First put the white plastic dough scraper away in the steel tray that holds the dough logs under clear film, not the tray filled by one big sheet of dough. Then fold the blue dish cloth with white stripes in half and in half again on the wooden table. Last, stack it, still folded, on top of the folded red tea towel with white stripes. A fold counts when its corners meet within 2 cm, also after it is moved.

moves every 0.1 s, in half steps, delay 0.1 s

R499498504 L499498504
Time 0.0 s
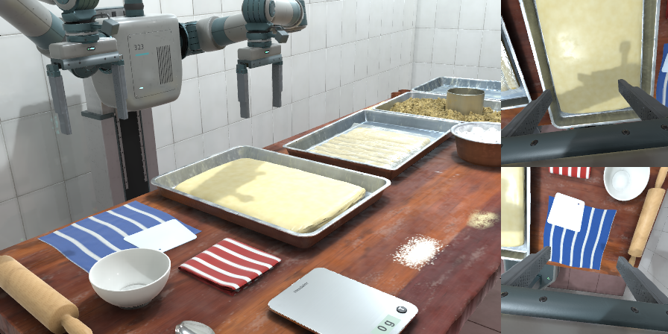C520 R412565506500600500435500424128e339481549 L502580581500600500435500424128e527522661

R498498503
R494498501 L501498503
R486498496
R477498492498500499500
R464500489499498497500
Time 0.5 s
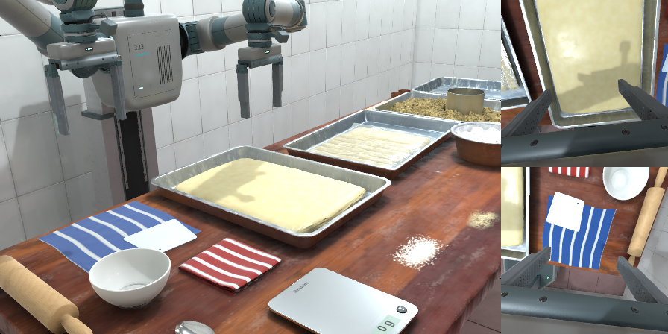C520 R410565505500600500435500424128e339481549 L502580581500600500435500424128e527522661

R454502486498498496500
R444506483498496496500
R438510481498496496500
R432514479499496497500
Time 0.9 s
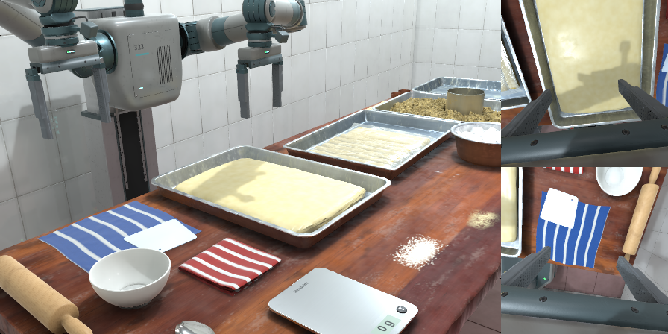C520 R402566502502600499436501423128e331485549 L502580581500600500435500424128e527522661

R428522482501494496500
R427530483501492496500
R427540488502490494500
R430548490502488494500
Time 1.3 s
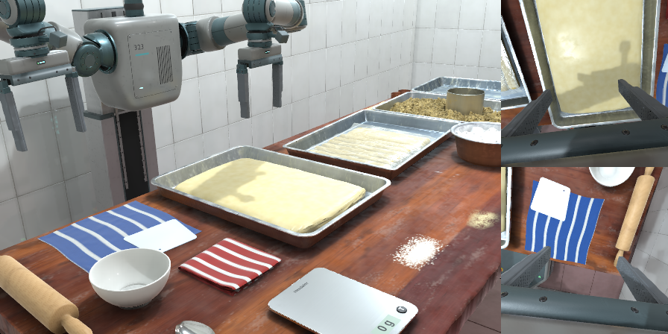C520 R389571498505600500440503420128e318494549 L502580581500600500435500424128e527522661

R435558493502486494500
R446568498503484492500
R460578502503480492500
R474584507503478492500e462608492
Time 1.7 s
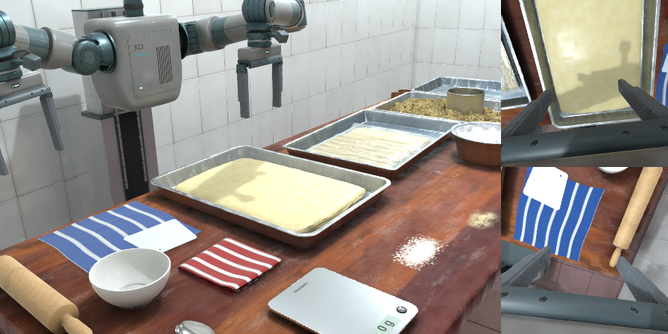C520 R378582496511599503448508415128e306509550 L502580581500600500435500424128e527522661

R490588512503474492500e474616488
R505592518504470491500e485624486
R518592519503468492500e499622483
R526588519502468494500e515622481
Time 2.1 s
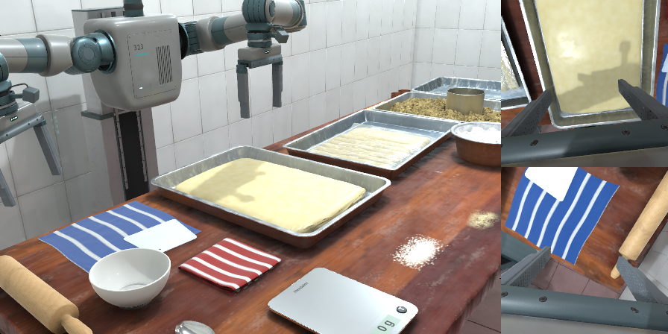C520 R376599498516598507464513408128e300529548 L502580580500600500435500424128e527522661

R532584521502466497500e527622477
R542578520501464498500e540618476
R556570520500462500500e554610473
R568562521497460501500e564600472
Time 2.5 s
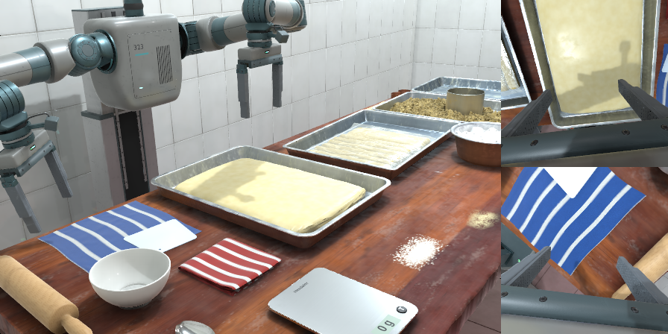C520 R383615501516598512485515402128e303549545 L502580581500600500435500424128e527522662

R578554520497460501500e574590472
R585544520496458502500e581578472
R591532522494458501500e589566470
R594522521492458502500e592556472
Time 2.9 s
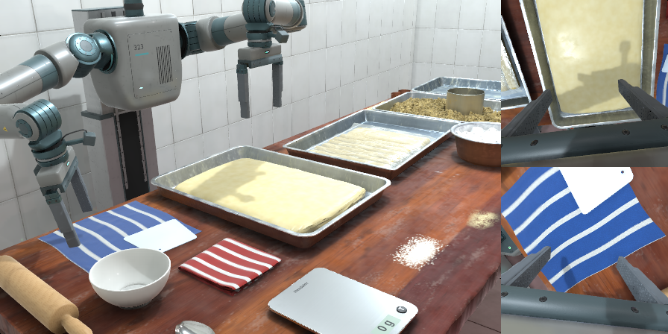C520 R397625504512598515511514402128e315565540 L502580581500600500435500424128e527522662

R593514518492460502500e593546475
R592506517491462503500e595534476
R590500516489464502500e591524478
R586492516489464502500e587516481
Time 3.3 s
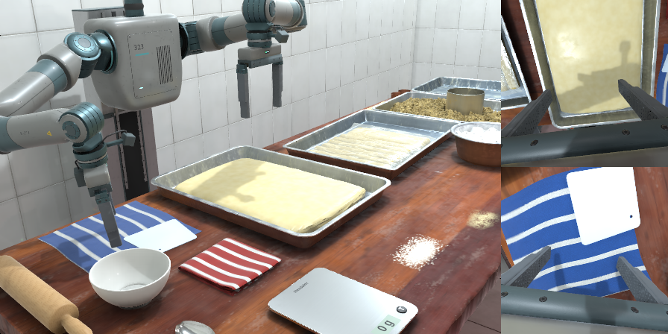C520 R414628507507599512535509407128e332574535 L502580580500600500435500424128e527522661

R578488516489466502500e583510483
R572484514489470502500e576506486
R564482511489474502500e570502488
R556480510491478503500e563500491
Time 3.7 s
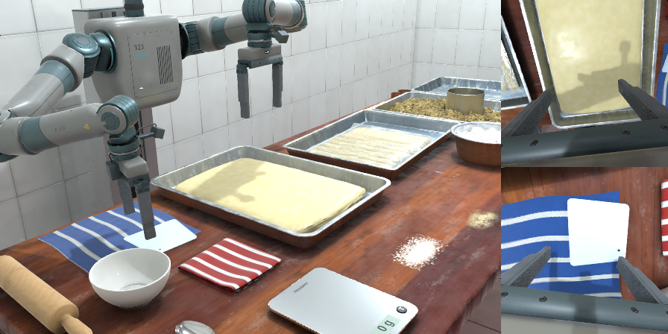C520 R428626509503600507554504416128e346576532 L502580581500600500435500424128e527522661

R547482509491482503500e555496493
R538484508492486502500
R529488507494488501500
R518488505496492499500
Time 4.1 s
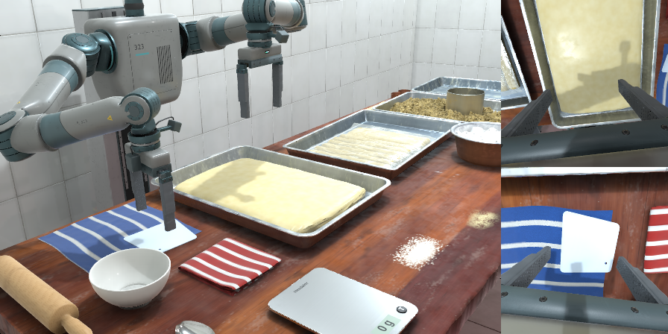C520 R437623510500600501563501422128e356575531 L502580581500600500435500424128e527522661

R509494504497496501500
R502496504
hold
hold
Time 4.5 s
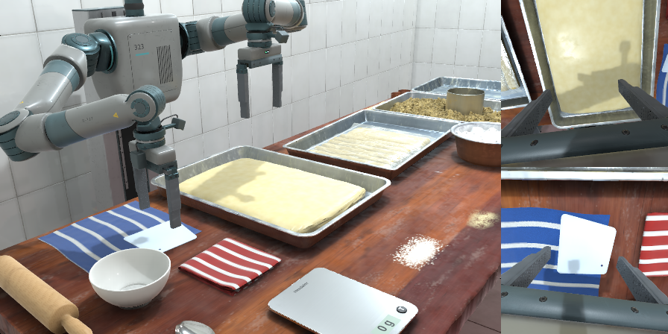C520 R439623510500600500565500424128e358575530 L502580581500600500435500424128e527522661

hold
hold
R499494504
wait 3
R501516503502500501500e504496498
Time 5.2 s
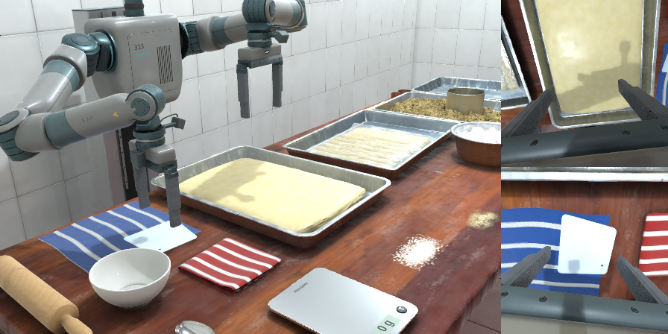C520 R439622510500600500565500424128e358575530 L502580581500600500435500424128e527522661

R502534501e504494498
R501550498503500502500e507502500
R502554497
R503548499502500501500
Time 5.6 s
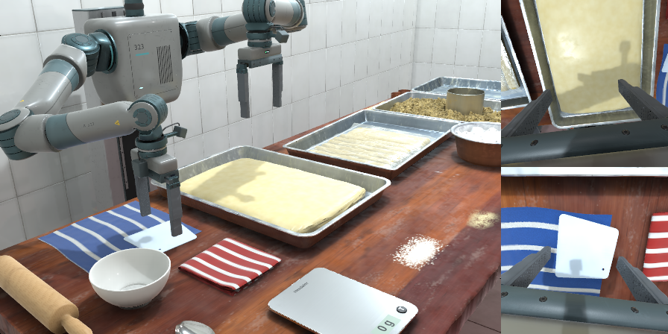C520 R439629510499600502565502424128e358574530 L502580581500600500435500424128e527522661

R502536501
R499518504
R497506505
R496498507
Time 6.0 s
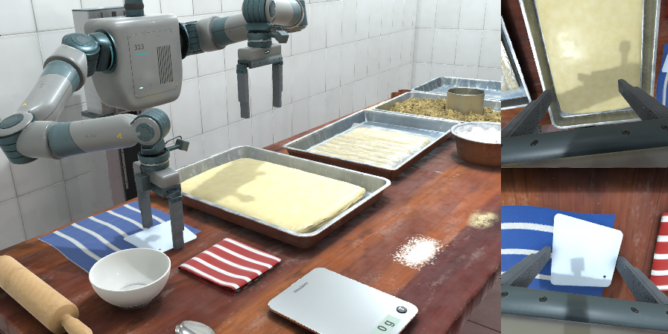C520 R439635510499600502565503424128e359577531 L502580580500600500435500424128e527522661

hold
R498500506498500499500
R499502504497500498500
R501502503497500498500
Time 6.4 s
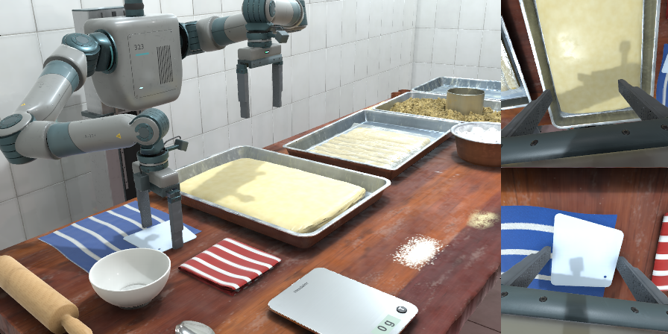C520 R439636510499600502565502424128e358577531 L502580581500600500435500424128e527522661

R499500502
R499500502498500499500
R499498502498500499495
hold
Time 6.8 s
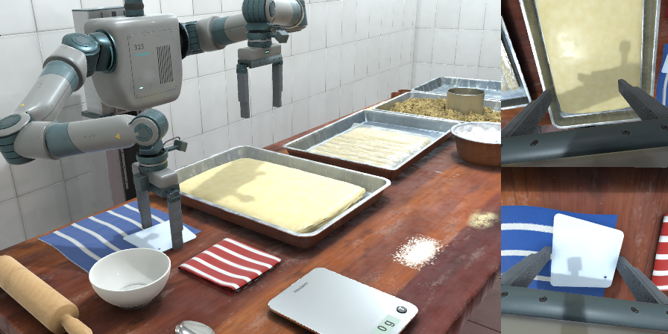C520 R439636510500600500565500424127e357577531 L502580581500600500435500424128e527522661

R501500503500500500495
hold
hold
hold
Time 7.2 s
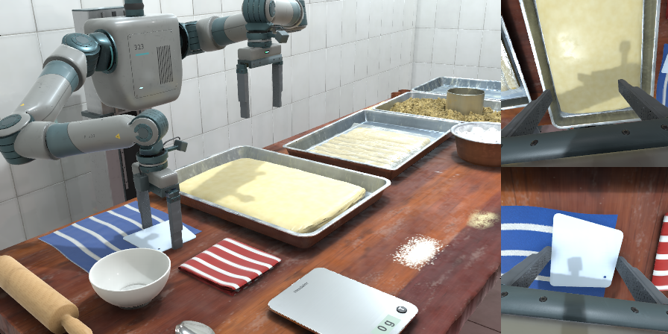C520 R439636510500600501565501424125e357577531 L502580581500600500435500424128e527522661

R502478504 L511498519500498500500
R503456507 L524498540500494500500
R507426512 L543496566500490500500
R512408518 L555494584500486500500
R521398526e527448484 L563494597500484500500
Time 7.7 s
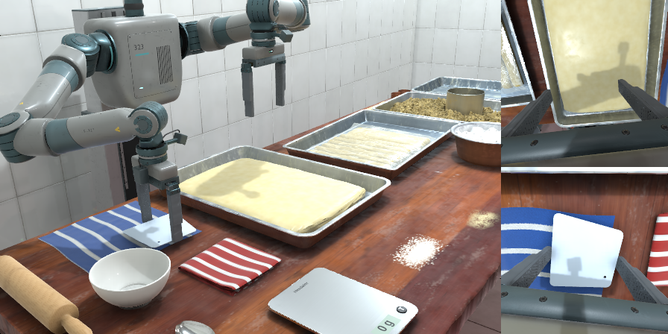C520 R439630511500600500565500424125e357575530 L506580586500600500438500422128e531522667

R534402536500498500500e538436482 L569496603500484500500
R549416553e545424482 L569496605500482500500
R565436569500498500500e561436487 L569496605500482500500
R576458581500498500500e578452494 L569494605500482500500
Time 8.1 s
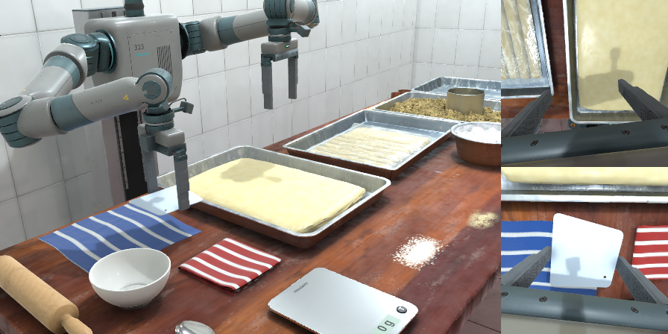C520 R445613517500600500565500424125e363564527 L518579604500600500446500416128e541523685

R583478588e584468500 L571496607502484501500
R587488590500498500500e594484507 L571496607502484501500
R588492591500496500500e599496513 L570496605502482501500
R587492593e602490516 L570496605500482500500
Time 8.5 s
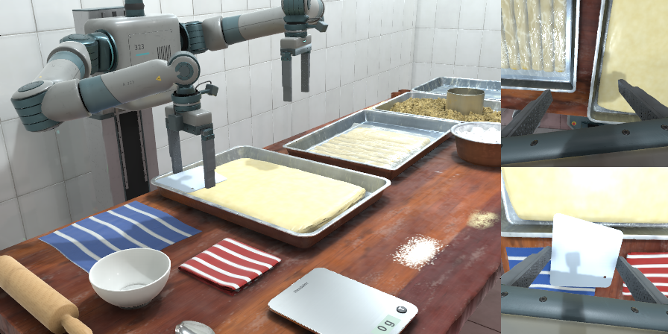C520 R460608532500600500566500425125e377557527 L531579622500600500456500410128e546524706

R588492591501496498500e598480519 L570494605500482500500
R587492593e597478523 L570494605500484500500
R586492592501498498500 L568494604501484498500
R584494594501498498500 L568496604503482499500
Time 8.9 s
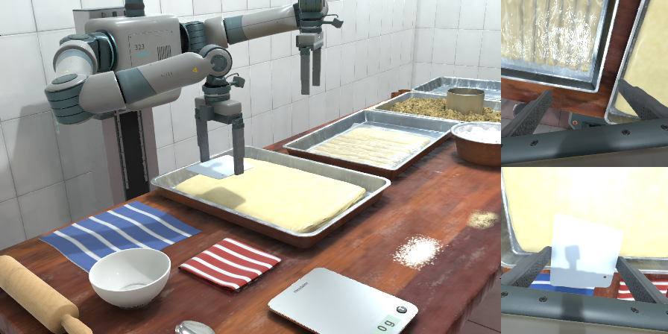C520 R476607548500600500568500426125e394554530 L544578641500600499466499406128e548526726

R584496594501496498500 L569496603503482499500
R584496594 L569496603500482500500
R583496595502498497500 L569496603500482500500e485508586
R583498595502498497500 L568496604500482500500
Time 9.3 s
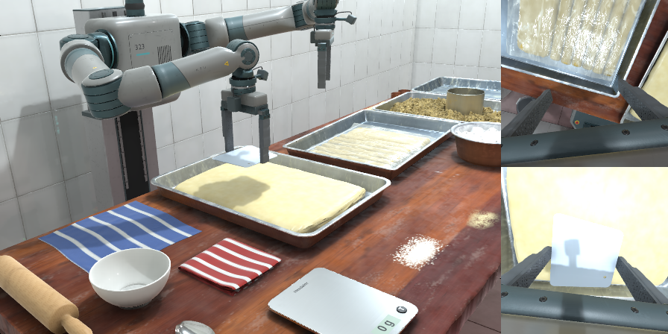C520 R492606565500600500569500428125e413554537 L557578660500600500476500403128e547528743

R581498596502498497500 L569494603501484498500
R581500596502496497500 L567494602501484498500
R578500597 L567494602501482498500
R578502597503496495500e581494570 L567494602501482498500
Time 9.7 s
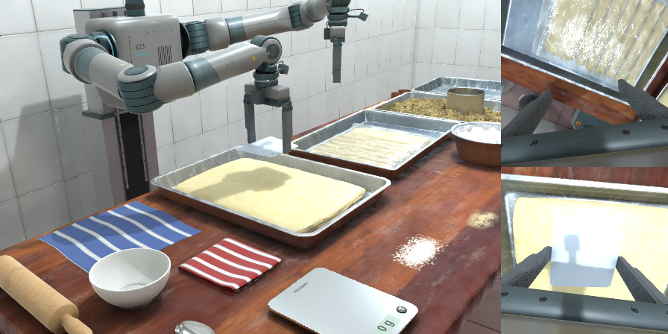C520 R508606583501600502570500429125e430554548 L570577679500600499487499401128e543530758

R577500598 L567494602501482498500
R577500598503498495500 L564494599501484498500
R576500600503498495500 L561494593501484498500
R576502600503498495500 L550496576501488498500e491502521
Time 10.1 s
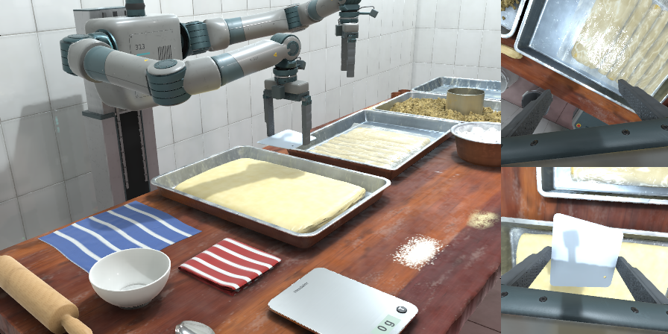C520 R522607600503600503571501430125e445553562 L583577698500600499498499400128e540532768

R576504600504498493500 L536496557501490498500e494496513
R576504600504498493500 L519496534
R576504600504496493500
R576504600
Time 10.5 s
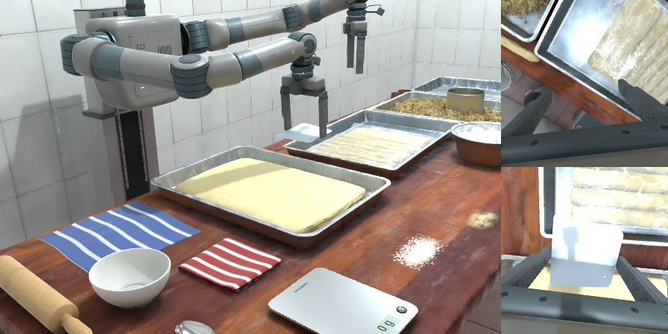C520 R537608619505600506572501431125e457553579 L591577709500600499505499400128e538532772

R573508596503498495500
R562530584503498495500
R548552565
R528564538
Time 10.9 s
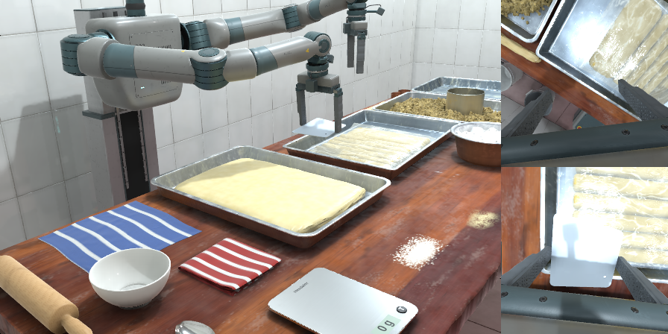C520 R551610636506599508573501432125e467552600 L591577710500600500505500400128e537532773

R511558517 L497496498
R499538502
hold
R496502499501500498500
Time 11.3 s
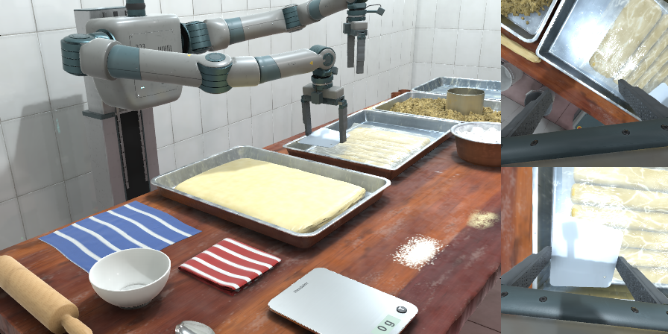C520 R555621641508599509574500432125e468557608 L591577710500600500505500400128e538532772

hold
hold
R496496499
hold
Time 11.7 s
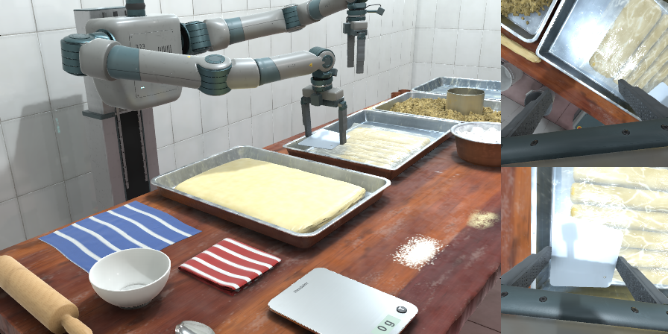C520 R555622641508599509574500432125e468557607 L591577710500600500505500400128e538532773

L496496499
L494494498
hold
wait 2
R497506501
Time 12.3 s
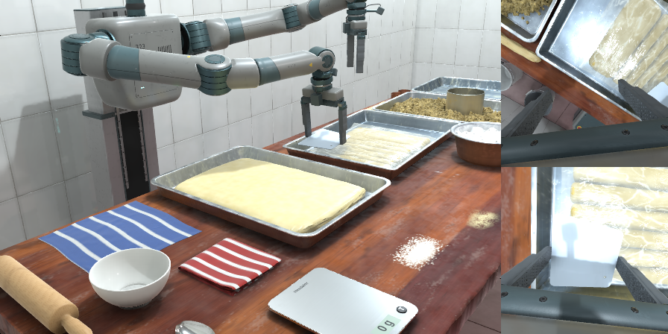C520 R554621641508599509574500432125e468557607 L591576710500600500505500400128e538532773

R497514501
R496520499e504506512
R496520499e502502508
R497520498e502506511
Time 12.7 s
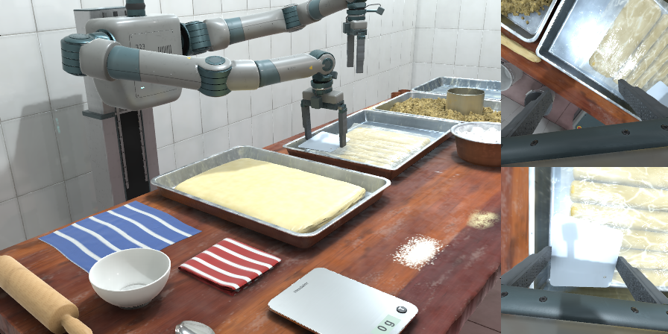C520 R555624641508599509574500432125e468558608 L591576710500600500505500400128e538532772

R497518498500500500510
R496512499
hold
hold
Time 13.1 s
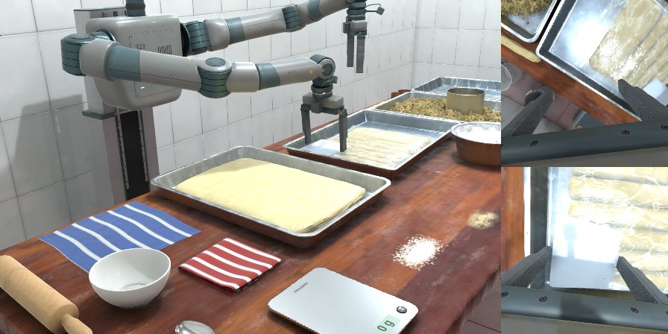C520 R555628641508599509574500432128e468560608 L591576710500600500505500400128e538532773

hold
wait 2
R496498499
R494498498
hold
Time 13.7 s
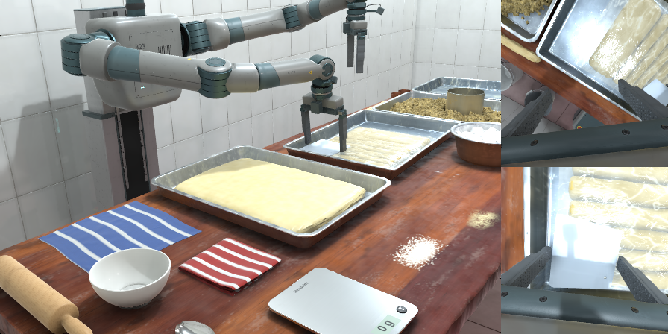C520 R554628641508599509574500432128e468560608 L591576710500600500505500400128e538532773

R494498498
hold
hold
hold
R496476499
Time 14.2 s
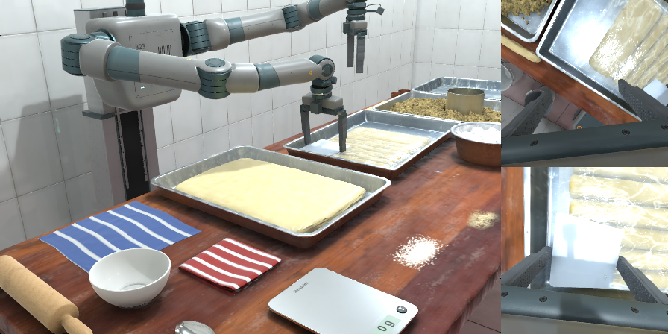C520 R554628641508599509574500432128e468560607 L591576710500600500505500400128e538532773

R496454499
R493424496
R488408490500502500496
R472406470500508500500
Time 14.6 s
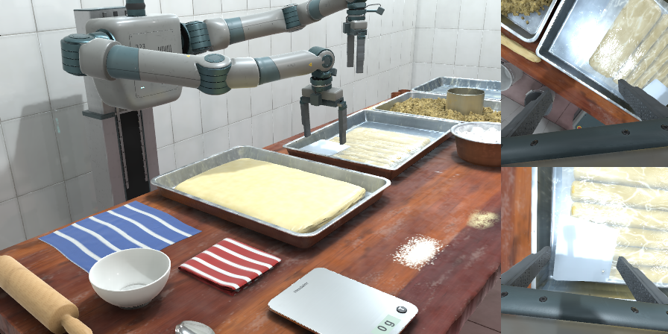C520 R554619640508599509574500432127e468557606 L591576710500600500505500400128e538532773

R452416449499514502495
R431444426498520503500e465484403
R421468412498524503494e453492390
R415490404498526503500e447508391
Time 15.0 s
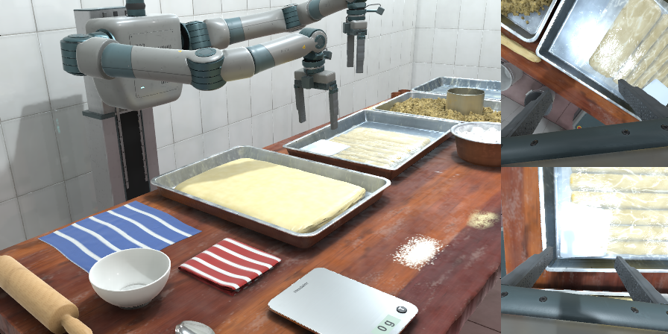C520 R545606631508599507567500426113e464551593 L591576710500600500505500400128e538532772

R412496401499528504495e442512395
R411500403498528506500 L497498501
R409500402498528506495
R412498401498526506500
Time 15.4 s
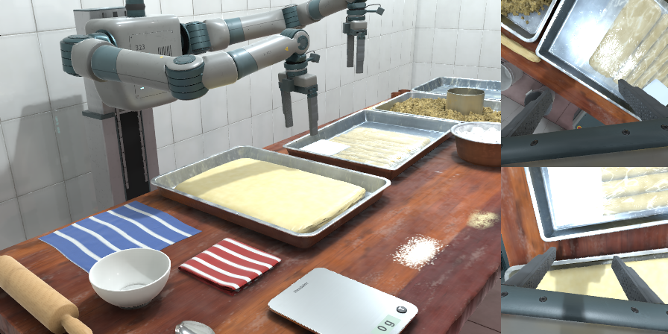C520 R530605613508600504553500415103e453552572 L591576710500600500505500400128e538532773

R410500400498526506495
R409500402498528506500
R408500404499528504494
R408500406499528504500
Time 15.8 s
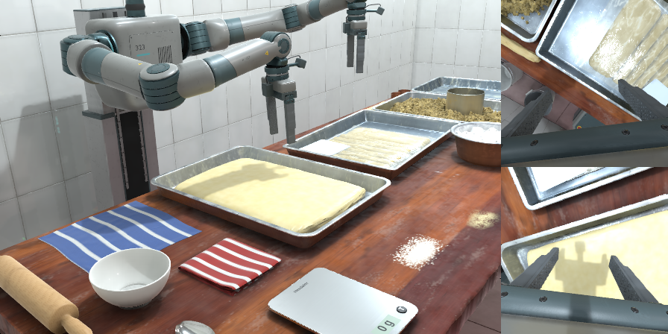C520 R514605595506600502538500407092e439555556 L591576709500600500505500400128e538532772

R407500408499526504495e414498434
R405500411498526506500e407476434
R402498412499526504495e405468437
R400498415499526504500
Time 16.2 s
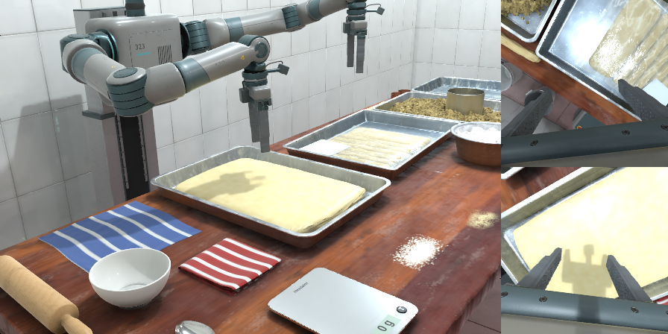C520 R498605579504600501522500402082e423554543 L591576709500600500505500400128e537532773

R398500419499526504495
R397498420501526503500
R396500422501526503495
R394500425501526503500
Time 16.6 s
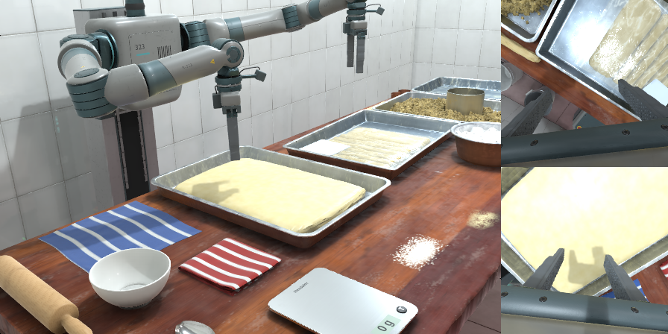C520 R480605564502600500505500400072e403552533 L591576710500600500505500400128e537532773

R391502429501526503495
R390500430501526503500
R389500432501526503495e387494483
R388500434501526503500e383488488
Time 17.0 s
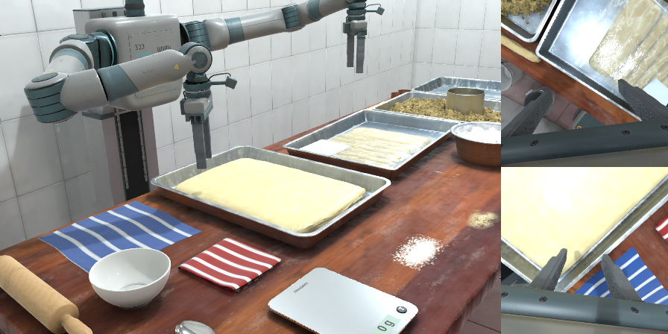C520 R460605551501600500489500401062e382553527 L591576710500600500505500400128e537532773

R386502437499526502495
R385500439499526502500
R383500442499524502495
R383502445502524501500
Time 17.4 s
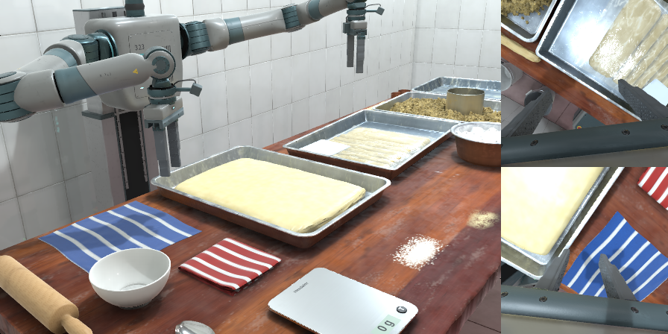C520 R440606539501600500472500404052e359551526 L591576710500600500505500400128e538532773

R383502445502524501496
R383502445500524500500
R382500446499524502495
R382502446499524502500
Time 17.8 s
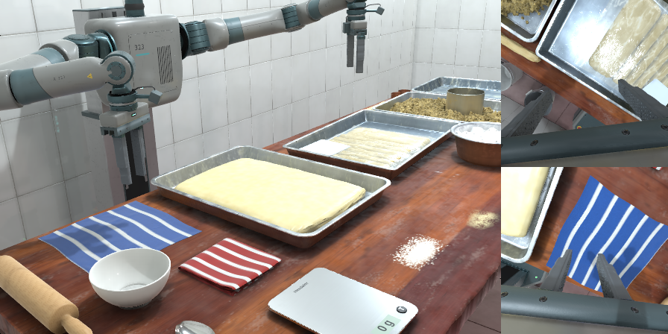C520 R419606529501600500458500409043e337550529 L591576709500600500505500400128e538532772

R382502446500524500495
R382502446500524500500
R382500446500524500495
R384500448499524502500
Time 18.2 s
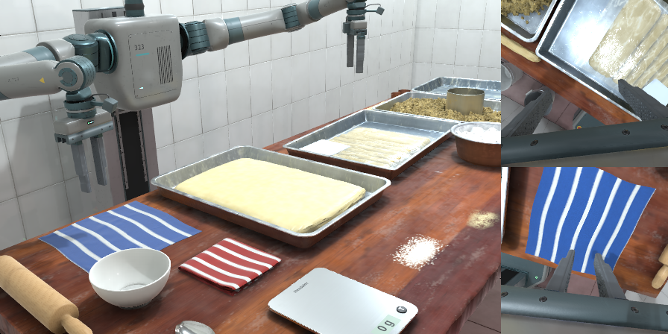C520 R397607519501600500445501417033e317547537 L591576709500600500505500400128e538532772

R386506447499524502497
R399524453499522502500
R415546461500518500500
R446558477500512500500
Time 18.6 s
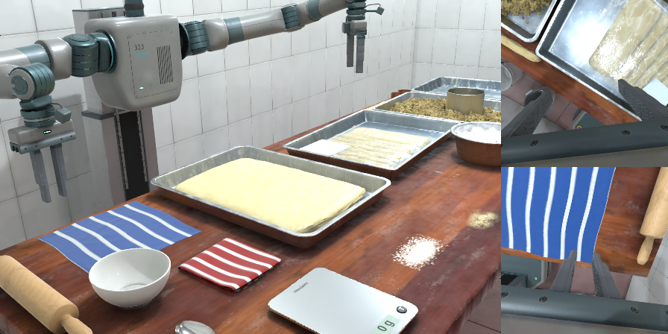C520 R378610510500600500433500426030e302544545 L591576709500600500505500400128e538532772

R472554489
R491536499
hold
hold
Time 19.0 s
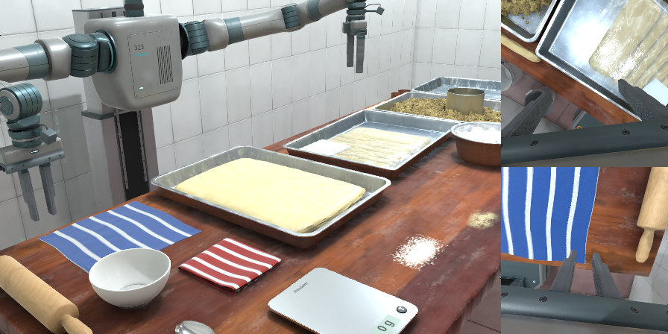C520 R373619507500600501431501428030e299543548 L591576709500600500505500400128e538532772

hold
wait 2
R502500501
R503500502
hold
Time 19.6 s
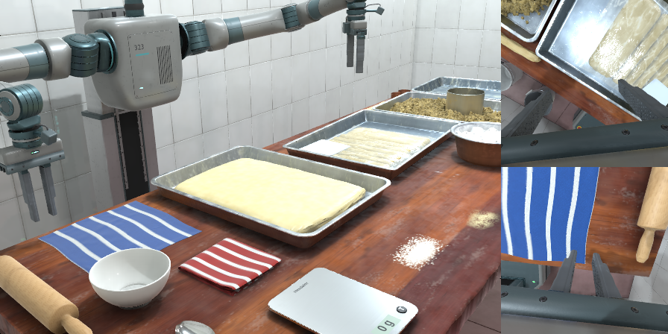C520 R373619508500600500431500428030e299543548 L591576709500600500505500400128e538532772

R501498503
hold
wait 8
R501520503
R501542503501500498500
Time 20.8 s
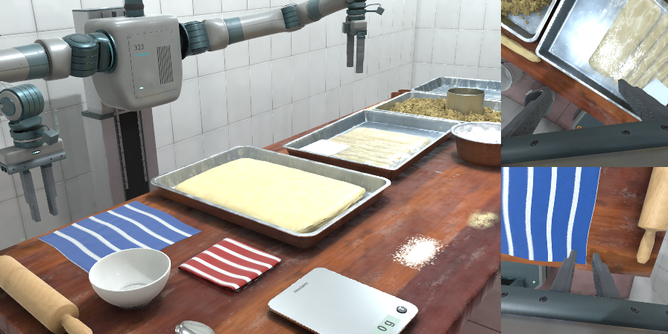C520 R373619508500600500431500428030e299543548 L591576709500600500505500400128e538532772

R503568502502500497500
R503576502503500495500
R502570504
R501552503
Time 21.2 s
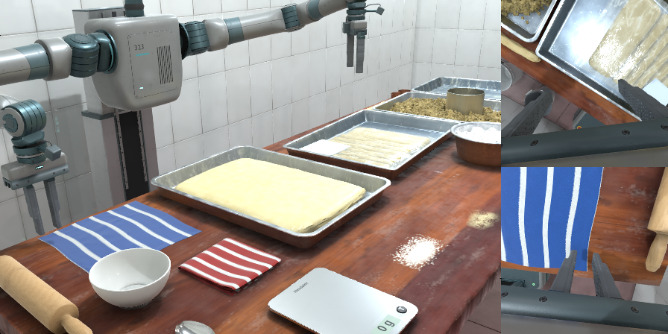C520 R374629508501600502431502428030e300545547 L591576709500600500505500400128e538532772

R502528504501500498500
R504512508501500498491
R508502510502500497500
R511502512505500496491
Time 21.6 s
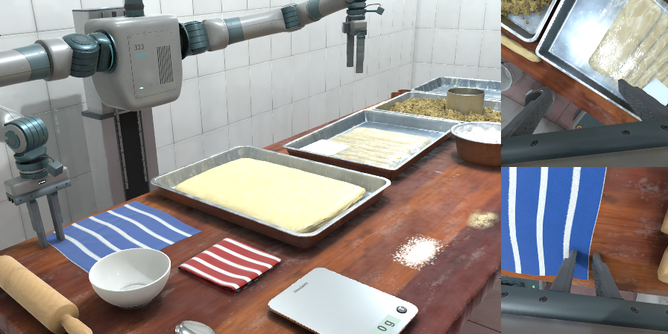C520 R374636508502600503430503428023e301546546 L591576709500600500505500400128e538532772

R513502513507500493500
R511502512509500489493
R511502512508500491493
R508502510506500494495
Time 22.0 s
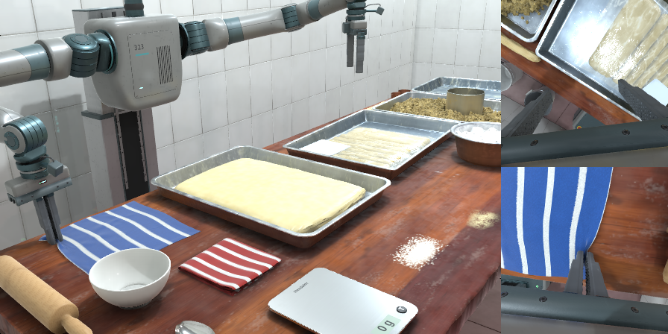C520 R376636510505600506431508428006e301546546 L591576709500600500505500400128e538532772

hold
R506504506501500498500
hold
hold
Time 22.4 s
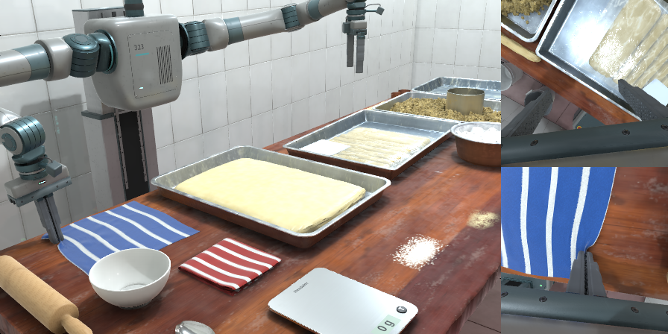C520 R376636510507599508431510429003e301546546 L591576709500600500505500400128e538532772

hold
hold
hold
hold
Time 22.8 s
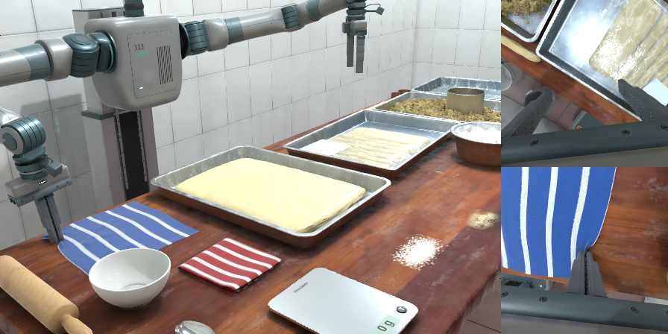C520 R376636510507600507431510429003e301546546 L591576709500600500505500400128e538532772

hold
hold
R508492513494500506500
R517482521486500515500
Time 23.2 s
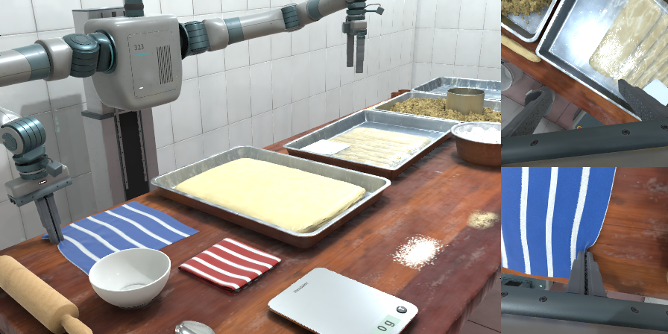C520 R376636510507600507431510429003e301546546 L591576709500600500505500400128e538532772

R525474528476500522500
R528472533472500527500
R532476538470500528500e553516463
R536482540470500528500e570526460 L499498502
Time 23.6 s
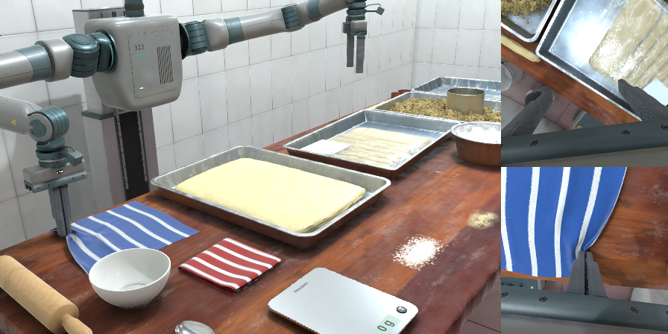C520 R380633515495600495431493428002e305548544 L591576709500600500505500400128e538532772

R540486545471500526500e587528455
R544492550474500526500e600540453
R548490555480500520500e600536458
R551488560490500512500
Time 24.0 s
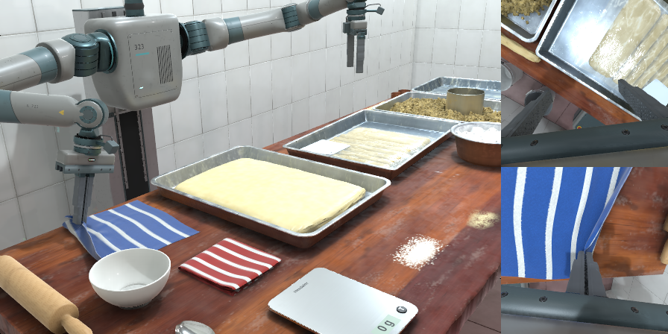C520 R388630523478595477434468432002e318552536 L591576709500600500505500400128e538532772

R554486564499500502500
R555488565508500496500
R557492566516500487500
R560498566523500479500
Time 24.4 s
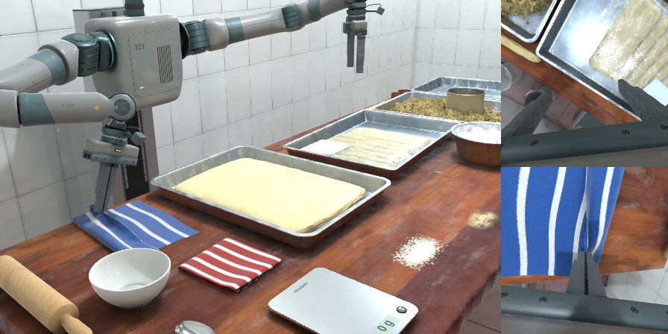C520 R398628534475593474435464433002e333557531 L591576709500600500505500400128e538532772

R555504562528500473500
R550506559529500471500
R544506553528500473500
R538506544525500476500
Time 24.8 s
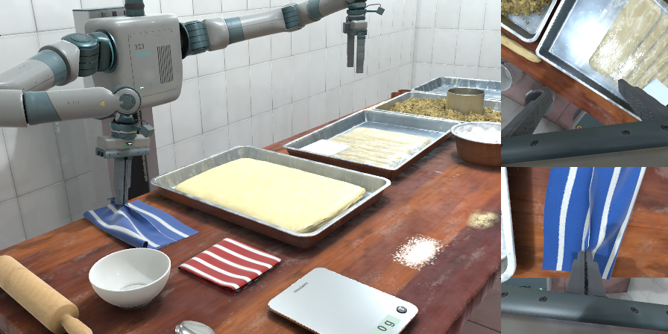C520 R408629545488599488431484429002e334558531 L591576710500600500505500400128e538532772

R525504528518500483500
hold
hold
hold
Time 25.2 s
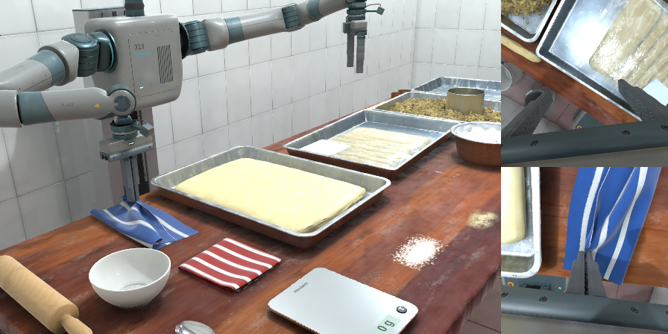C520 R414629551500600500431500428002e331558532 L591576710500600500505500400128e538532772

L497498501
hold
R497500501
R497502501
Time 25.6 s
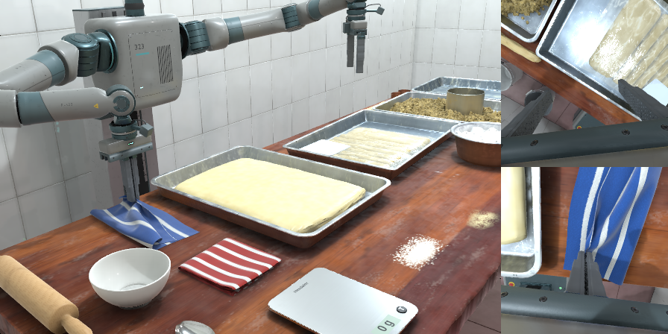C520 R414629551500600500430500428002e331558532 L591576709500600500505500400128e538532772

hold
R497500501
hold
R497498501
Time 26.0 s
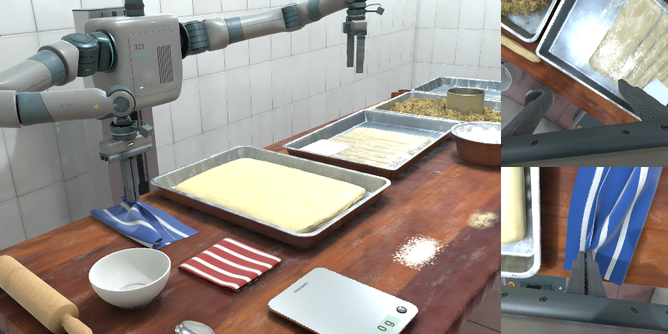C520 R414630551500600500430500428002e331558532 L591576709500600500505500400128e538532772

hold
hold
R499508504
R502518508
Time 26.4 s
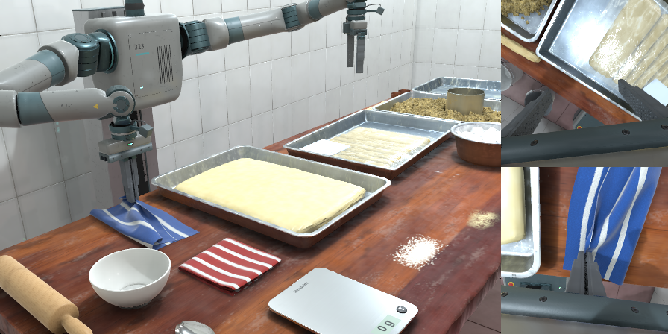C520 R413630551500600500430500428002e331558532 L591576710500600500505500400128e538532772

R505526511
R505526511500500500514
R503518507
hold
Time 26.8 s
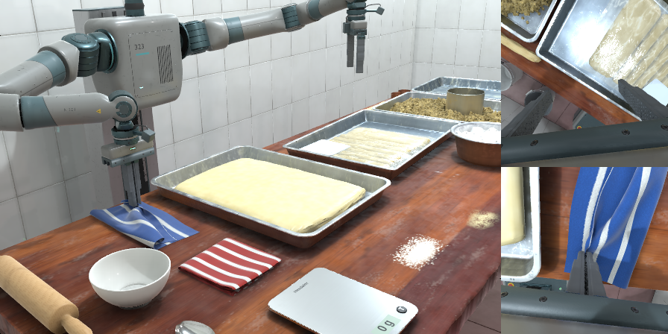C520 R414634552500600500430500428014e332560532 L591576710500600500505500400128e538532772

hold
R501498503e502494497
R510498511
R521498523
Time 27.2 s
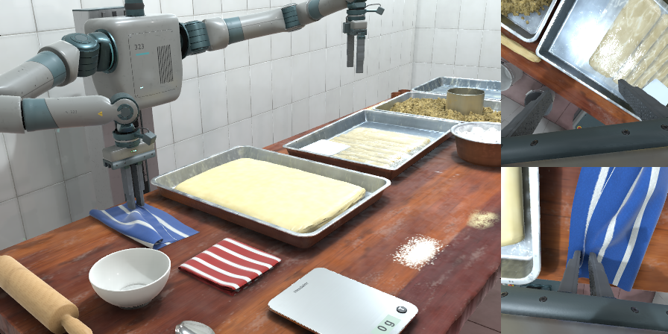C520 R415635553500600500430500428016e333561532 L591576710500600500505500400128e538532772

R528498530
R528500530
R519502522
R507506512
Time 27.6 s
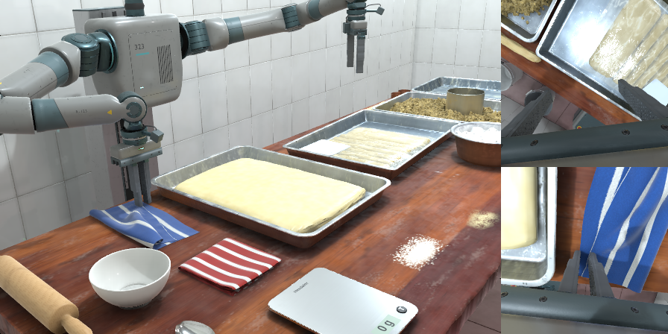C520 R419635557500600500430500428016e339562530 L591576710500600500505500400128e538532772

hold
hold
hold
hold
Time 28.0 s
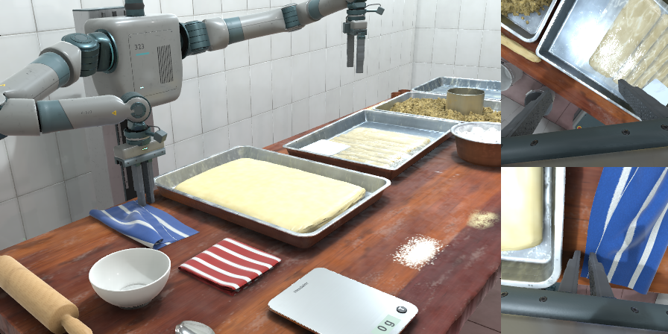C520 R420636558500600500430500428016e341563530 L591576710500600500505500400128e538532772

R498480499
R497458493
R507438471
R519436446498502499503
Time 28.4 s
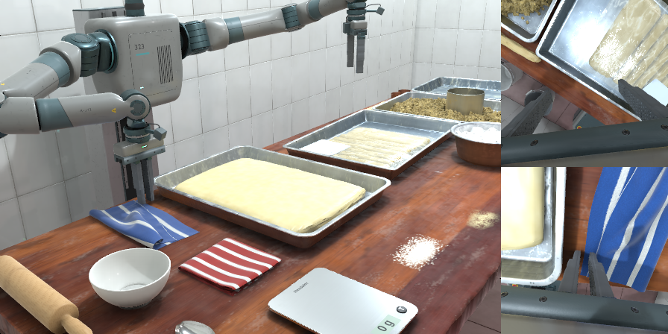C520 R420633558500600500430500428016e340562530 L591576709500600500505500400128e538532772

R536452416
R546472397
R553484386
R555488383e547492490
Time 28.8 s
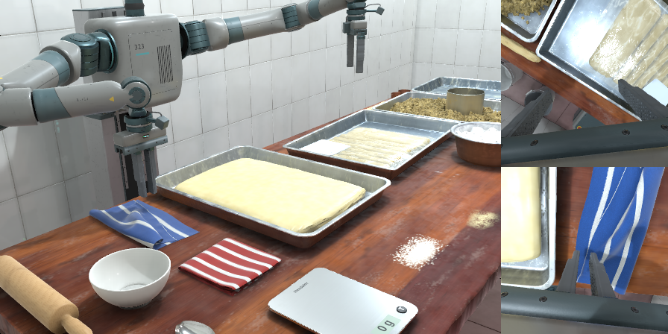C520 R426624545500600500430500429019e342558529 L591576710500600500505500400128e538532772

R555488383
R552488384498500499504
R553488386
R551490390
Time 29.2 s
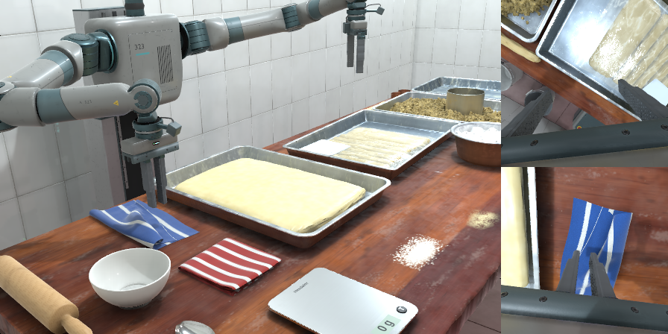C520 R436622524500600501430501429023e351557527 L591576709500600500505500400128e538532773

R543490409
R531492432
R515496462
R507498483
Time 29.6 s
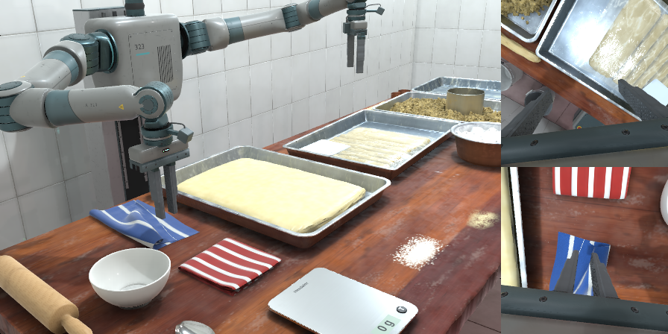C520 R444620507500600501430501429023e361557526 L591576709500600500505500400128e538532773

R501498496
hold
hold
hold
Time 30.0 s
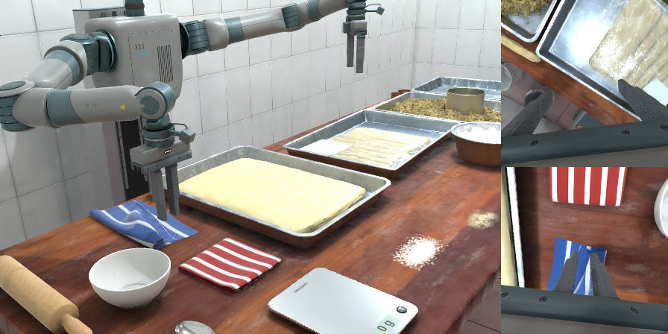C520 R445620504500600500430500429023e363557526 L591576710500600500505500400128e537532773

hold
hold
R488508514500508500500
R479520529500516500500
R464536548500526500500e462514504
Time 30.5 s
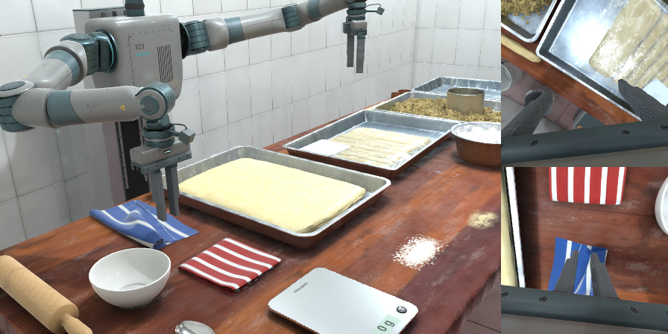C520 R444621506500600500428500431023e362557526 L591576710500600500505500400128e537532773

R453546560500534500500e453516505
R452552562500536500500e452518507
R458552556503532499500e460518507
R473548537503520499500
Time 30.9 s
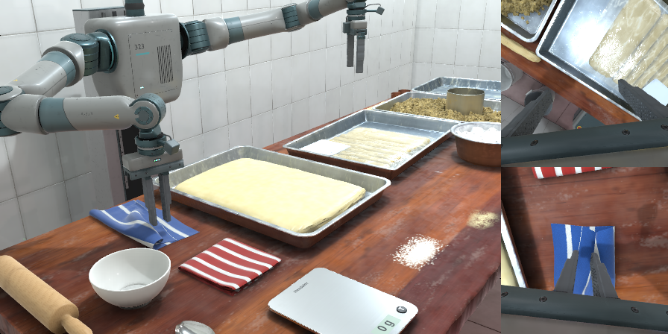C520 R437629516500600499415499447023e354560527 L591576710500600500505500400128e538532773

R486542517502510501500
R497526505
hold
hold
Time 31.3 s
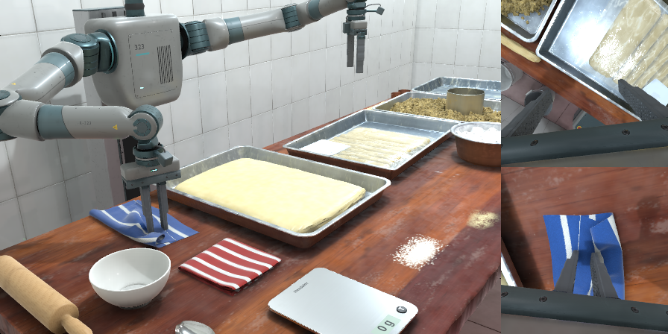C520 R435636519499600500412499453024e350562528 L591576710500600500505500400128e538532772

R497504501501500498500
R498504499501500498490
hold
R500504500501500498497
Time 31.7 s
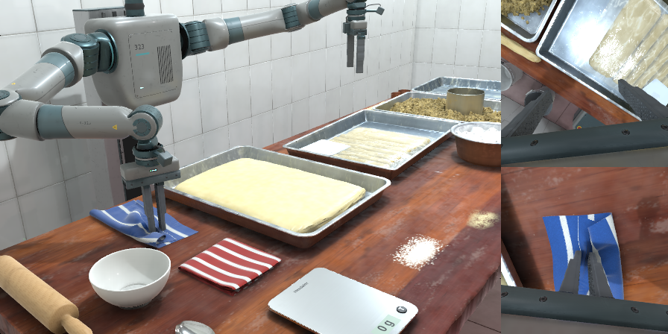C520 R434636519500600499412499453014e350562528 L591576710500600500505500400128e538532772

hold
R500504500501498498494
R500504500501498498494
hold
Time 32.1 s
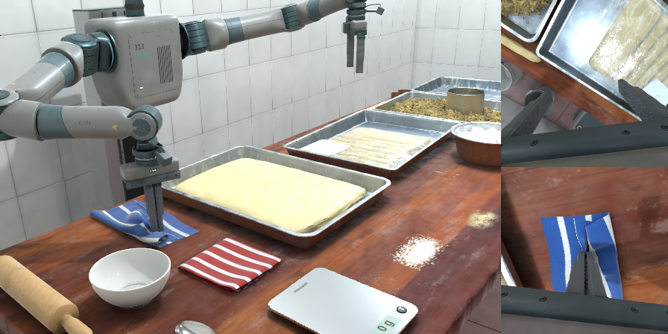C520 R435636519500600500412500453003e350562528 L591576710500600500505500400128e538532772

hold
hold
hold
hold
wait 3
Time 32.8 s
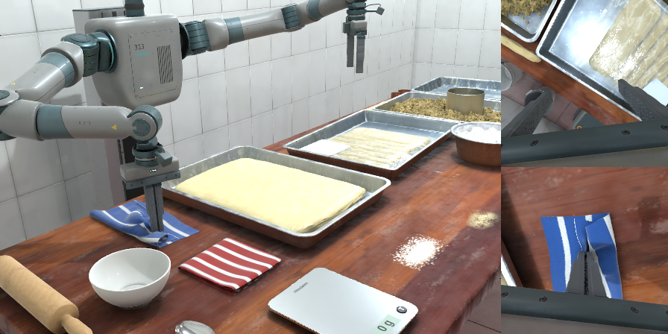C520 R435636519500600500412500453003e350562528 L591576710500600500505500400128e538532772

hold
hold
hold
hold
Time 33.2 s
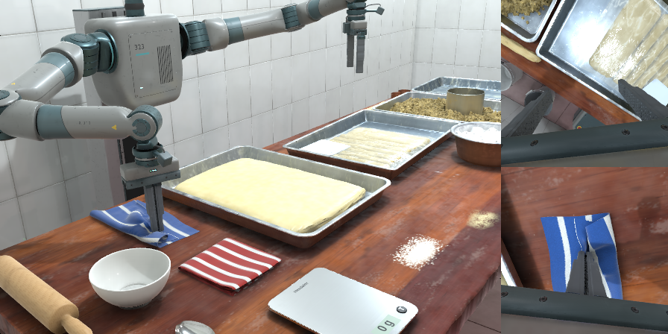C520 R435636519500600500412500453003e350562528 L591576710500600500505500400128e538532772

hold
hold
hold
hold
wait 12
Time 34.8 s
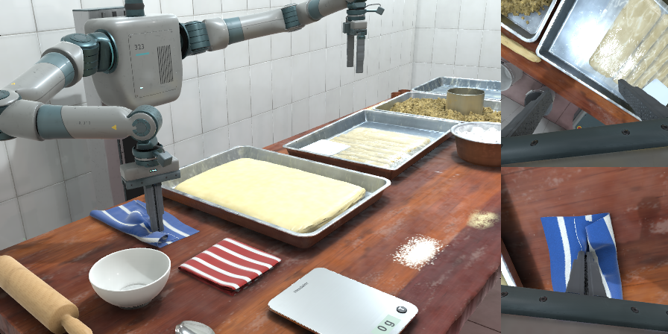C520 R435636519500600500412500453003e350562528 L591576710500600500505500400128e538532772

hold
hold
hold
hold
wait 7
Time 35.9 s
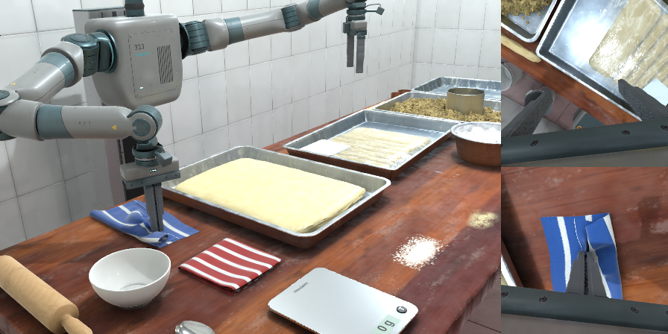C520 R435636519500600500412500453003e350562528 L591576710500600500505500400128e538532772

hold
hold
hold
hold
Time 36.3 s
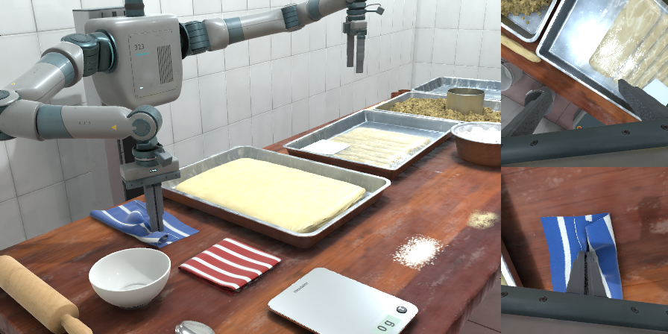C520 R435636519500600500412500453003e350562528 L591576710500600500505500400128e538532772

hold
hold
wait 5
R505492503500494500500
R512482508500488500500
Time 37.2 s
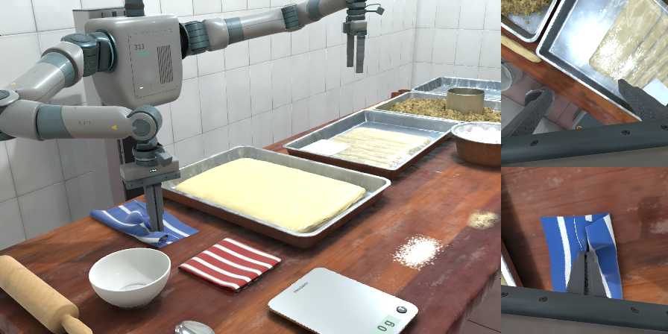C520 R435636519500600500412500453003e350562528 L591576710500600500505500400128e538532772

R519476515500480500500
R525476521500474500500
R528482523500470500500
R527490520500472500500
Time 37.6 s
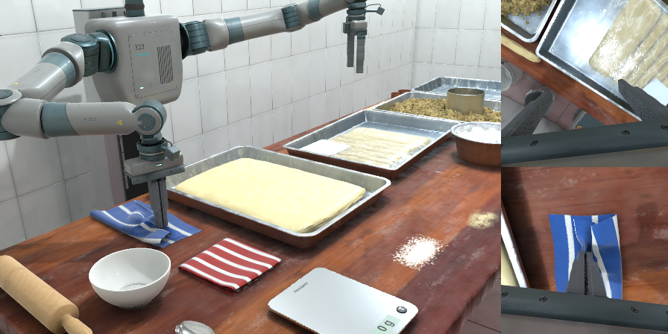C520 R438633521500600500418500443003e353562528 L591576709500600500505500400128e538532772

R518494512500482500500
hold
hold
hold
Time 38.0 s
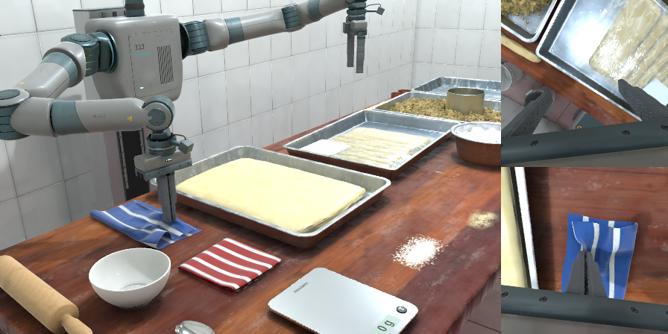C520 R442631523500600500425500433003e357562527 L591576709500600500505500400128e538532772

R497500501
R499502502
R501514503
R503524507500498500513
R501522506
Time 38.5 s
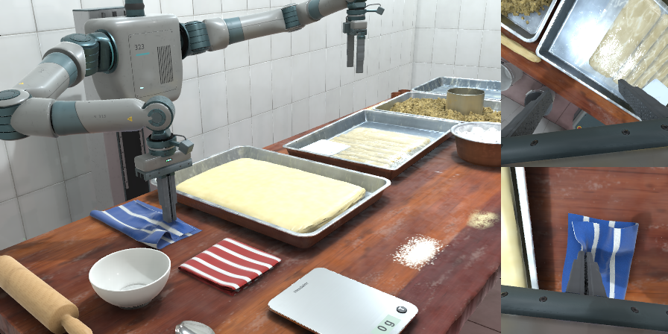C520 R442632524500600500425500433003e357562527 L591576710500600500505500400128e538532773

R501510503
hold
R501498503
R511498512
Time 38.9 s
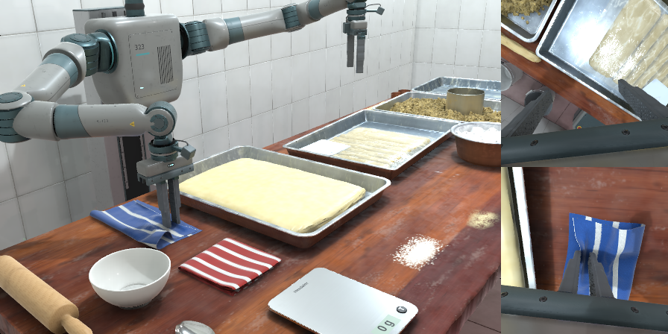C520 R442635524499600500426500433016e358564528 L591576710500600500505500400128e538532773

R523498523
R531498530
R531500530
R520502520
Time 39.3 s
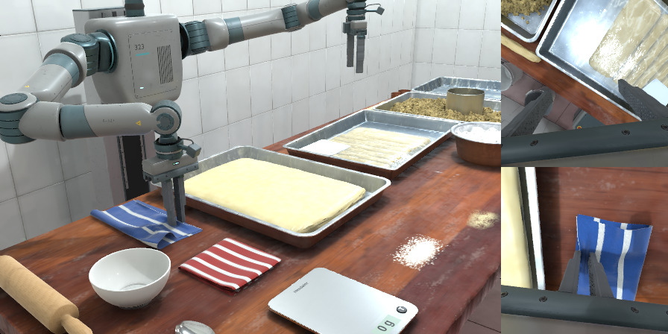C520 R446635527500600500426500433016e361564527 L591576710500600500505500400128e538532773

R508506510
hold
R497502501
hold
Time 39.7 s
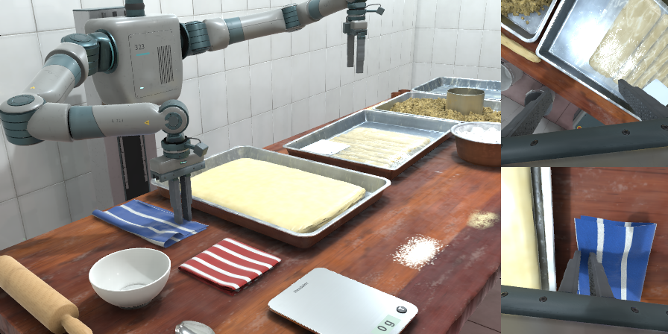C520 R449636530500600500426499433016e364565528 L591576710500600500505500400128e538532773

hold
R496482499501508498500
R493462500501516498500
R484446502500528500500e493476496
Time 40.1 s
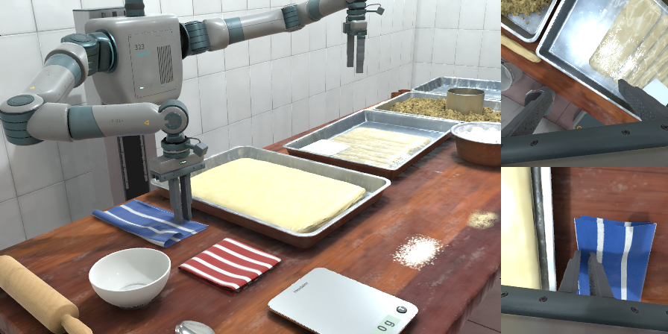C520 R449635530500600500425500434016e364565528 L591576710500600500505500400128e538532773

R476444508500536500504e486472496
R468456515500540500500
R461470520500542500503
R456484524500542500500
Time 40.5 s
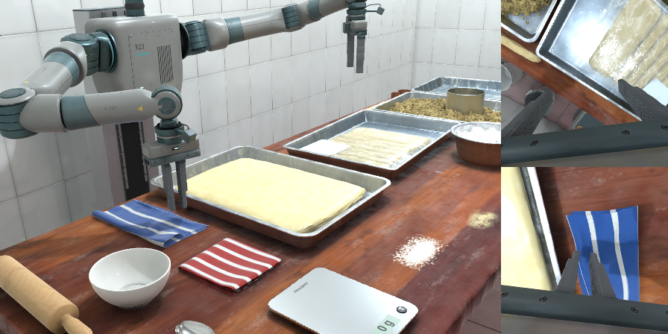C520 R445626531500600500413500450020e360561527 L591576710500600500505500400128e538532773

R455490525502542501500
R452492526502542501500
R454494527502542501504
R451494528500542500500
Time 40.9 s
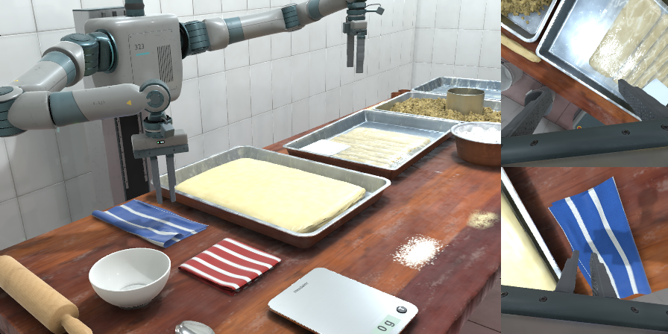C520 R438624535500600500403500475022e353560527 L591576710500600500505500400128e538532773

R452494529501542498500
R454494527501542498500
R454494527502542501504
R452494529502542501500
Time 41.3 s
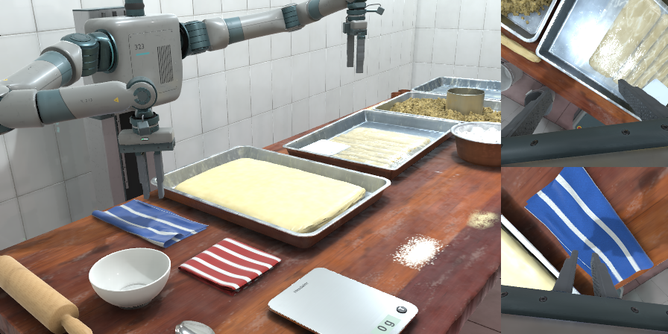C520 R429623540500600500400500502026e345559528 L591576710500600500505500400128e538532773

R451494528502542501500
R451494528500542500500
R452494526500542500504
R454494527500544500500
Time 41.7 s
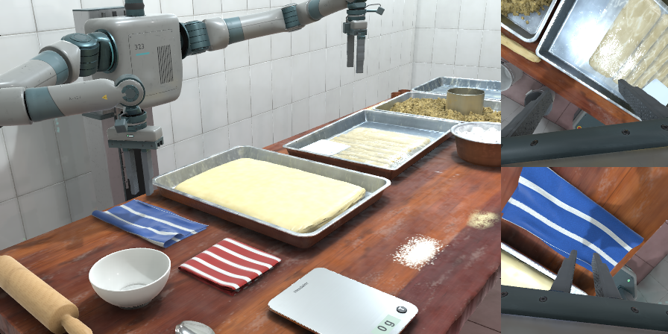C520 R421622545500600500404500528030e337558530 L591576710500600500505500400128e538532772

R454494527502544501503
R452494529502542501500
R454494527502542501500
R455494525500540500500
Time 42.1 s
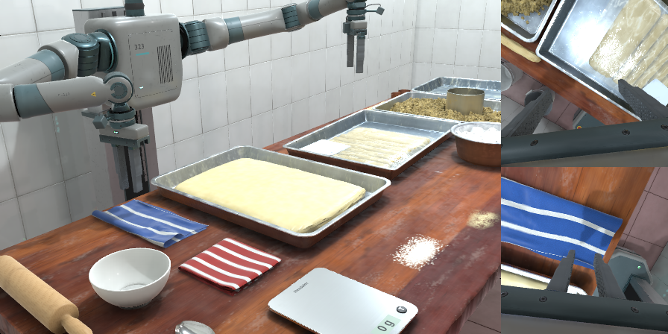C520 R413621550500600500415500553037e330556532 L591576710500600500505500400128e538532772

R459494523500536500500
R473496516501522498500
hold
hold
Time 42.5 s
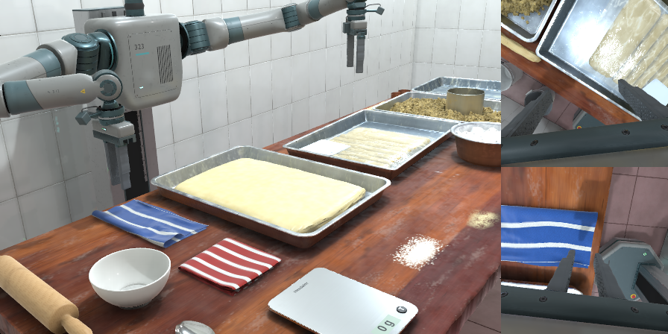C520 R405620554500600500429500571037e323554534 L591576710500600500505500400128e538532772

hold
hold
hold
hold
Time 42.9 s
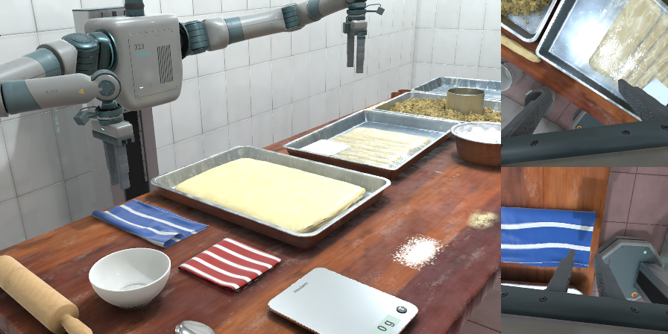C520 R405620554500600500430500571037e322554535 L591576709500600500505500400128e538532772

hold
R499498502500502500500
hold
hold
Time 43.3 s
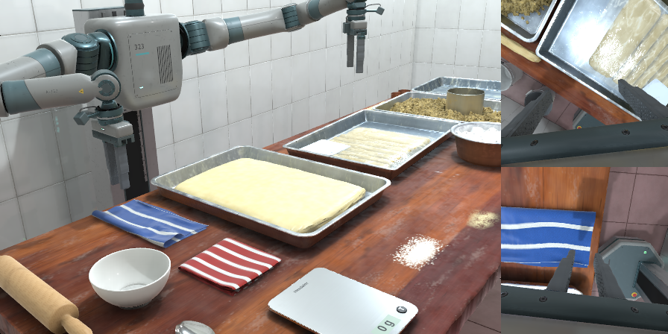C520 R405620554500600500430500571037e323554535 L591576709500600500505500400128e538532772

hold
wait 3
R497518501498494499500
R497538501497490498500
R494562501495486497500e493508503
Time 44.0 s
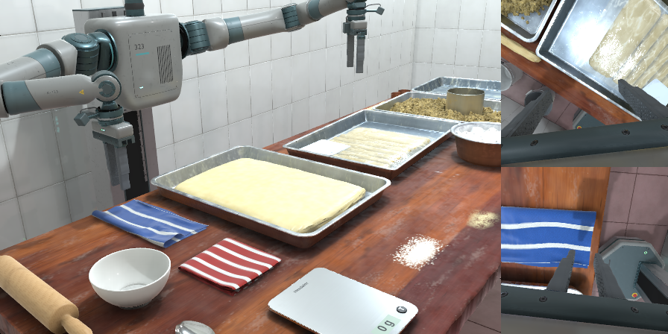C520 R405622554500600500429501570037e323554535 L591576710500600500505500400128e538532772

R494572501496486495500e494514506
R497564501498490496500e495516504
R497550501
R501528498499498497500
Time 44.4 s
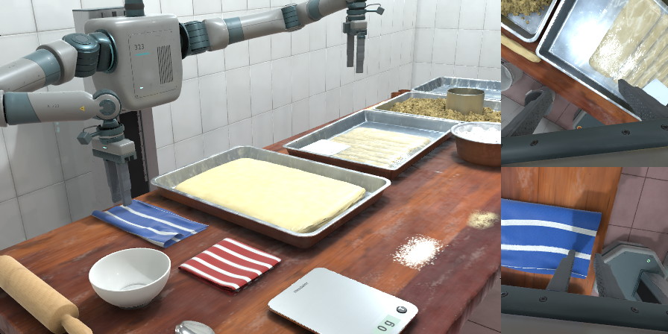C520 R405634554502600498424503565037e321557536 L591576709500600500505500400128e538532772

R505512496497500498493
R509502494498500496500
R510502492498500496491
R511502490496500495500
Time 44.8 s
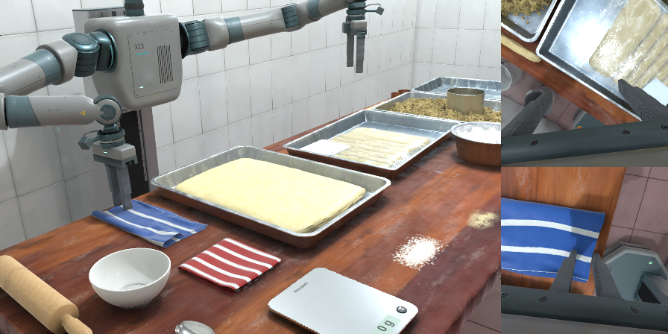C520 R406636554504600497424505564021e321558536 L591576710500600500505500400128e538532772

R511502490494500494490 L498498499
R511502490494500491490
R507502493494500491494
R506502494496500492494
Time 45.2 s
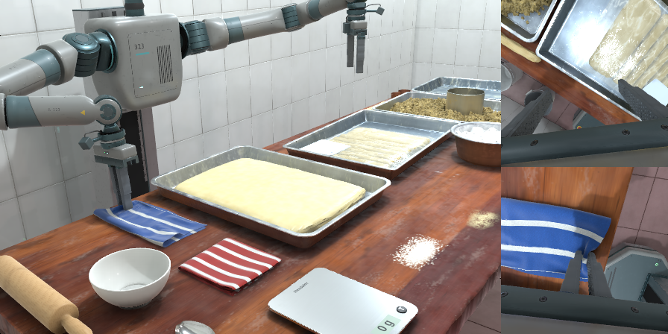C520 R407636552507600494424509564013e321558536 L591576710500600500505500400128e538532772

R507504493496500495494
hold
hold
hold
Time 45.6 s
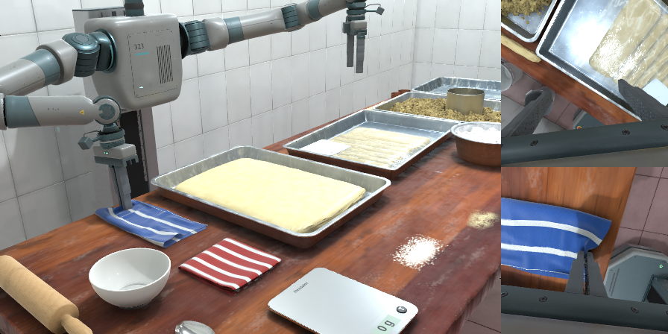C520 R408636552509599492424512564004e321558536 L591576710500600500505500400128e538532772

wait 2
R508492491507500507500
R515480484515500517500
R524470478521500526500
R530466477525500528500
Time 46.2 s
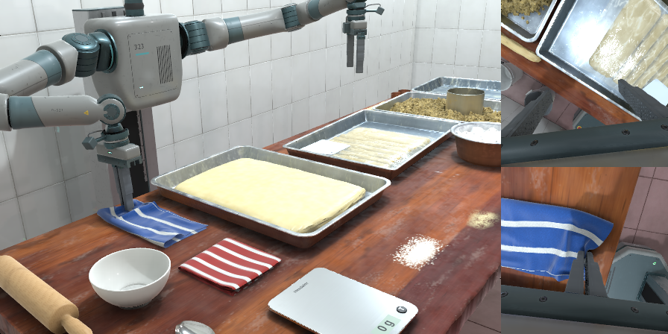C520 R410634550502600498424503564004e324559535 L591576709500600500505500400128e538532772

R534468474525500531500
R537472469527500532500
R543476464525500531500
R548480460524500530500e617504481
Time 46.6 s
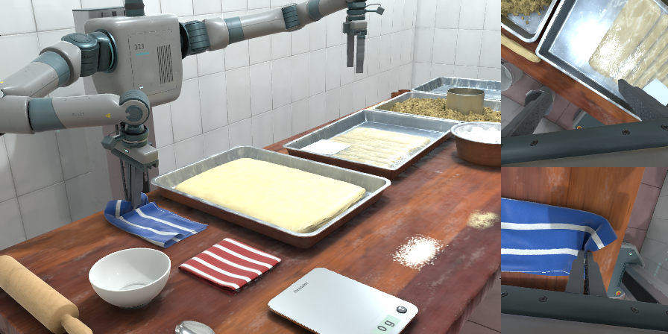C520 R416629544483597515426477563004e341561530 L591576709501600500505500400128e538532772

R552482457517500521500e608486485
R553482456510500514500e593478489
R543484464
R530490472498500499500
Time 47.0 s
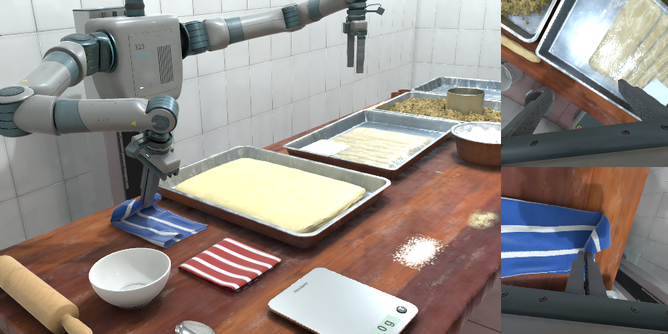C520 R426626536470592526430461559004e360560527 L591576709500600500505500400128e538532772

R525494476495500497500
R530496472491500492500
R544500462487500484500
R555504452479500477500
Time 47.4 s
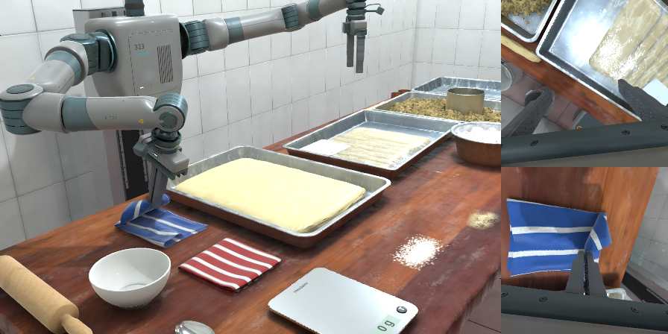C520 R432625532473594523429465561004e366559527 L591576710500600500505500400128e537532773

R557510449475500472500
R555512452473500468500
R549512458475500469500
R541510463478500471500
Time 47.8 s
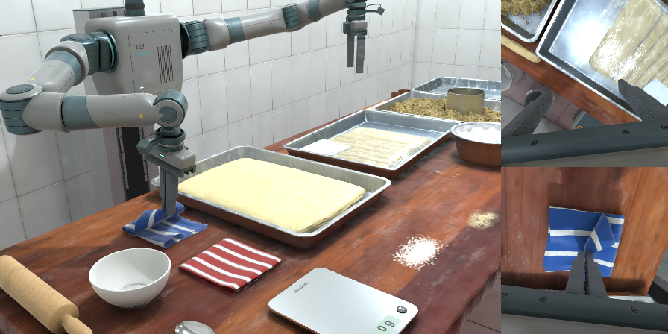C520 R443627523489599509425486564004e365559527 L591576709500600500505500400128e538532773

R527508477484498480500
R512504489
hold
hold
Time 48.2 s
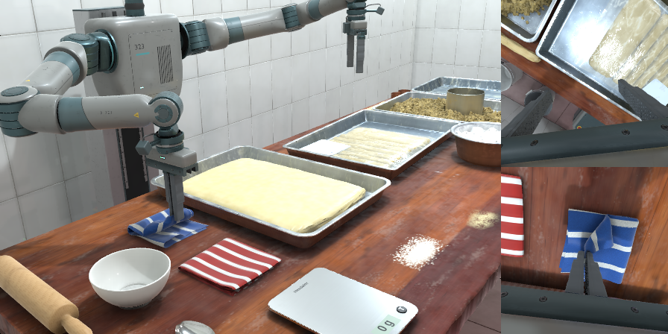C520 R447628519500600500423500564004e363560527 L591576709500600500505500400128e538532773

R497498501
hold
hold
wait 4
R502500497510502511500e542494499
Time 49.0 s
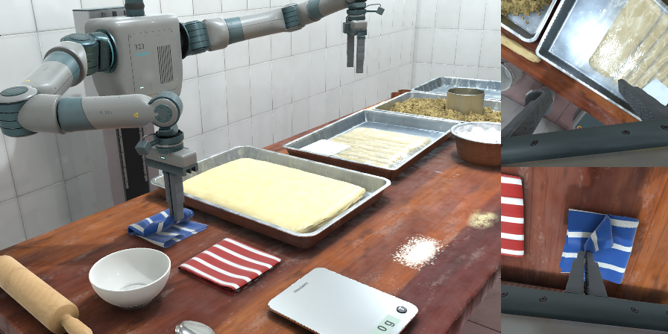C520 R447628519500600500423500564004e362560527 L591576709500600500505500400128e538532773

R506502494520502525500
R511502495527500532500
R511502495527500532500
R509502494527500532500
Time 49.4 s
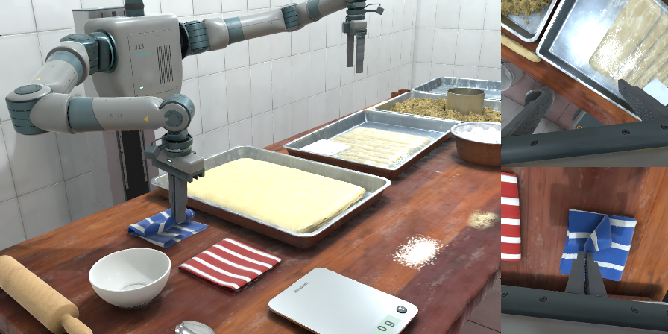C520 R448629518488599510425485564004e373560527 L591576710501600500505500400128e538532773

R509506494526500534500
R508514496525498531500e624500529
R508522496522498529500e622500537
R505514496512500518500e585500527
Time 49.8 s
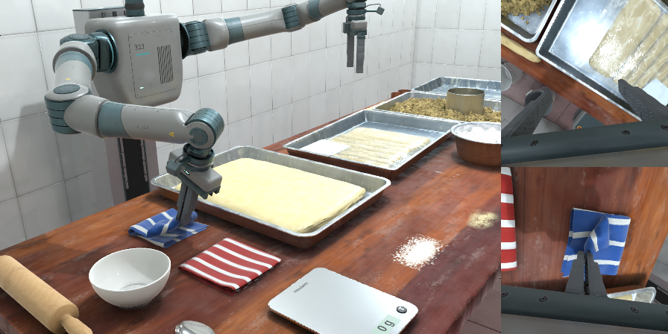C520 R451630517469591527430459559004e393560530 L591576709501600500505500400128e538532773

R501506498504500508500e547504516
hold
hold
R497500501
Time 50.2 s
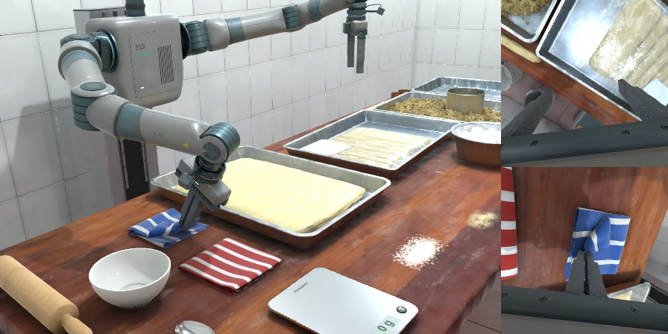C520 R451632516462586533434450556004e403560534 L591576710500600500505500400128e537532773

R500500500498500499500
R501502498490500489500
R499502497481500478500
R497502498477500470500
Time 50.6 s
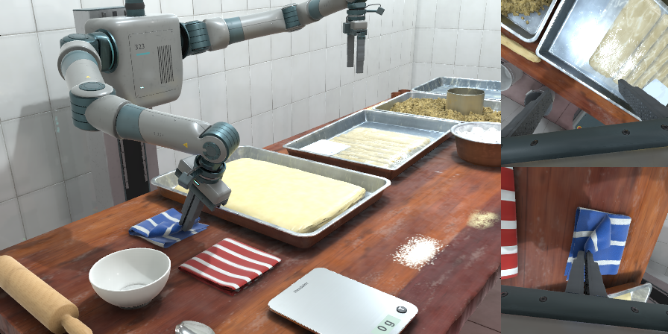C520 R452633516463588531433452557004e401560533 L591576710500600500505500400128e537532773

R498502499474500466500
R502502497474500466500e412494481
R504500498474500466500
R504500498475502469500
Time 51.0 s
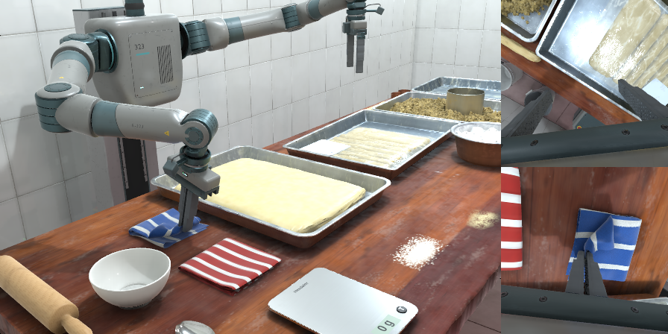C520 R452634515481597515426476562004e383559528 L591576710500600500505500400128e537532773

R504498498477502470512
R501498498485500478500
hold
hold
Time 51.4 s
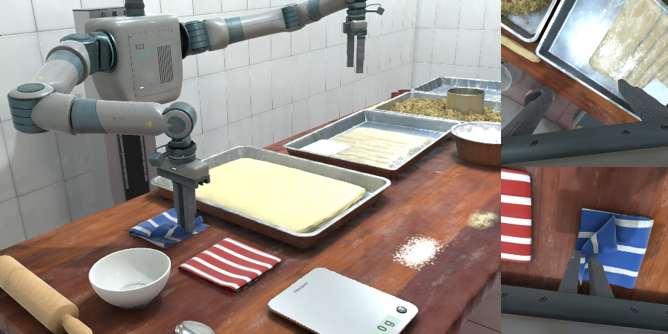C520 R453634515499600500424499565016e370559527 L591576710500600500505500400128e538532773

R501500498500500500500
R508498491
R518498483
R528498475
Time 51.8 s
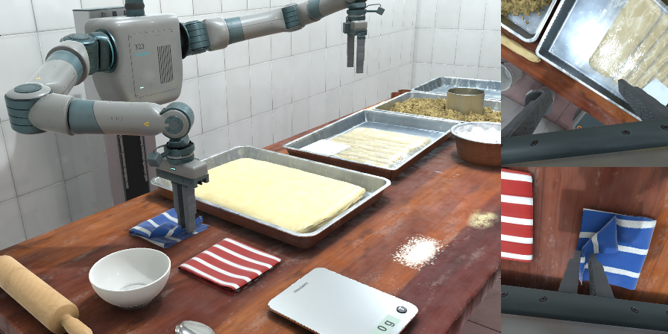C520 R454634514500600500423500564016e370559527 L591576709500600500505500400128e538532773

R532498473
R532498473
R528498475e543498504
R518500483e529494503
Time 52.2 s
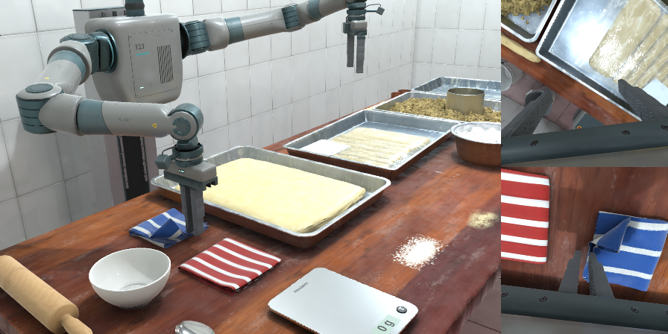C520 R459634510500600501423499564016e376559527 L591576709500600500505500400128e538532773

hold
hold
hold
hold
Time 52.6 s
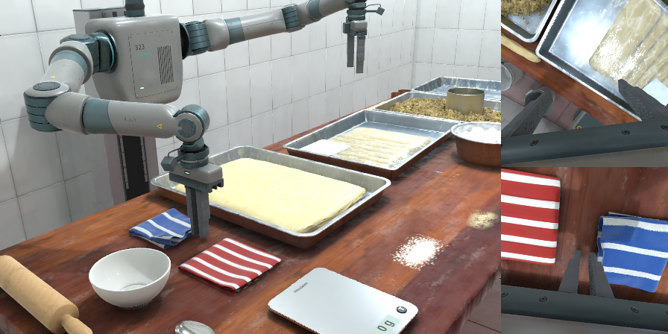C520 R462634507500600500423500564016e379558527 L591576710500600500505500400128e538532773

R497498501
hold
hold
hold
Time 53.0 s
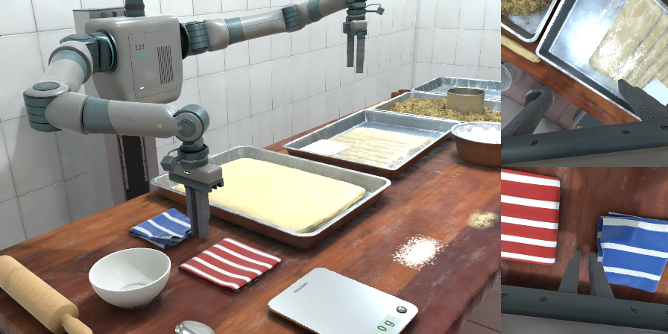C520 R462634507500600500423500564016e379558527 L591576709500600500505500400128e538532773

hold
R494480501
R491460503500500500514
R470440509
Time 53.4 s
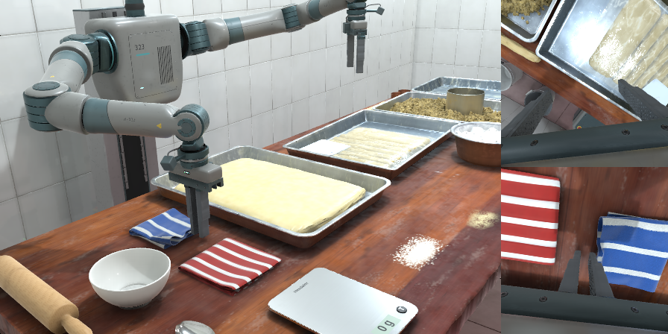C520 R462633508500600500424500564016e379558527 L591576709500600500505500400128e538532773

R451438516500500500517
R441450516
R444470516
R463488509
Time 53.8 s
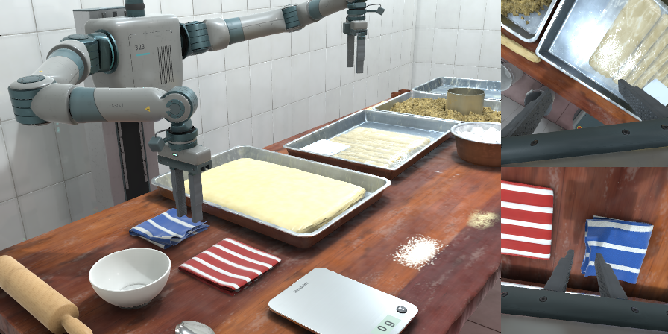C520 R455623510500600500424500564041e371554526 L591576710500600500505500400128e538532773

R482496505
hold
hold
hold
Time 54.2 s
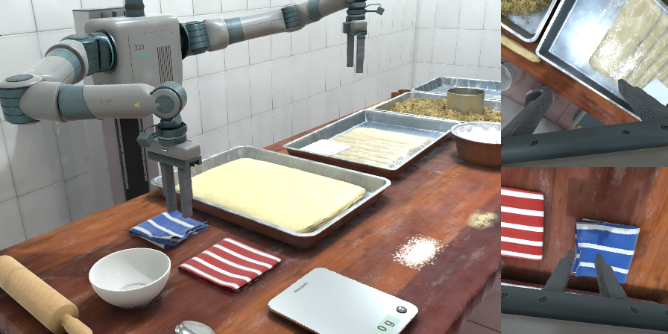C520 R450621511500600500424500564041e367553526 L591576709500600500505500400128e538532772

hold
R500516500502500501500
R504536501503500502500
R506556502504500505500
R506564502504500505500
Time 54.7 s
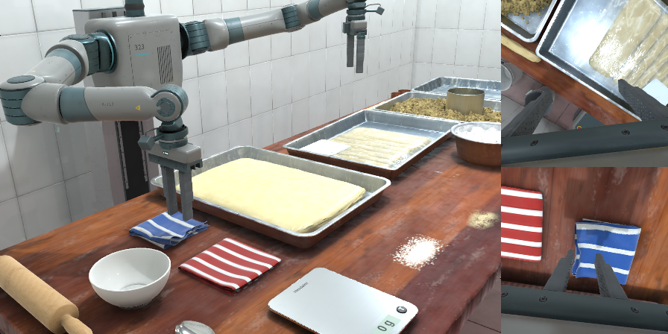C520 R451624511499600501424499565041e368554526 L591576710500600500505500400128e538532773

R502558501502500504500e524520504
R499546502
R496524502500500500500
R491510506502500501491
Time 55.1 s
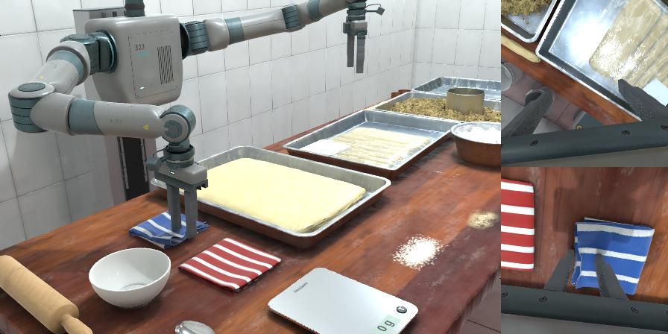C520 R452635511496600503424495564041e371558527 L591576709500600500505500400128e538532773

R490502508503500502500
R487502508502500504490
R487504508504500505490
R487502508506500506490
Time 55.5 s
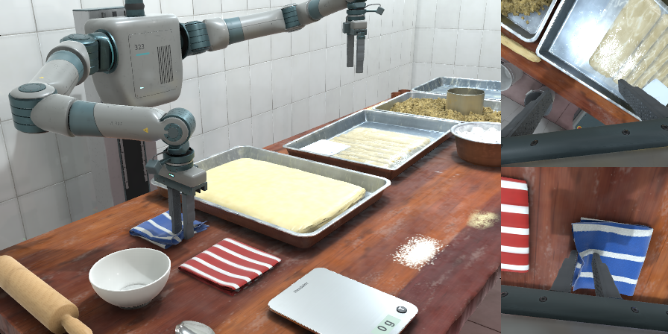C520 R451636512495600504424493564029e371559527 L591576710500600500505500400128e538532773

R487504508506500506490
R487504508504500505491
R488504507502500504494
R491504506502500501494
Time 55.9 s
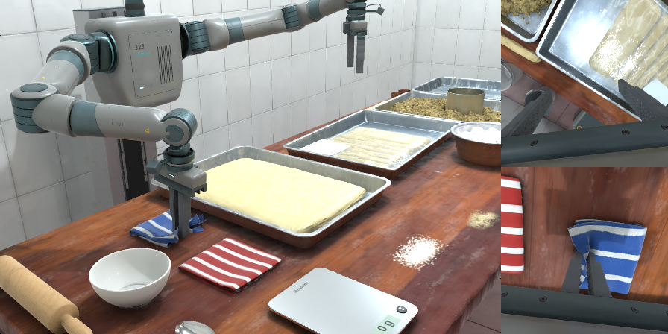C520 R449636513491599507424489564012e372559527 L591576710500600500505500400128e538532772

hold
hold
hold
R499488497498500499500
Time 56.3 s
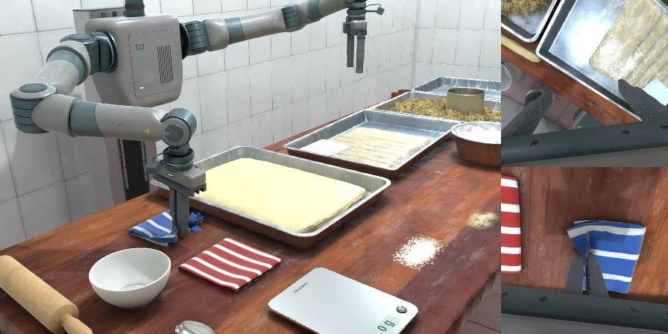C520 R449636514491599508424488564007e372559527 L591576710500600500505500400128e538532772

R505470489494500494500
R515448477490500489500
R522436467488500485500
R530436455487500484500
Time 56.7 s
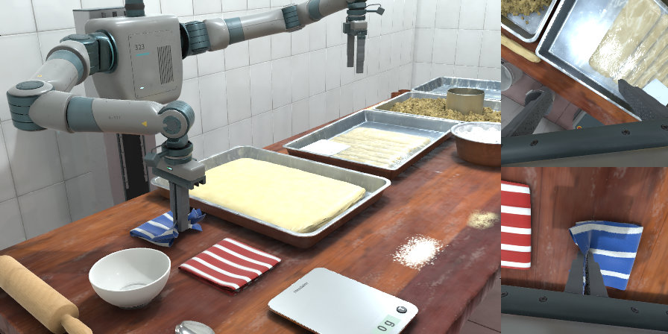C520 R451630511495600504424494564005e371557526 L591576709500600500505500400128e538532772

R534446448487502484490
R532462452489502488500
R525478462492500490500
R518486469493500493500
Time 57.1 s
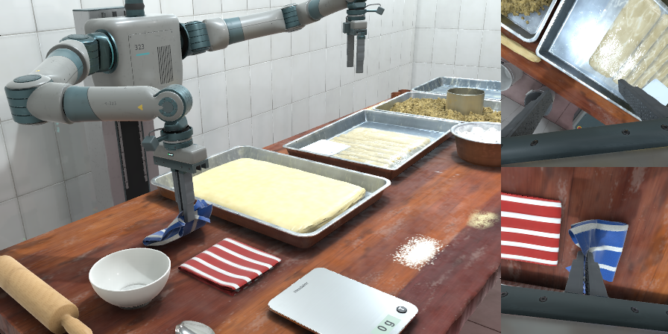C520 R456621503504600497424505565005e371553526 L591576710500600500505500400128e538532773

R518488469493500493500
R527490458490500489500e519494500
R542492444490500486500
R552496436488500485500
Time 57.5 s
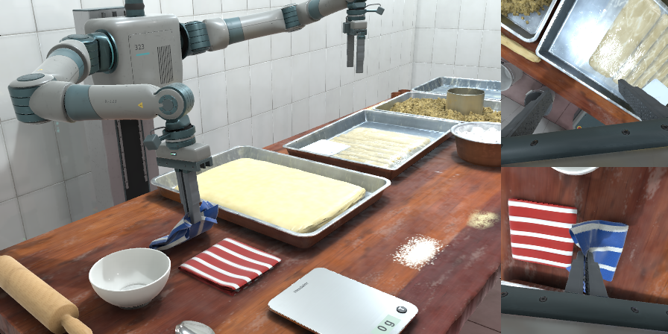C520 R461620496509599492424512564005e373553526 L591576709500600500505500400128e538532773

R559502436487500487500
R558510440489500488500
R560516446489500488500
R558520447490500489500
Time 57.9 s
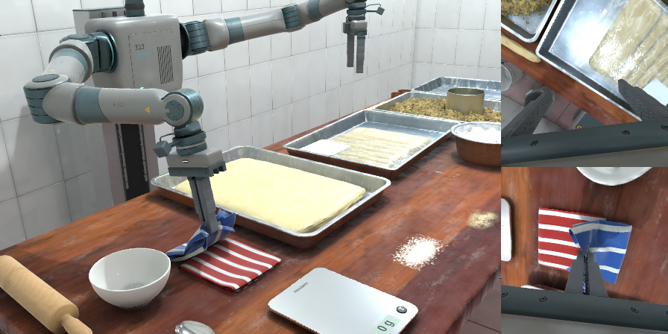C520 R472621484516598486426521563005e381554527 L591576709500600500505500400128e538532773

R557522449489500491500
R551520455491500492500e566508517
R542516465491500492500
R524506478
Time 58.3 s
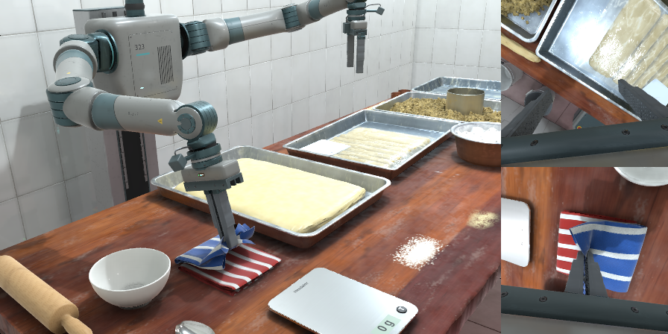C520 R482625475522596482427528562005e392556530 L591576709500600500505500400128e537532773

R508502491
hold
hold
hold
hold
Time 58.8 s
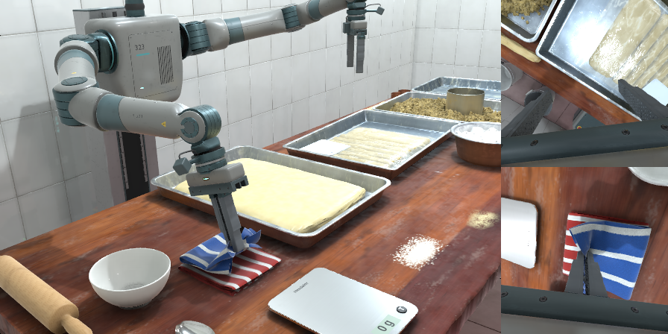C520 R484626473523595480427531561005e395556531 L591576710500600500505500400128e537532773

hold
R501506498499500497500
R505512496498500496500
R506518494496500495500
R506516494496500495511
R505508496
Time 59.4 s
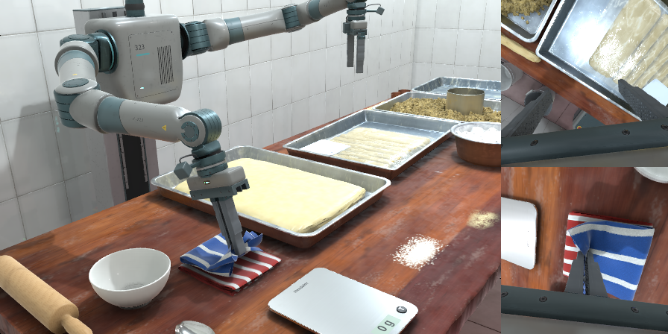C520 R485628473525595479428533561005e396558531 L591576709500600500505500400128e537532773

hold
hold
R498498499
R508498491
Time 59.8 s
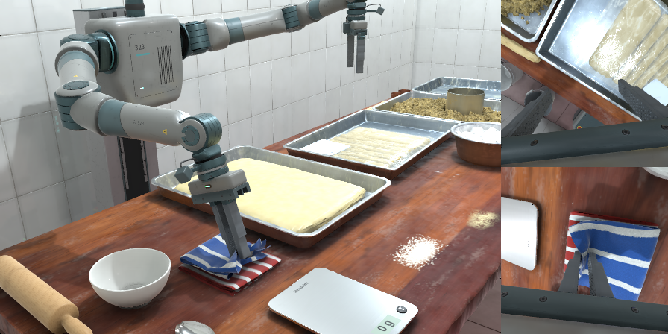C520 R486629472526594478428534561016e396559531 L591576709500600500505500400128e538532773

R519498482
R529498474
R531498475
R520502484
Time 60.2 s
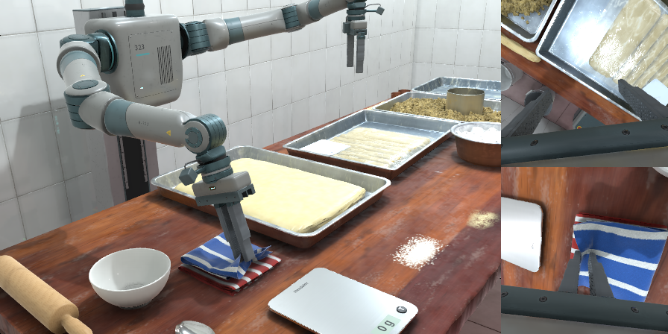C520 R489629469526594478428534561016e402559533 L591576709500600500505500400128e537532773

R507506493
R497506498
hold
hold
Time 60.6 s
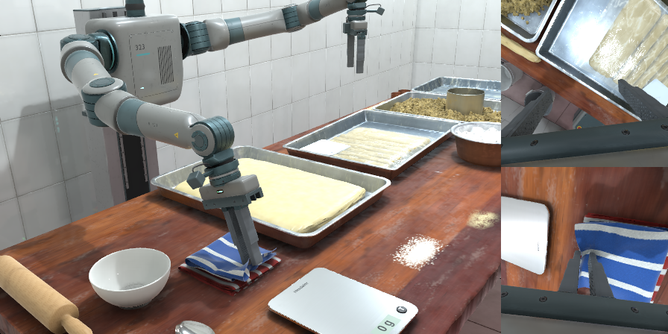C520 R493630467526594478428534561016e409559536 L591576710500600500505500400128e538532773

hold
hold
R494488501
R493470503500500500503
R486444510502500501500
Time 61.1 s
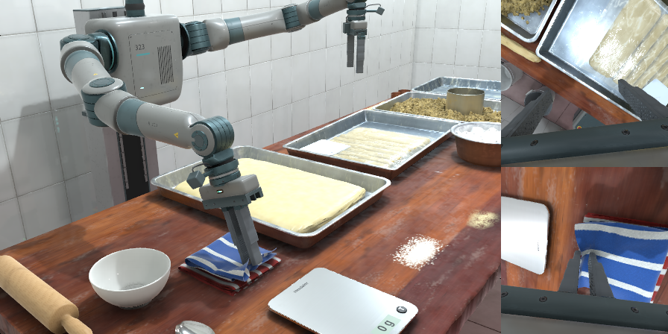C520 R492629467526594478428534561016e409559536 L591576710500600500505500400128e538532773

R474428521504500505509
R453428539508500510500
R436438554512500515509e449464479
R426450562515500517500e449464479
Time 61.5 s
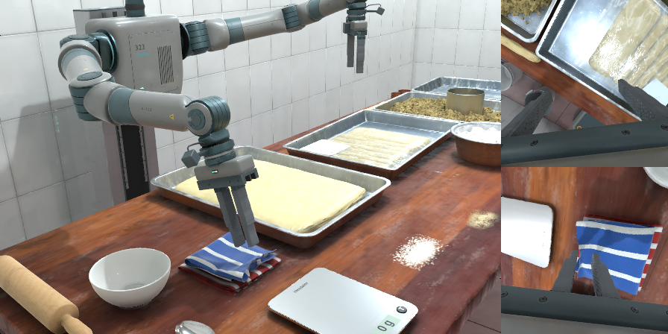C520 R489619470523595480427531561027e403553533 L591576709500600500505500400128e537532773

R424458560517500518504
R437468552515500514500
R453476539511500512500
R472486525
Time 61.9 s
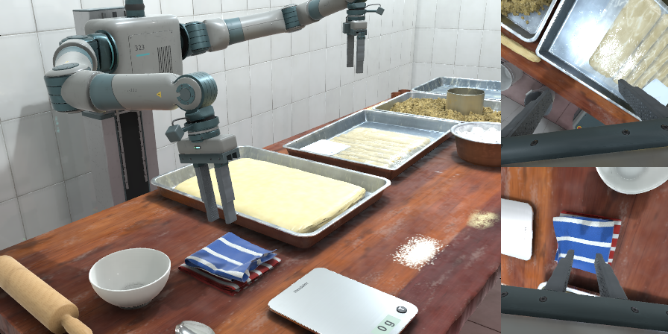C520 R476610480514598488425519563040e392548529 L591576710500600500505500400128e538532773

R486494510505500503500
hold
hold
hold
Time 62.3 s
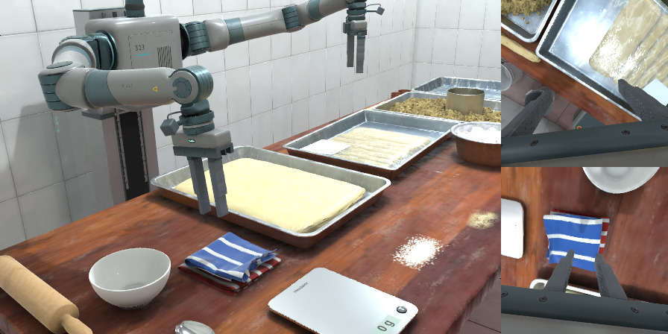C520 R473609483511599491425514564040e390547528 L591576709500600500505500400128e538532772

hold
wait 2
R504500512492502509512
R511502524485502519528
R519504534479502525500
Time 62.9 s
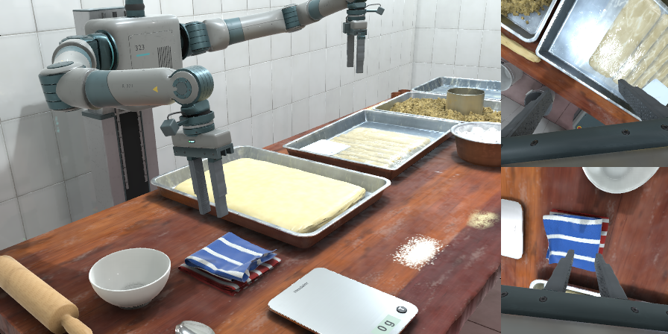C520 R473609483509599490425513564040e391547529 L591576709500600500505500400128e538532773

R519506536476502530540
R521506538475502531540
R521506538475502531540
R521504538475504531524
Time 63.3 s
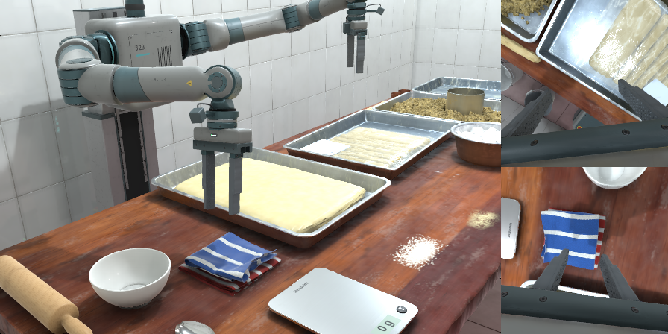C520 R477610490492597476423509564076e401546532 L591576710500600500505500400128e538532773

R521504538475504531530
R521502538475504531500
R521502538476502530513e593504551
R519500536477502528500e586504554
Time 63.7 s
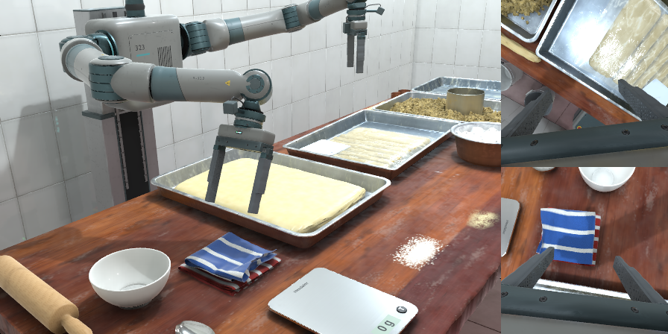C520 R481611496473588462423504564115e416546538 L591576710500600500505500400128e538532773

R515498532479502525500
R508498520486502517500
R501500510
hold
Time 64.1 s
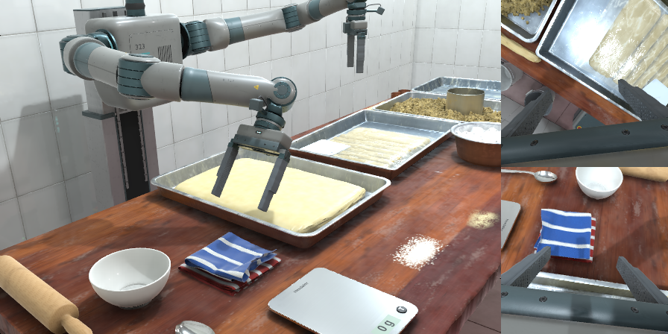C520 R485612502459577452424500565128e429546547 L591576710500600500505500400128e537532773

hold
hold
hold
hold
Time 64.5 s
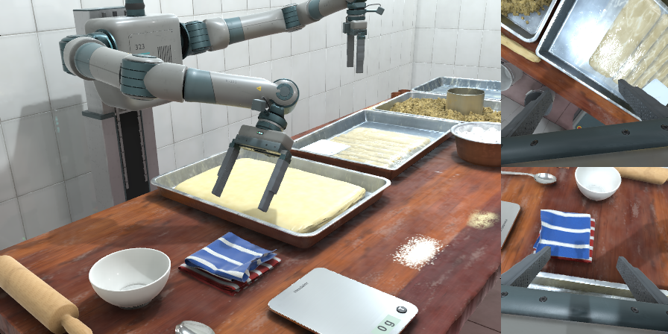C520 R485612502458576451424500565128e430547547 L591576710500600500505500400128e537532773

hold
hold
R497502483504498491487
R497506465508496481466
R494510443511496472500
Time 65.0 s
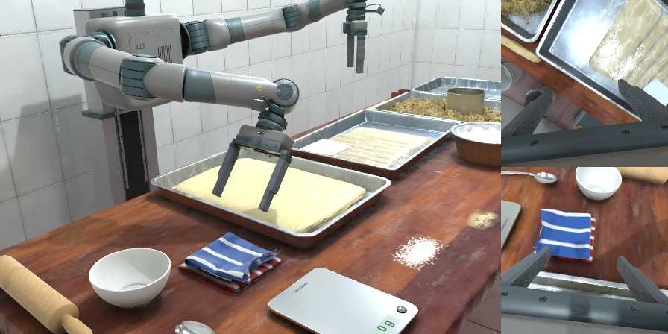C520 R485612502459577451424500565126e429546547 L591576710500600500505500400128e537532773

R496512433514494468477
R496512426516494465500
R497512424515492462479
R496510426515492462500
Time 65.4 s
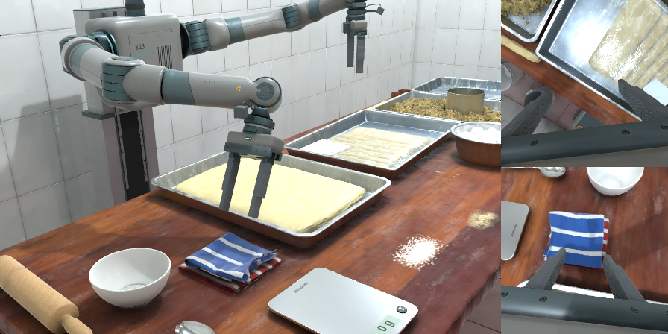C520 R485614490476587457423509563073e419547540 L591576709500600500505500400128e537532773

R496510426515492462479
R497508424515494462500
R497510424514494461479
R496508426514494461500
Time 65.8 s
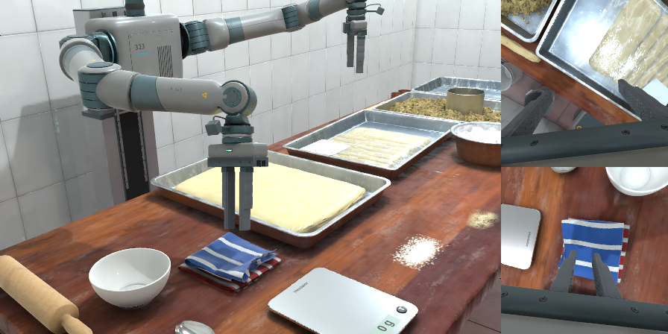C520 R485616477499594466424521561031e408549534 L591576710500600500505500400128e537532773

R496508426513494463491
R498520434511494469500
R499532444508496477500
R501542462504498486500
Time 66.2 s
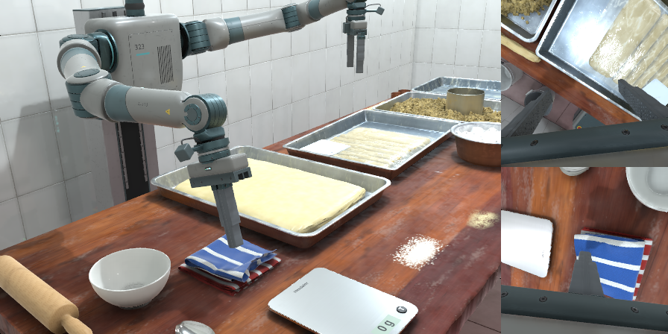C520 R485619463521594475428533561000e403553533 L591576709500600500505500400128e537532773

R503546478
R503542488
R503536495
R500522500
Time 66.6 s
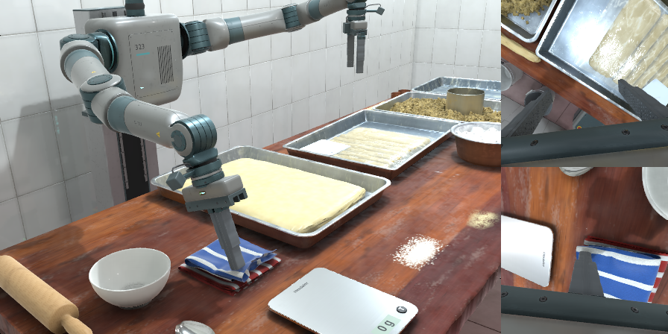C520 R486627457527594477429535561000e410557536 L591576709500600500505500400128e537532773

R498506503
R495484504
R493466507
R497452515
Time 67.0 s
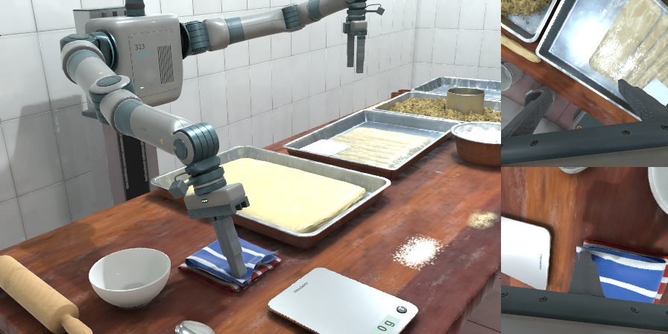C520 R486629457527593477429535561000e413558538 L591576710500600500505500400128e537532773

R505452525502500501500e481476490
R520470539e498482496
R532492550503500502500
R537510553503500502500
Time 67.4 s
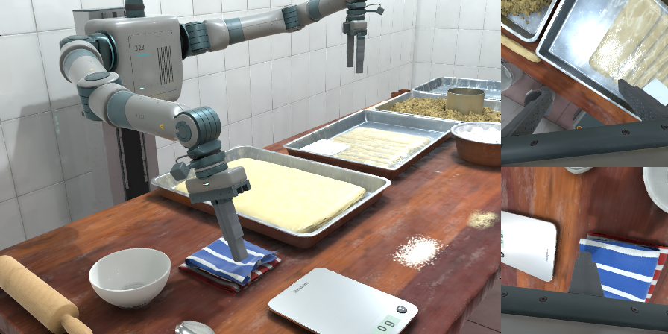C520 R488622460526594477429535561000e408554535 L591576710500600500505500400128e537533773

R534522546503500502500
R523526527
R514530512502498501500
R506532499
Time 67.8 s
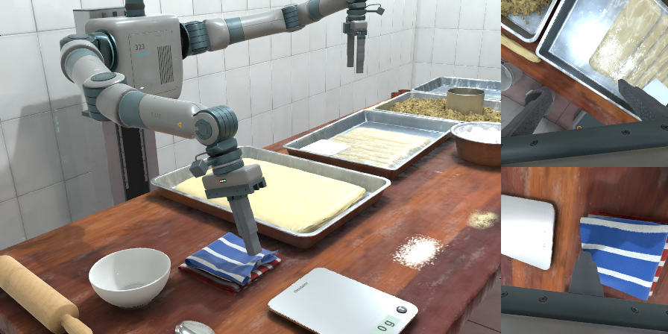C520 R494625468525594479428533562000e411556537 L591576710500600500505500400128e538532773

R504532498
R498520499
R496506502
R493482503
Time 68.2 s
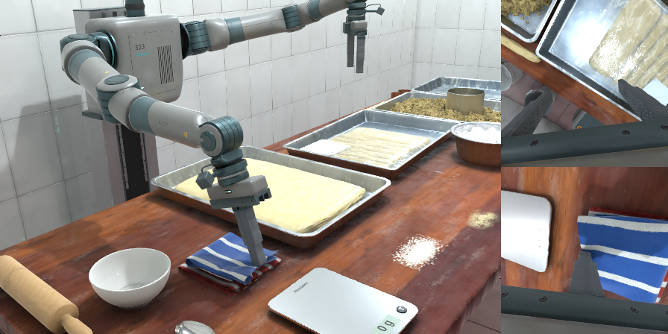C520 R496631468525595479428532561000e417558540 L591576710500600500505500400128e537532773

R495464508
R509458527
R523472546502500501500
R529496548
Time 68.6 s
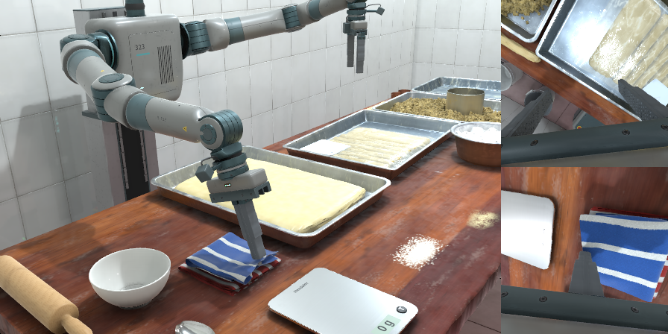C520 R496626469525595479428533561000e414556538 L591576709500600500505500400128e537532773

R529516536
R518530519502500501500
R508534505
R501524498
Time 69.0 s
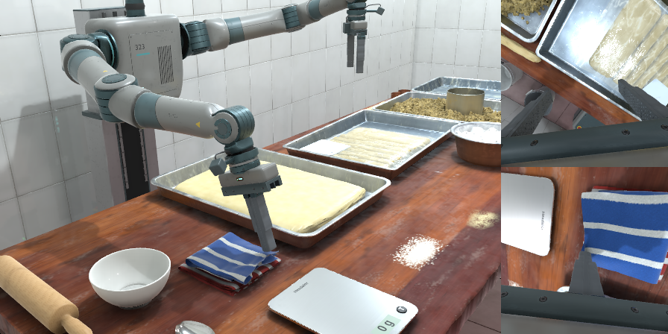C520 R502628476524595480428531561000e417557540 L591576710500600500505500400128e537532773

R498510499
hold
hold
hold
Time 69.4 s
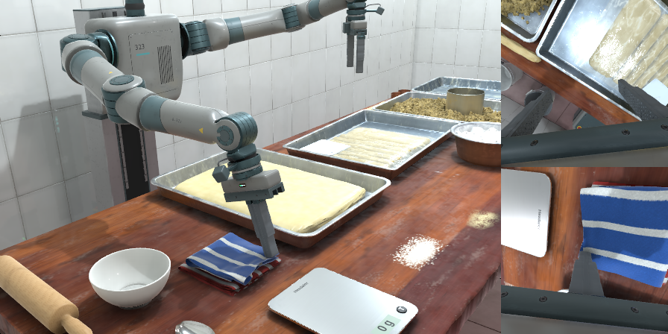C520 R502631476524595480428531562000e420559542 L591576710500600500505500400128e538532773

R494486501
R492468504500500500510
R487442513502500501509e480466482
R475426527504500505524
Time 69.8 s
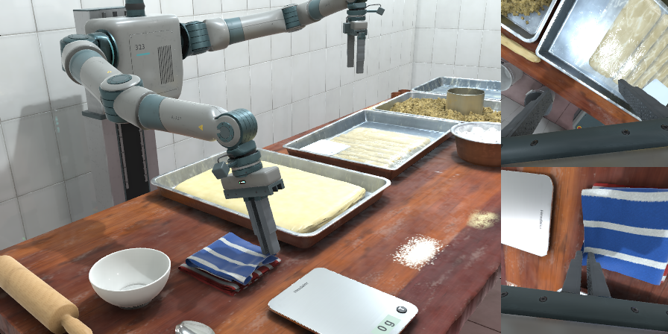C520 R502628476523595480427531562010e418558541 L591576709500600500505500400128e538532773

R455428550510500511500
R442442570515500517533
R434454579519500522500
R436460580519500522512
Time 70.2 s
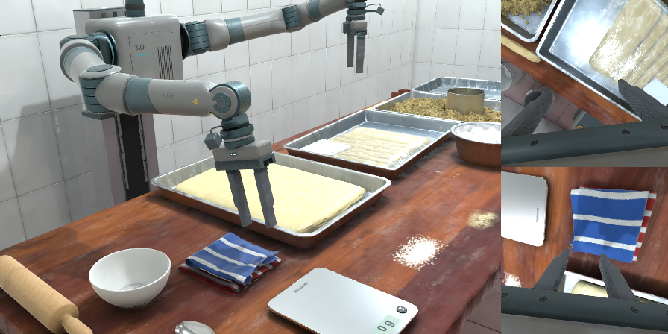C520 R495616485516598485426522563059e409551535 L591576710500600500505500400128e537532773

R446466567517500518500
R457476551513500513500
R473486530
hold
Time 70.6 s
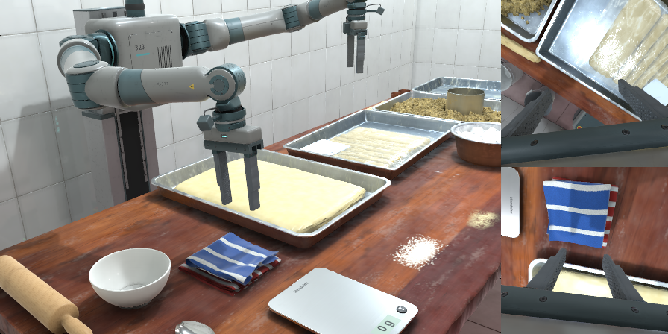C520 R486610496506600494424509565071e403548533 L591576710500600500505500400128e538532773

R495498504
hold
hold
hold
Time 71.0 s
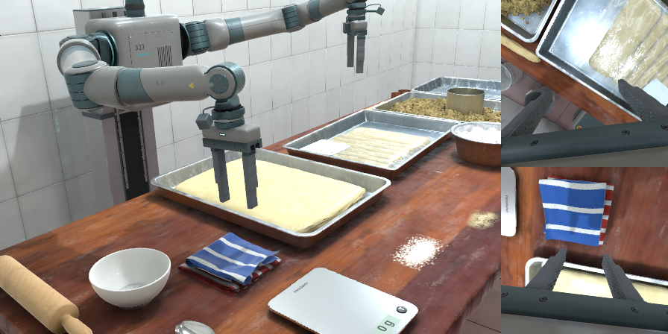C520 R486610497505600495424507565071e403547532 L591576709500600500505500400128e538532773

hold
hold
hold
hold
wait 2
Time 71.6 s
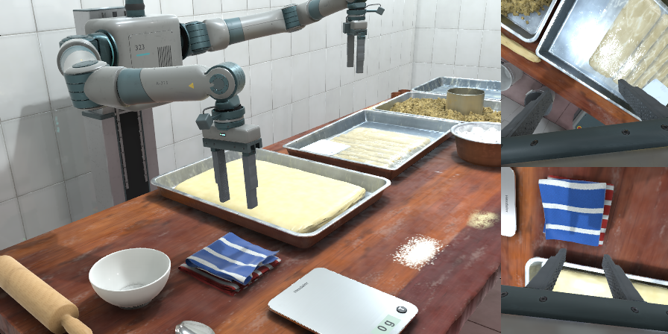C520 R486610497505600495424507565071e403547532 L591576710500600500505500400128e538532773

hold
hold
hold
hold
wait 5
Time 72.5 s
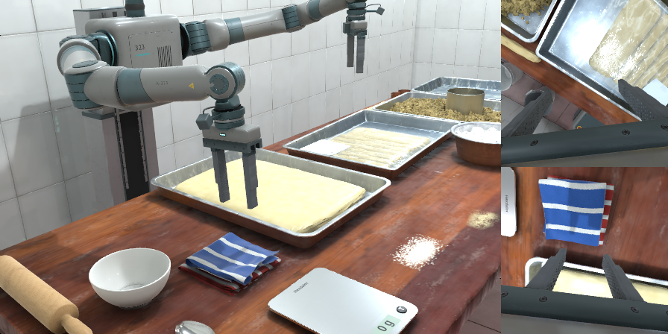C520 R486610497505600495424507565071e403547532 L591576710500600500505500400128e537532773

done
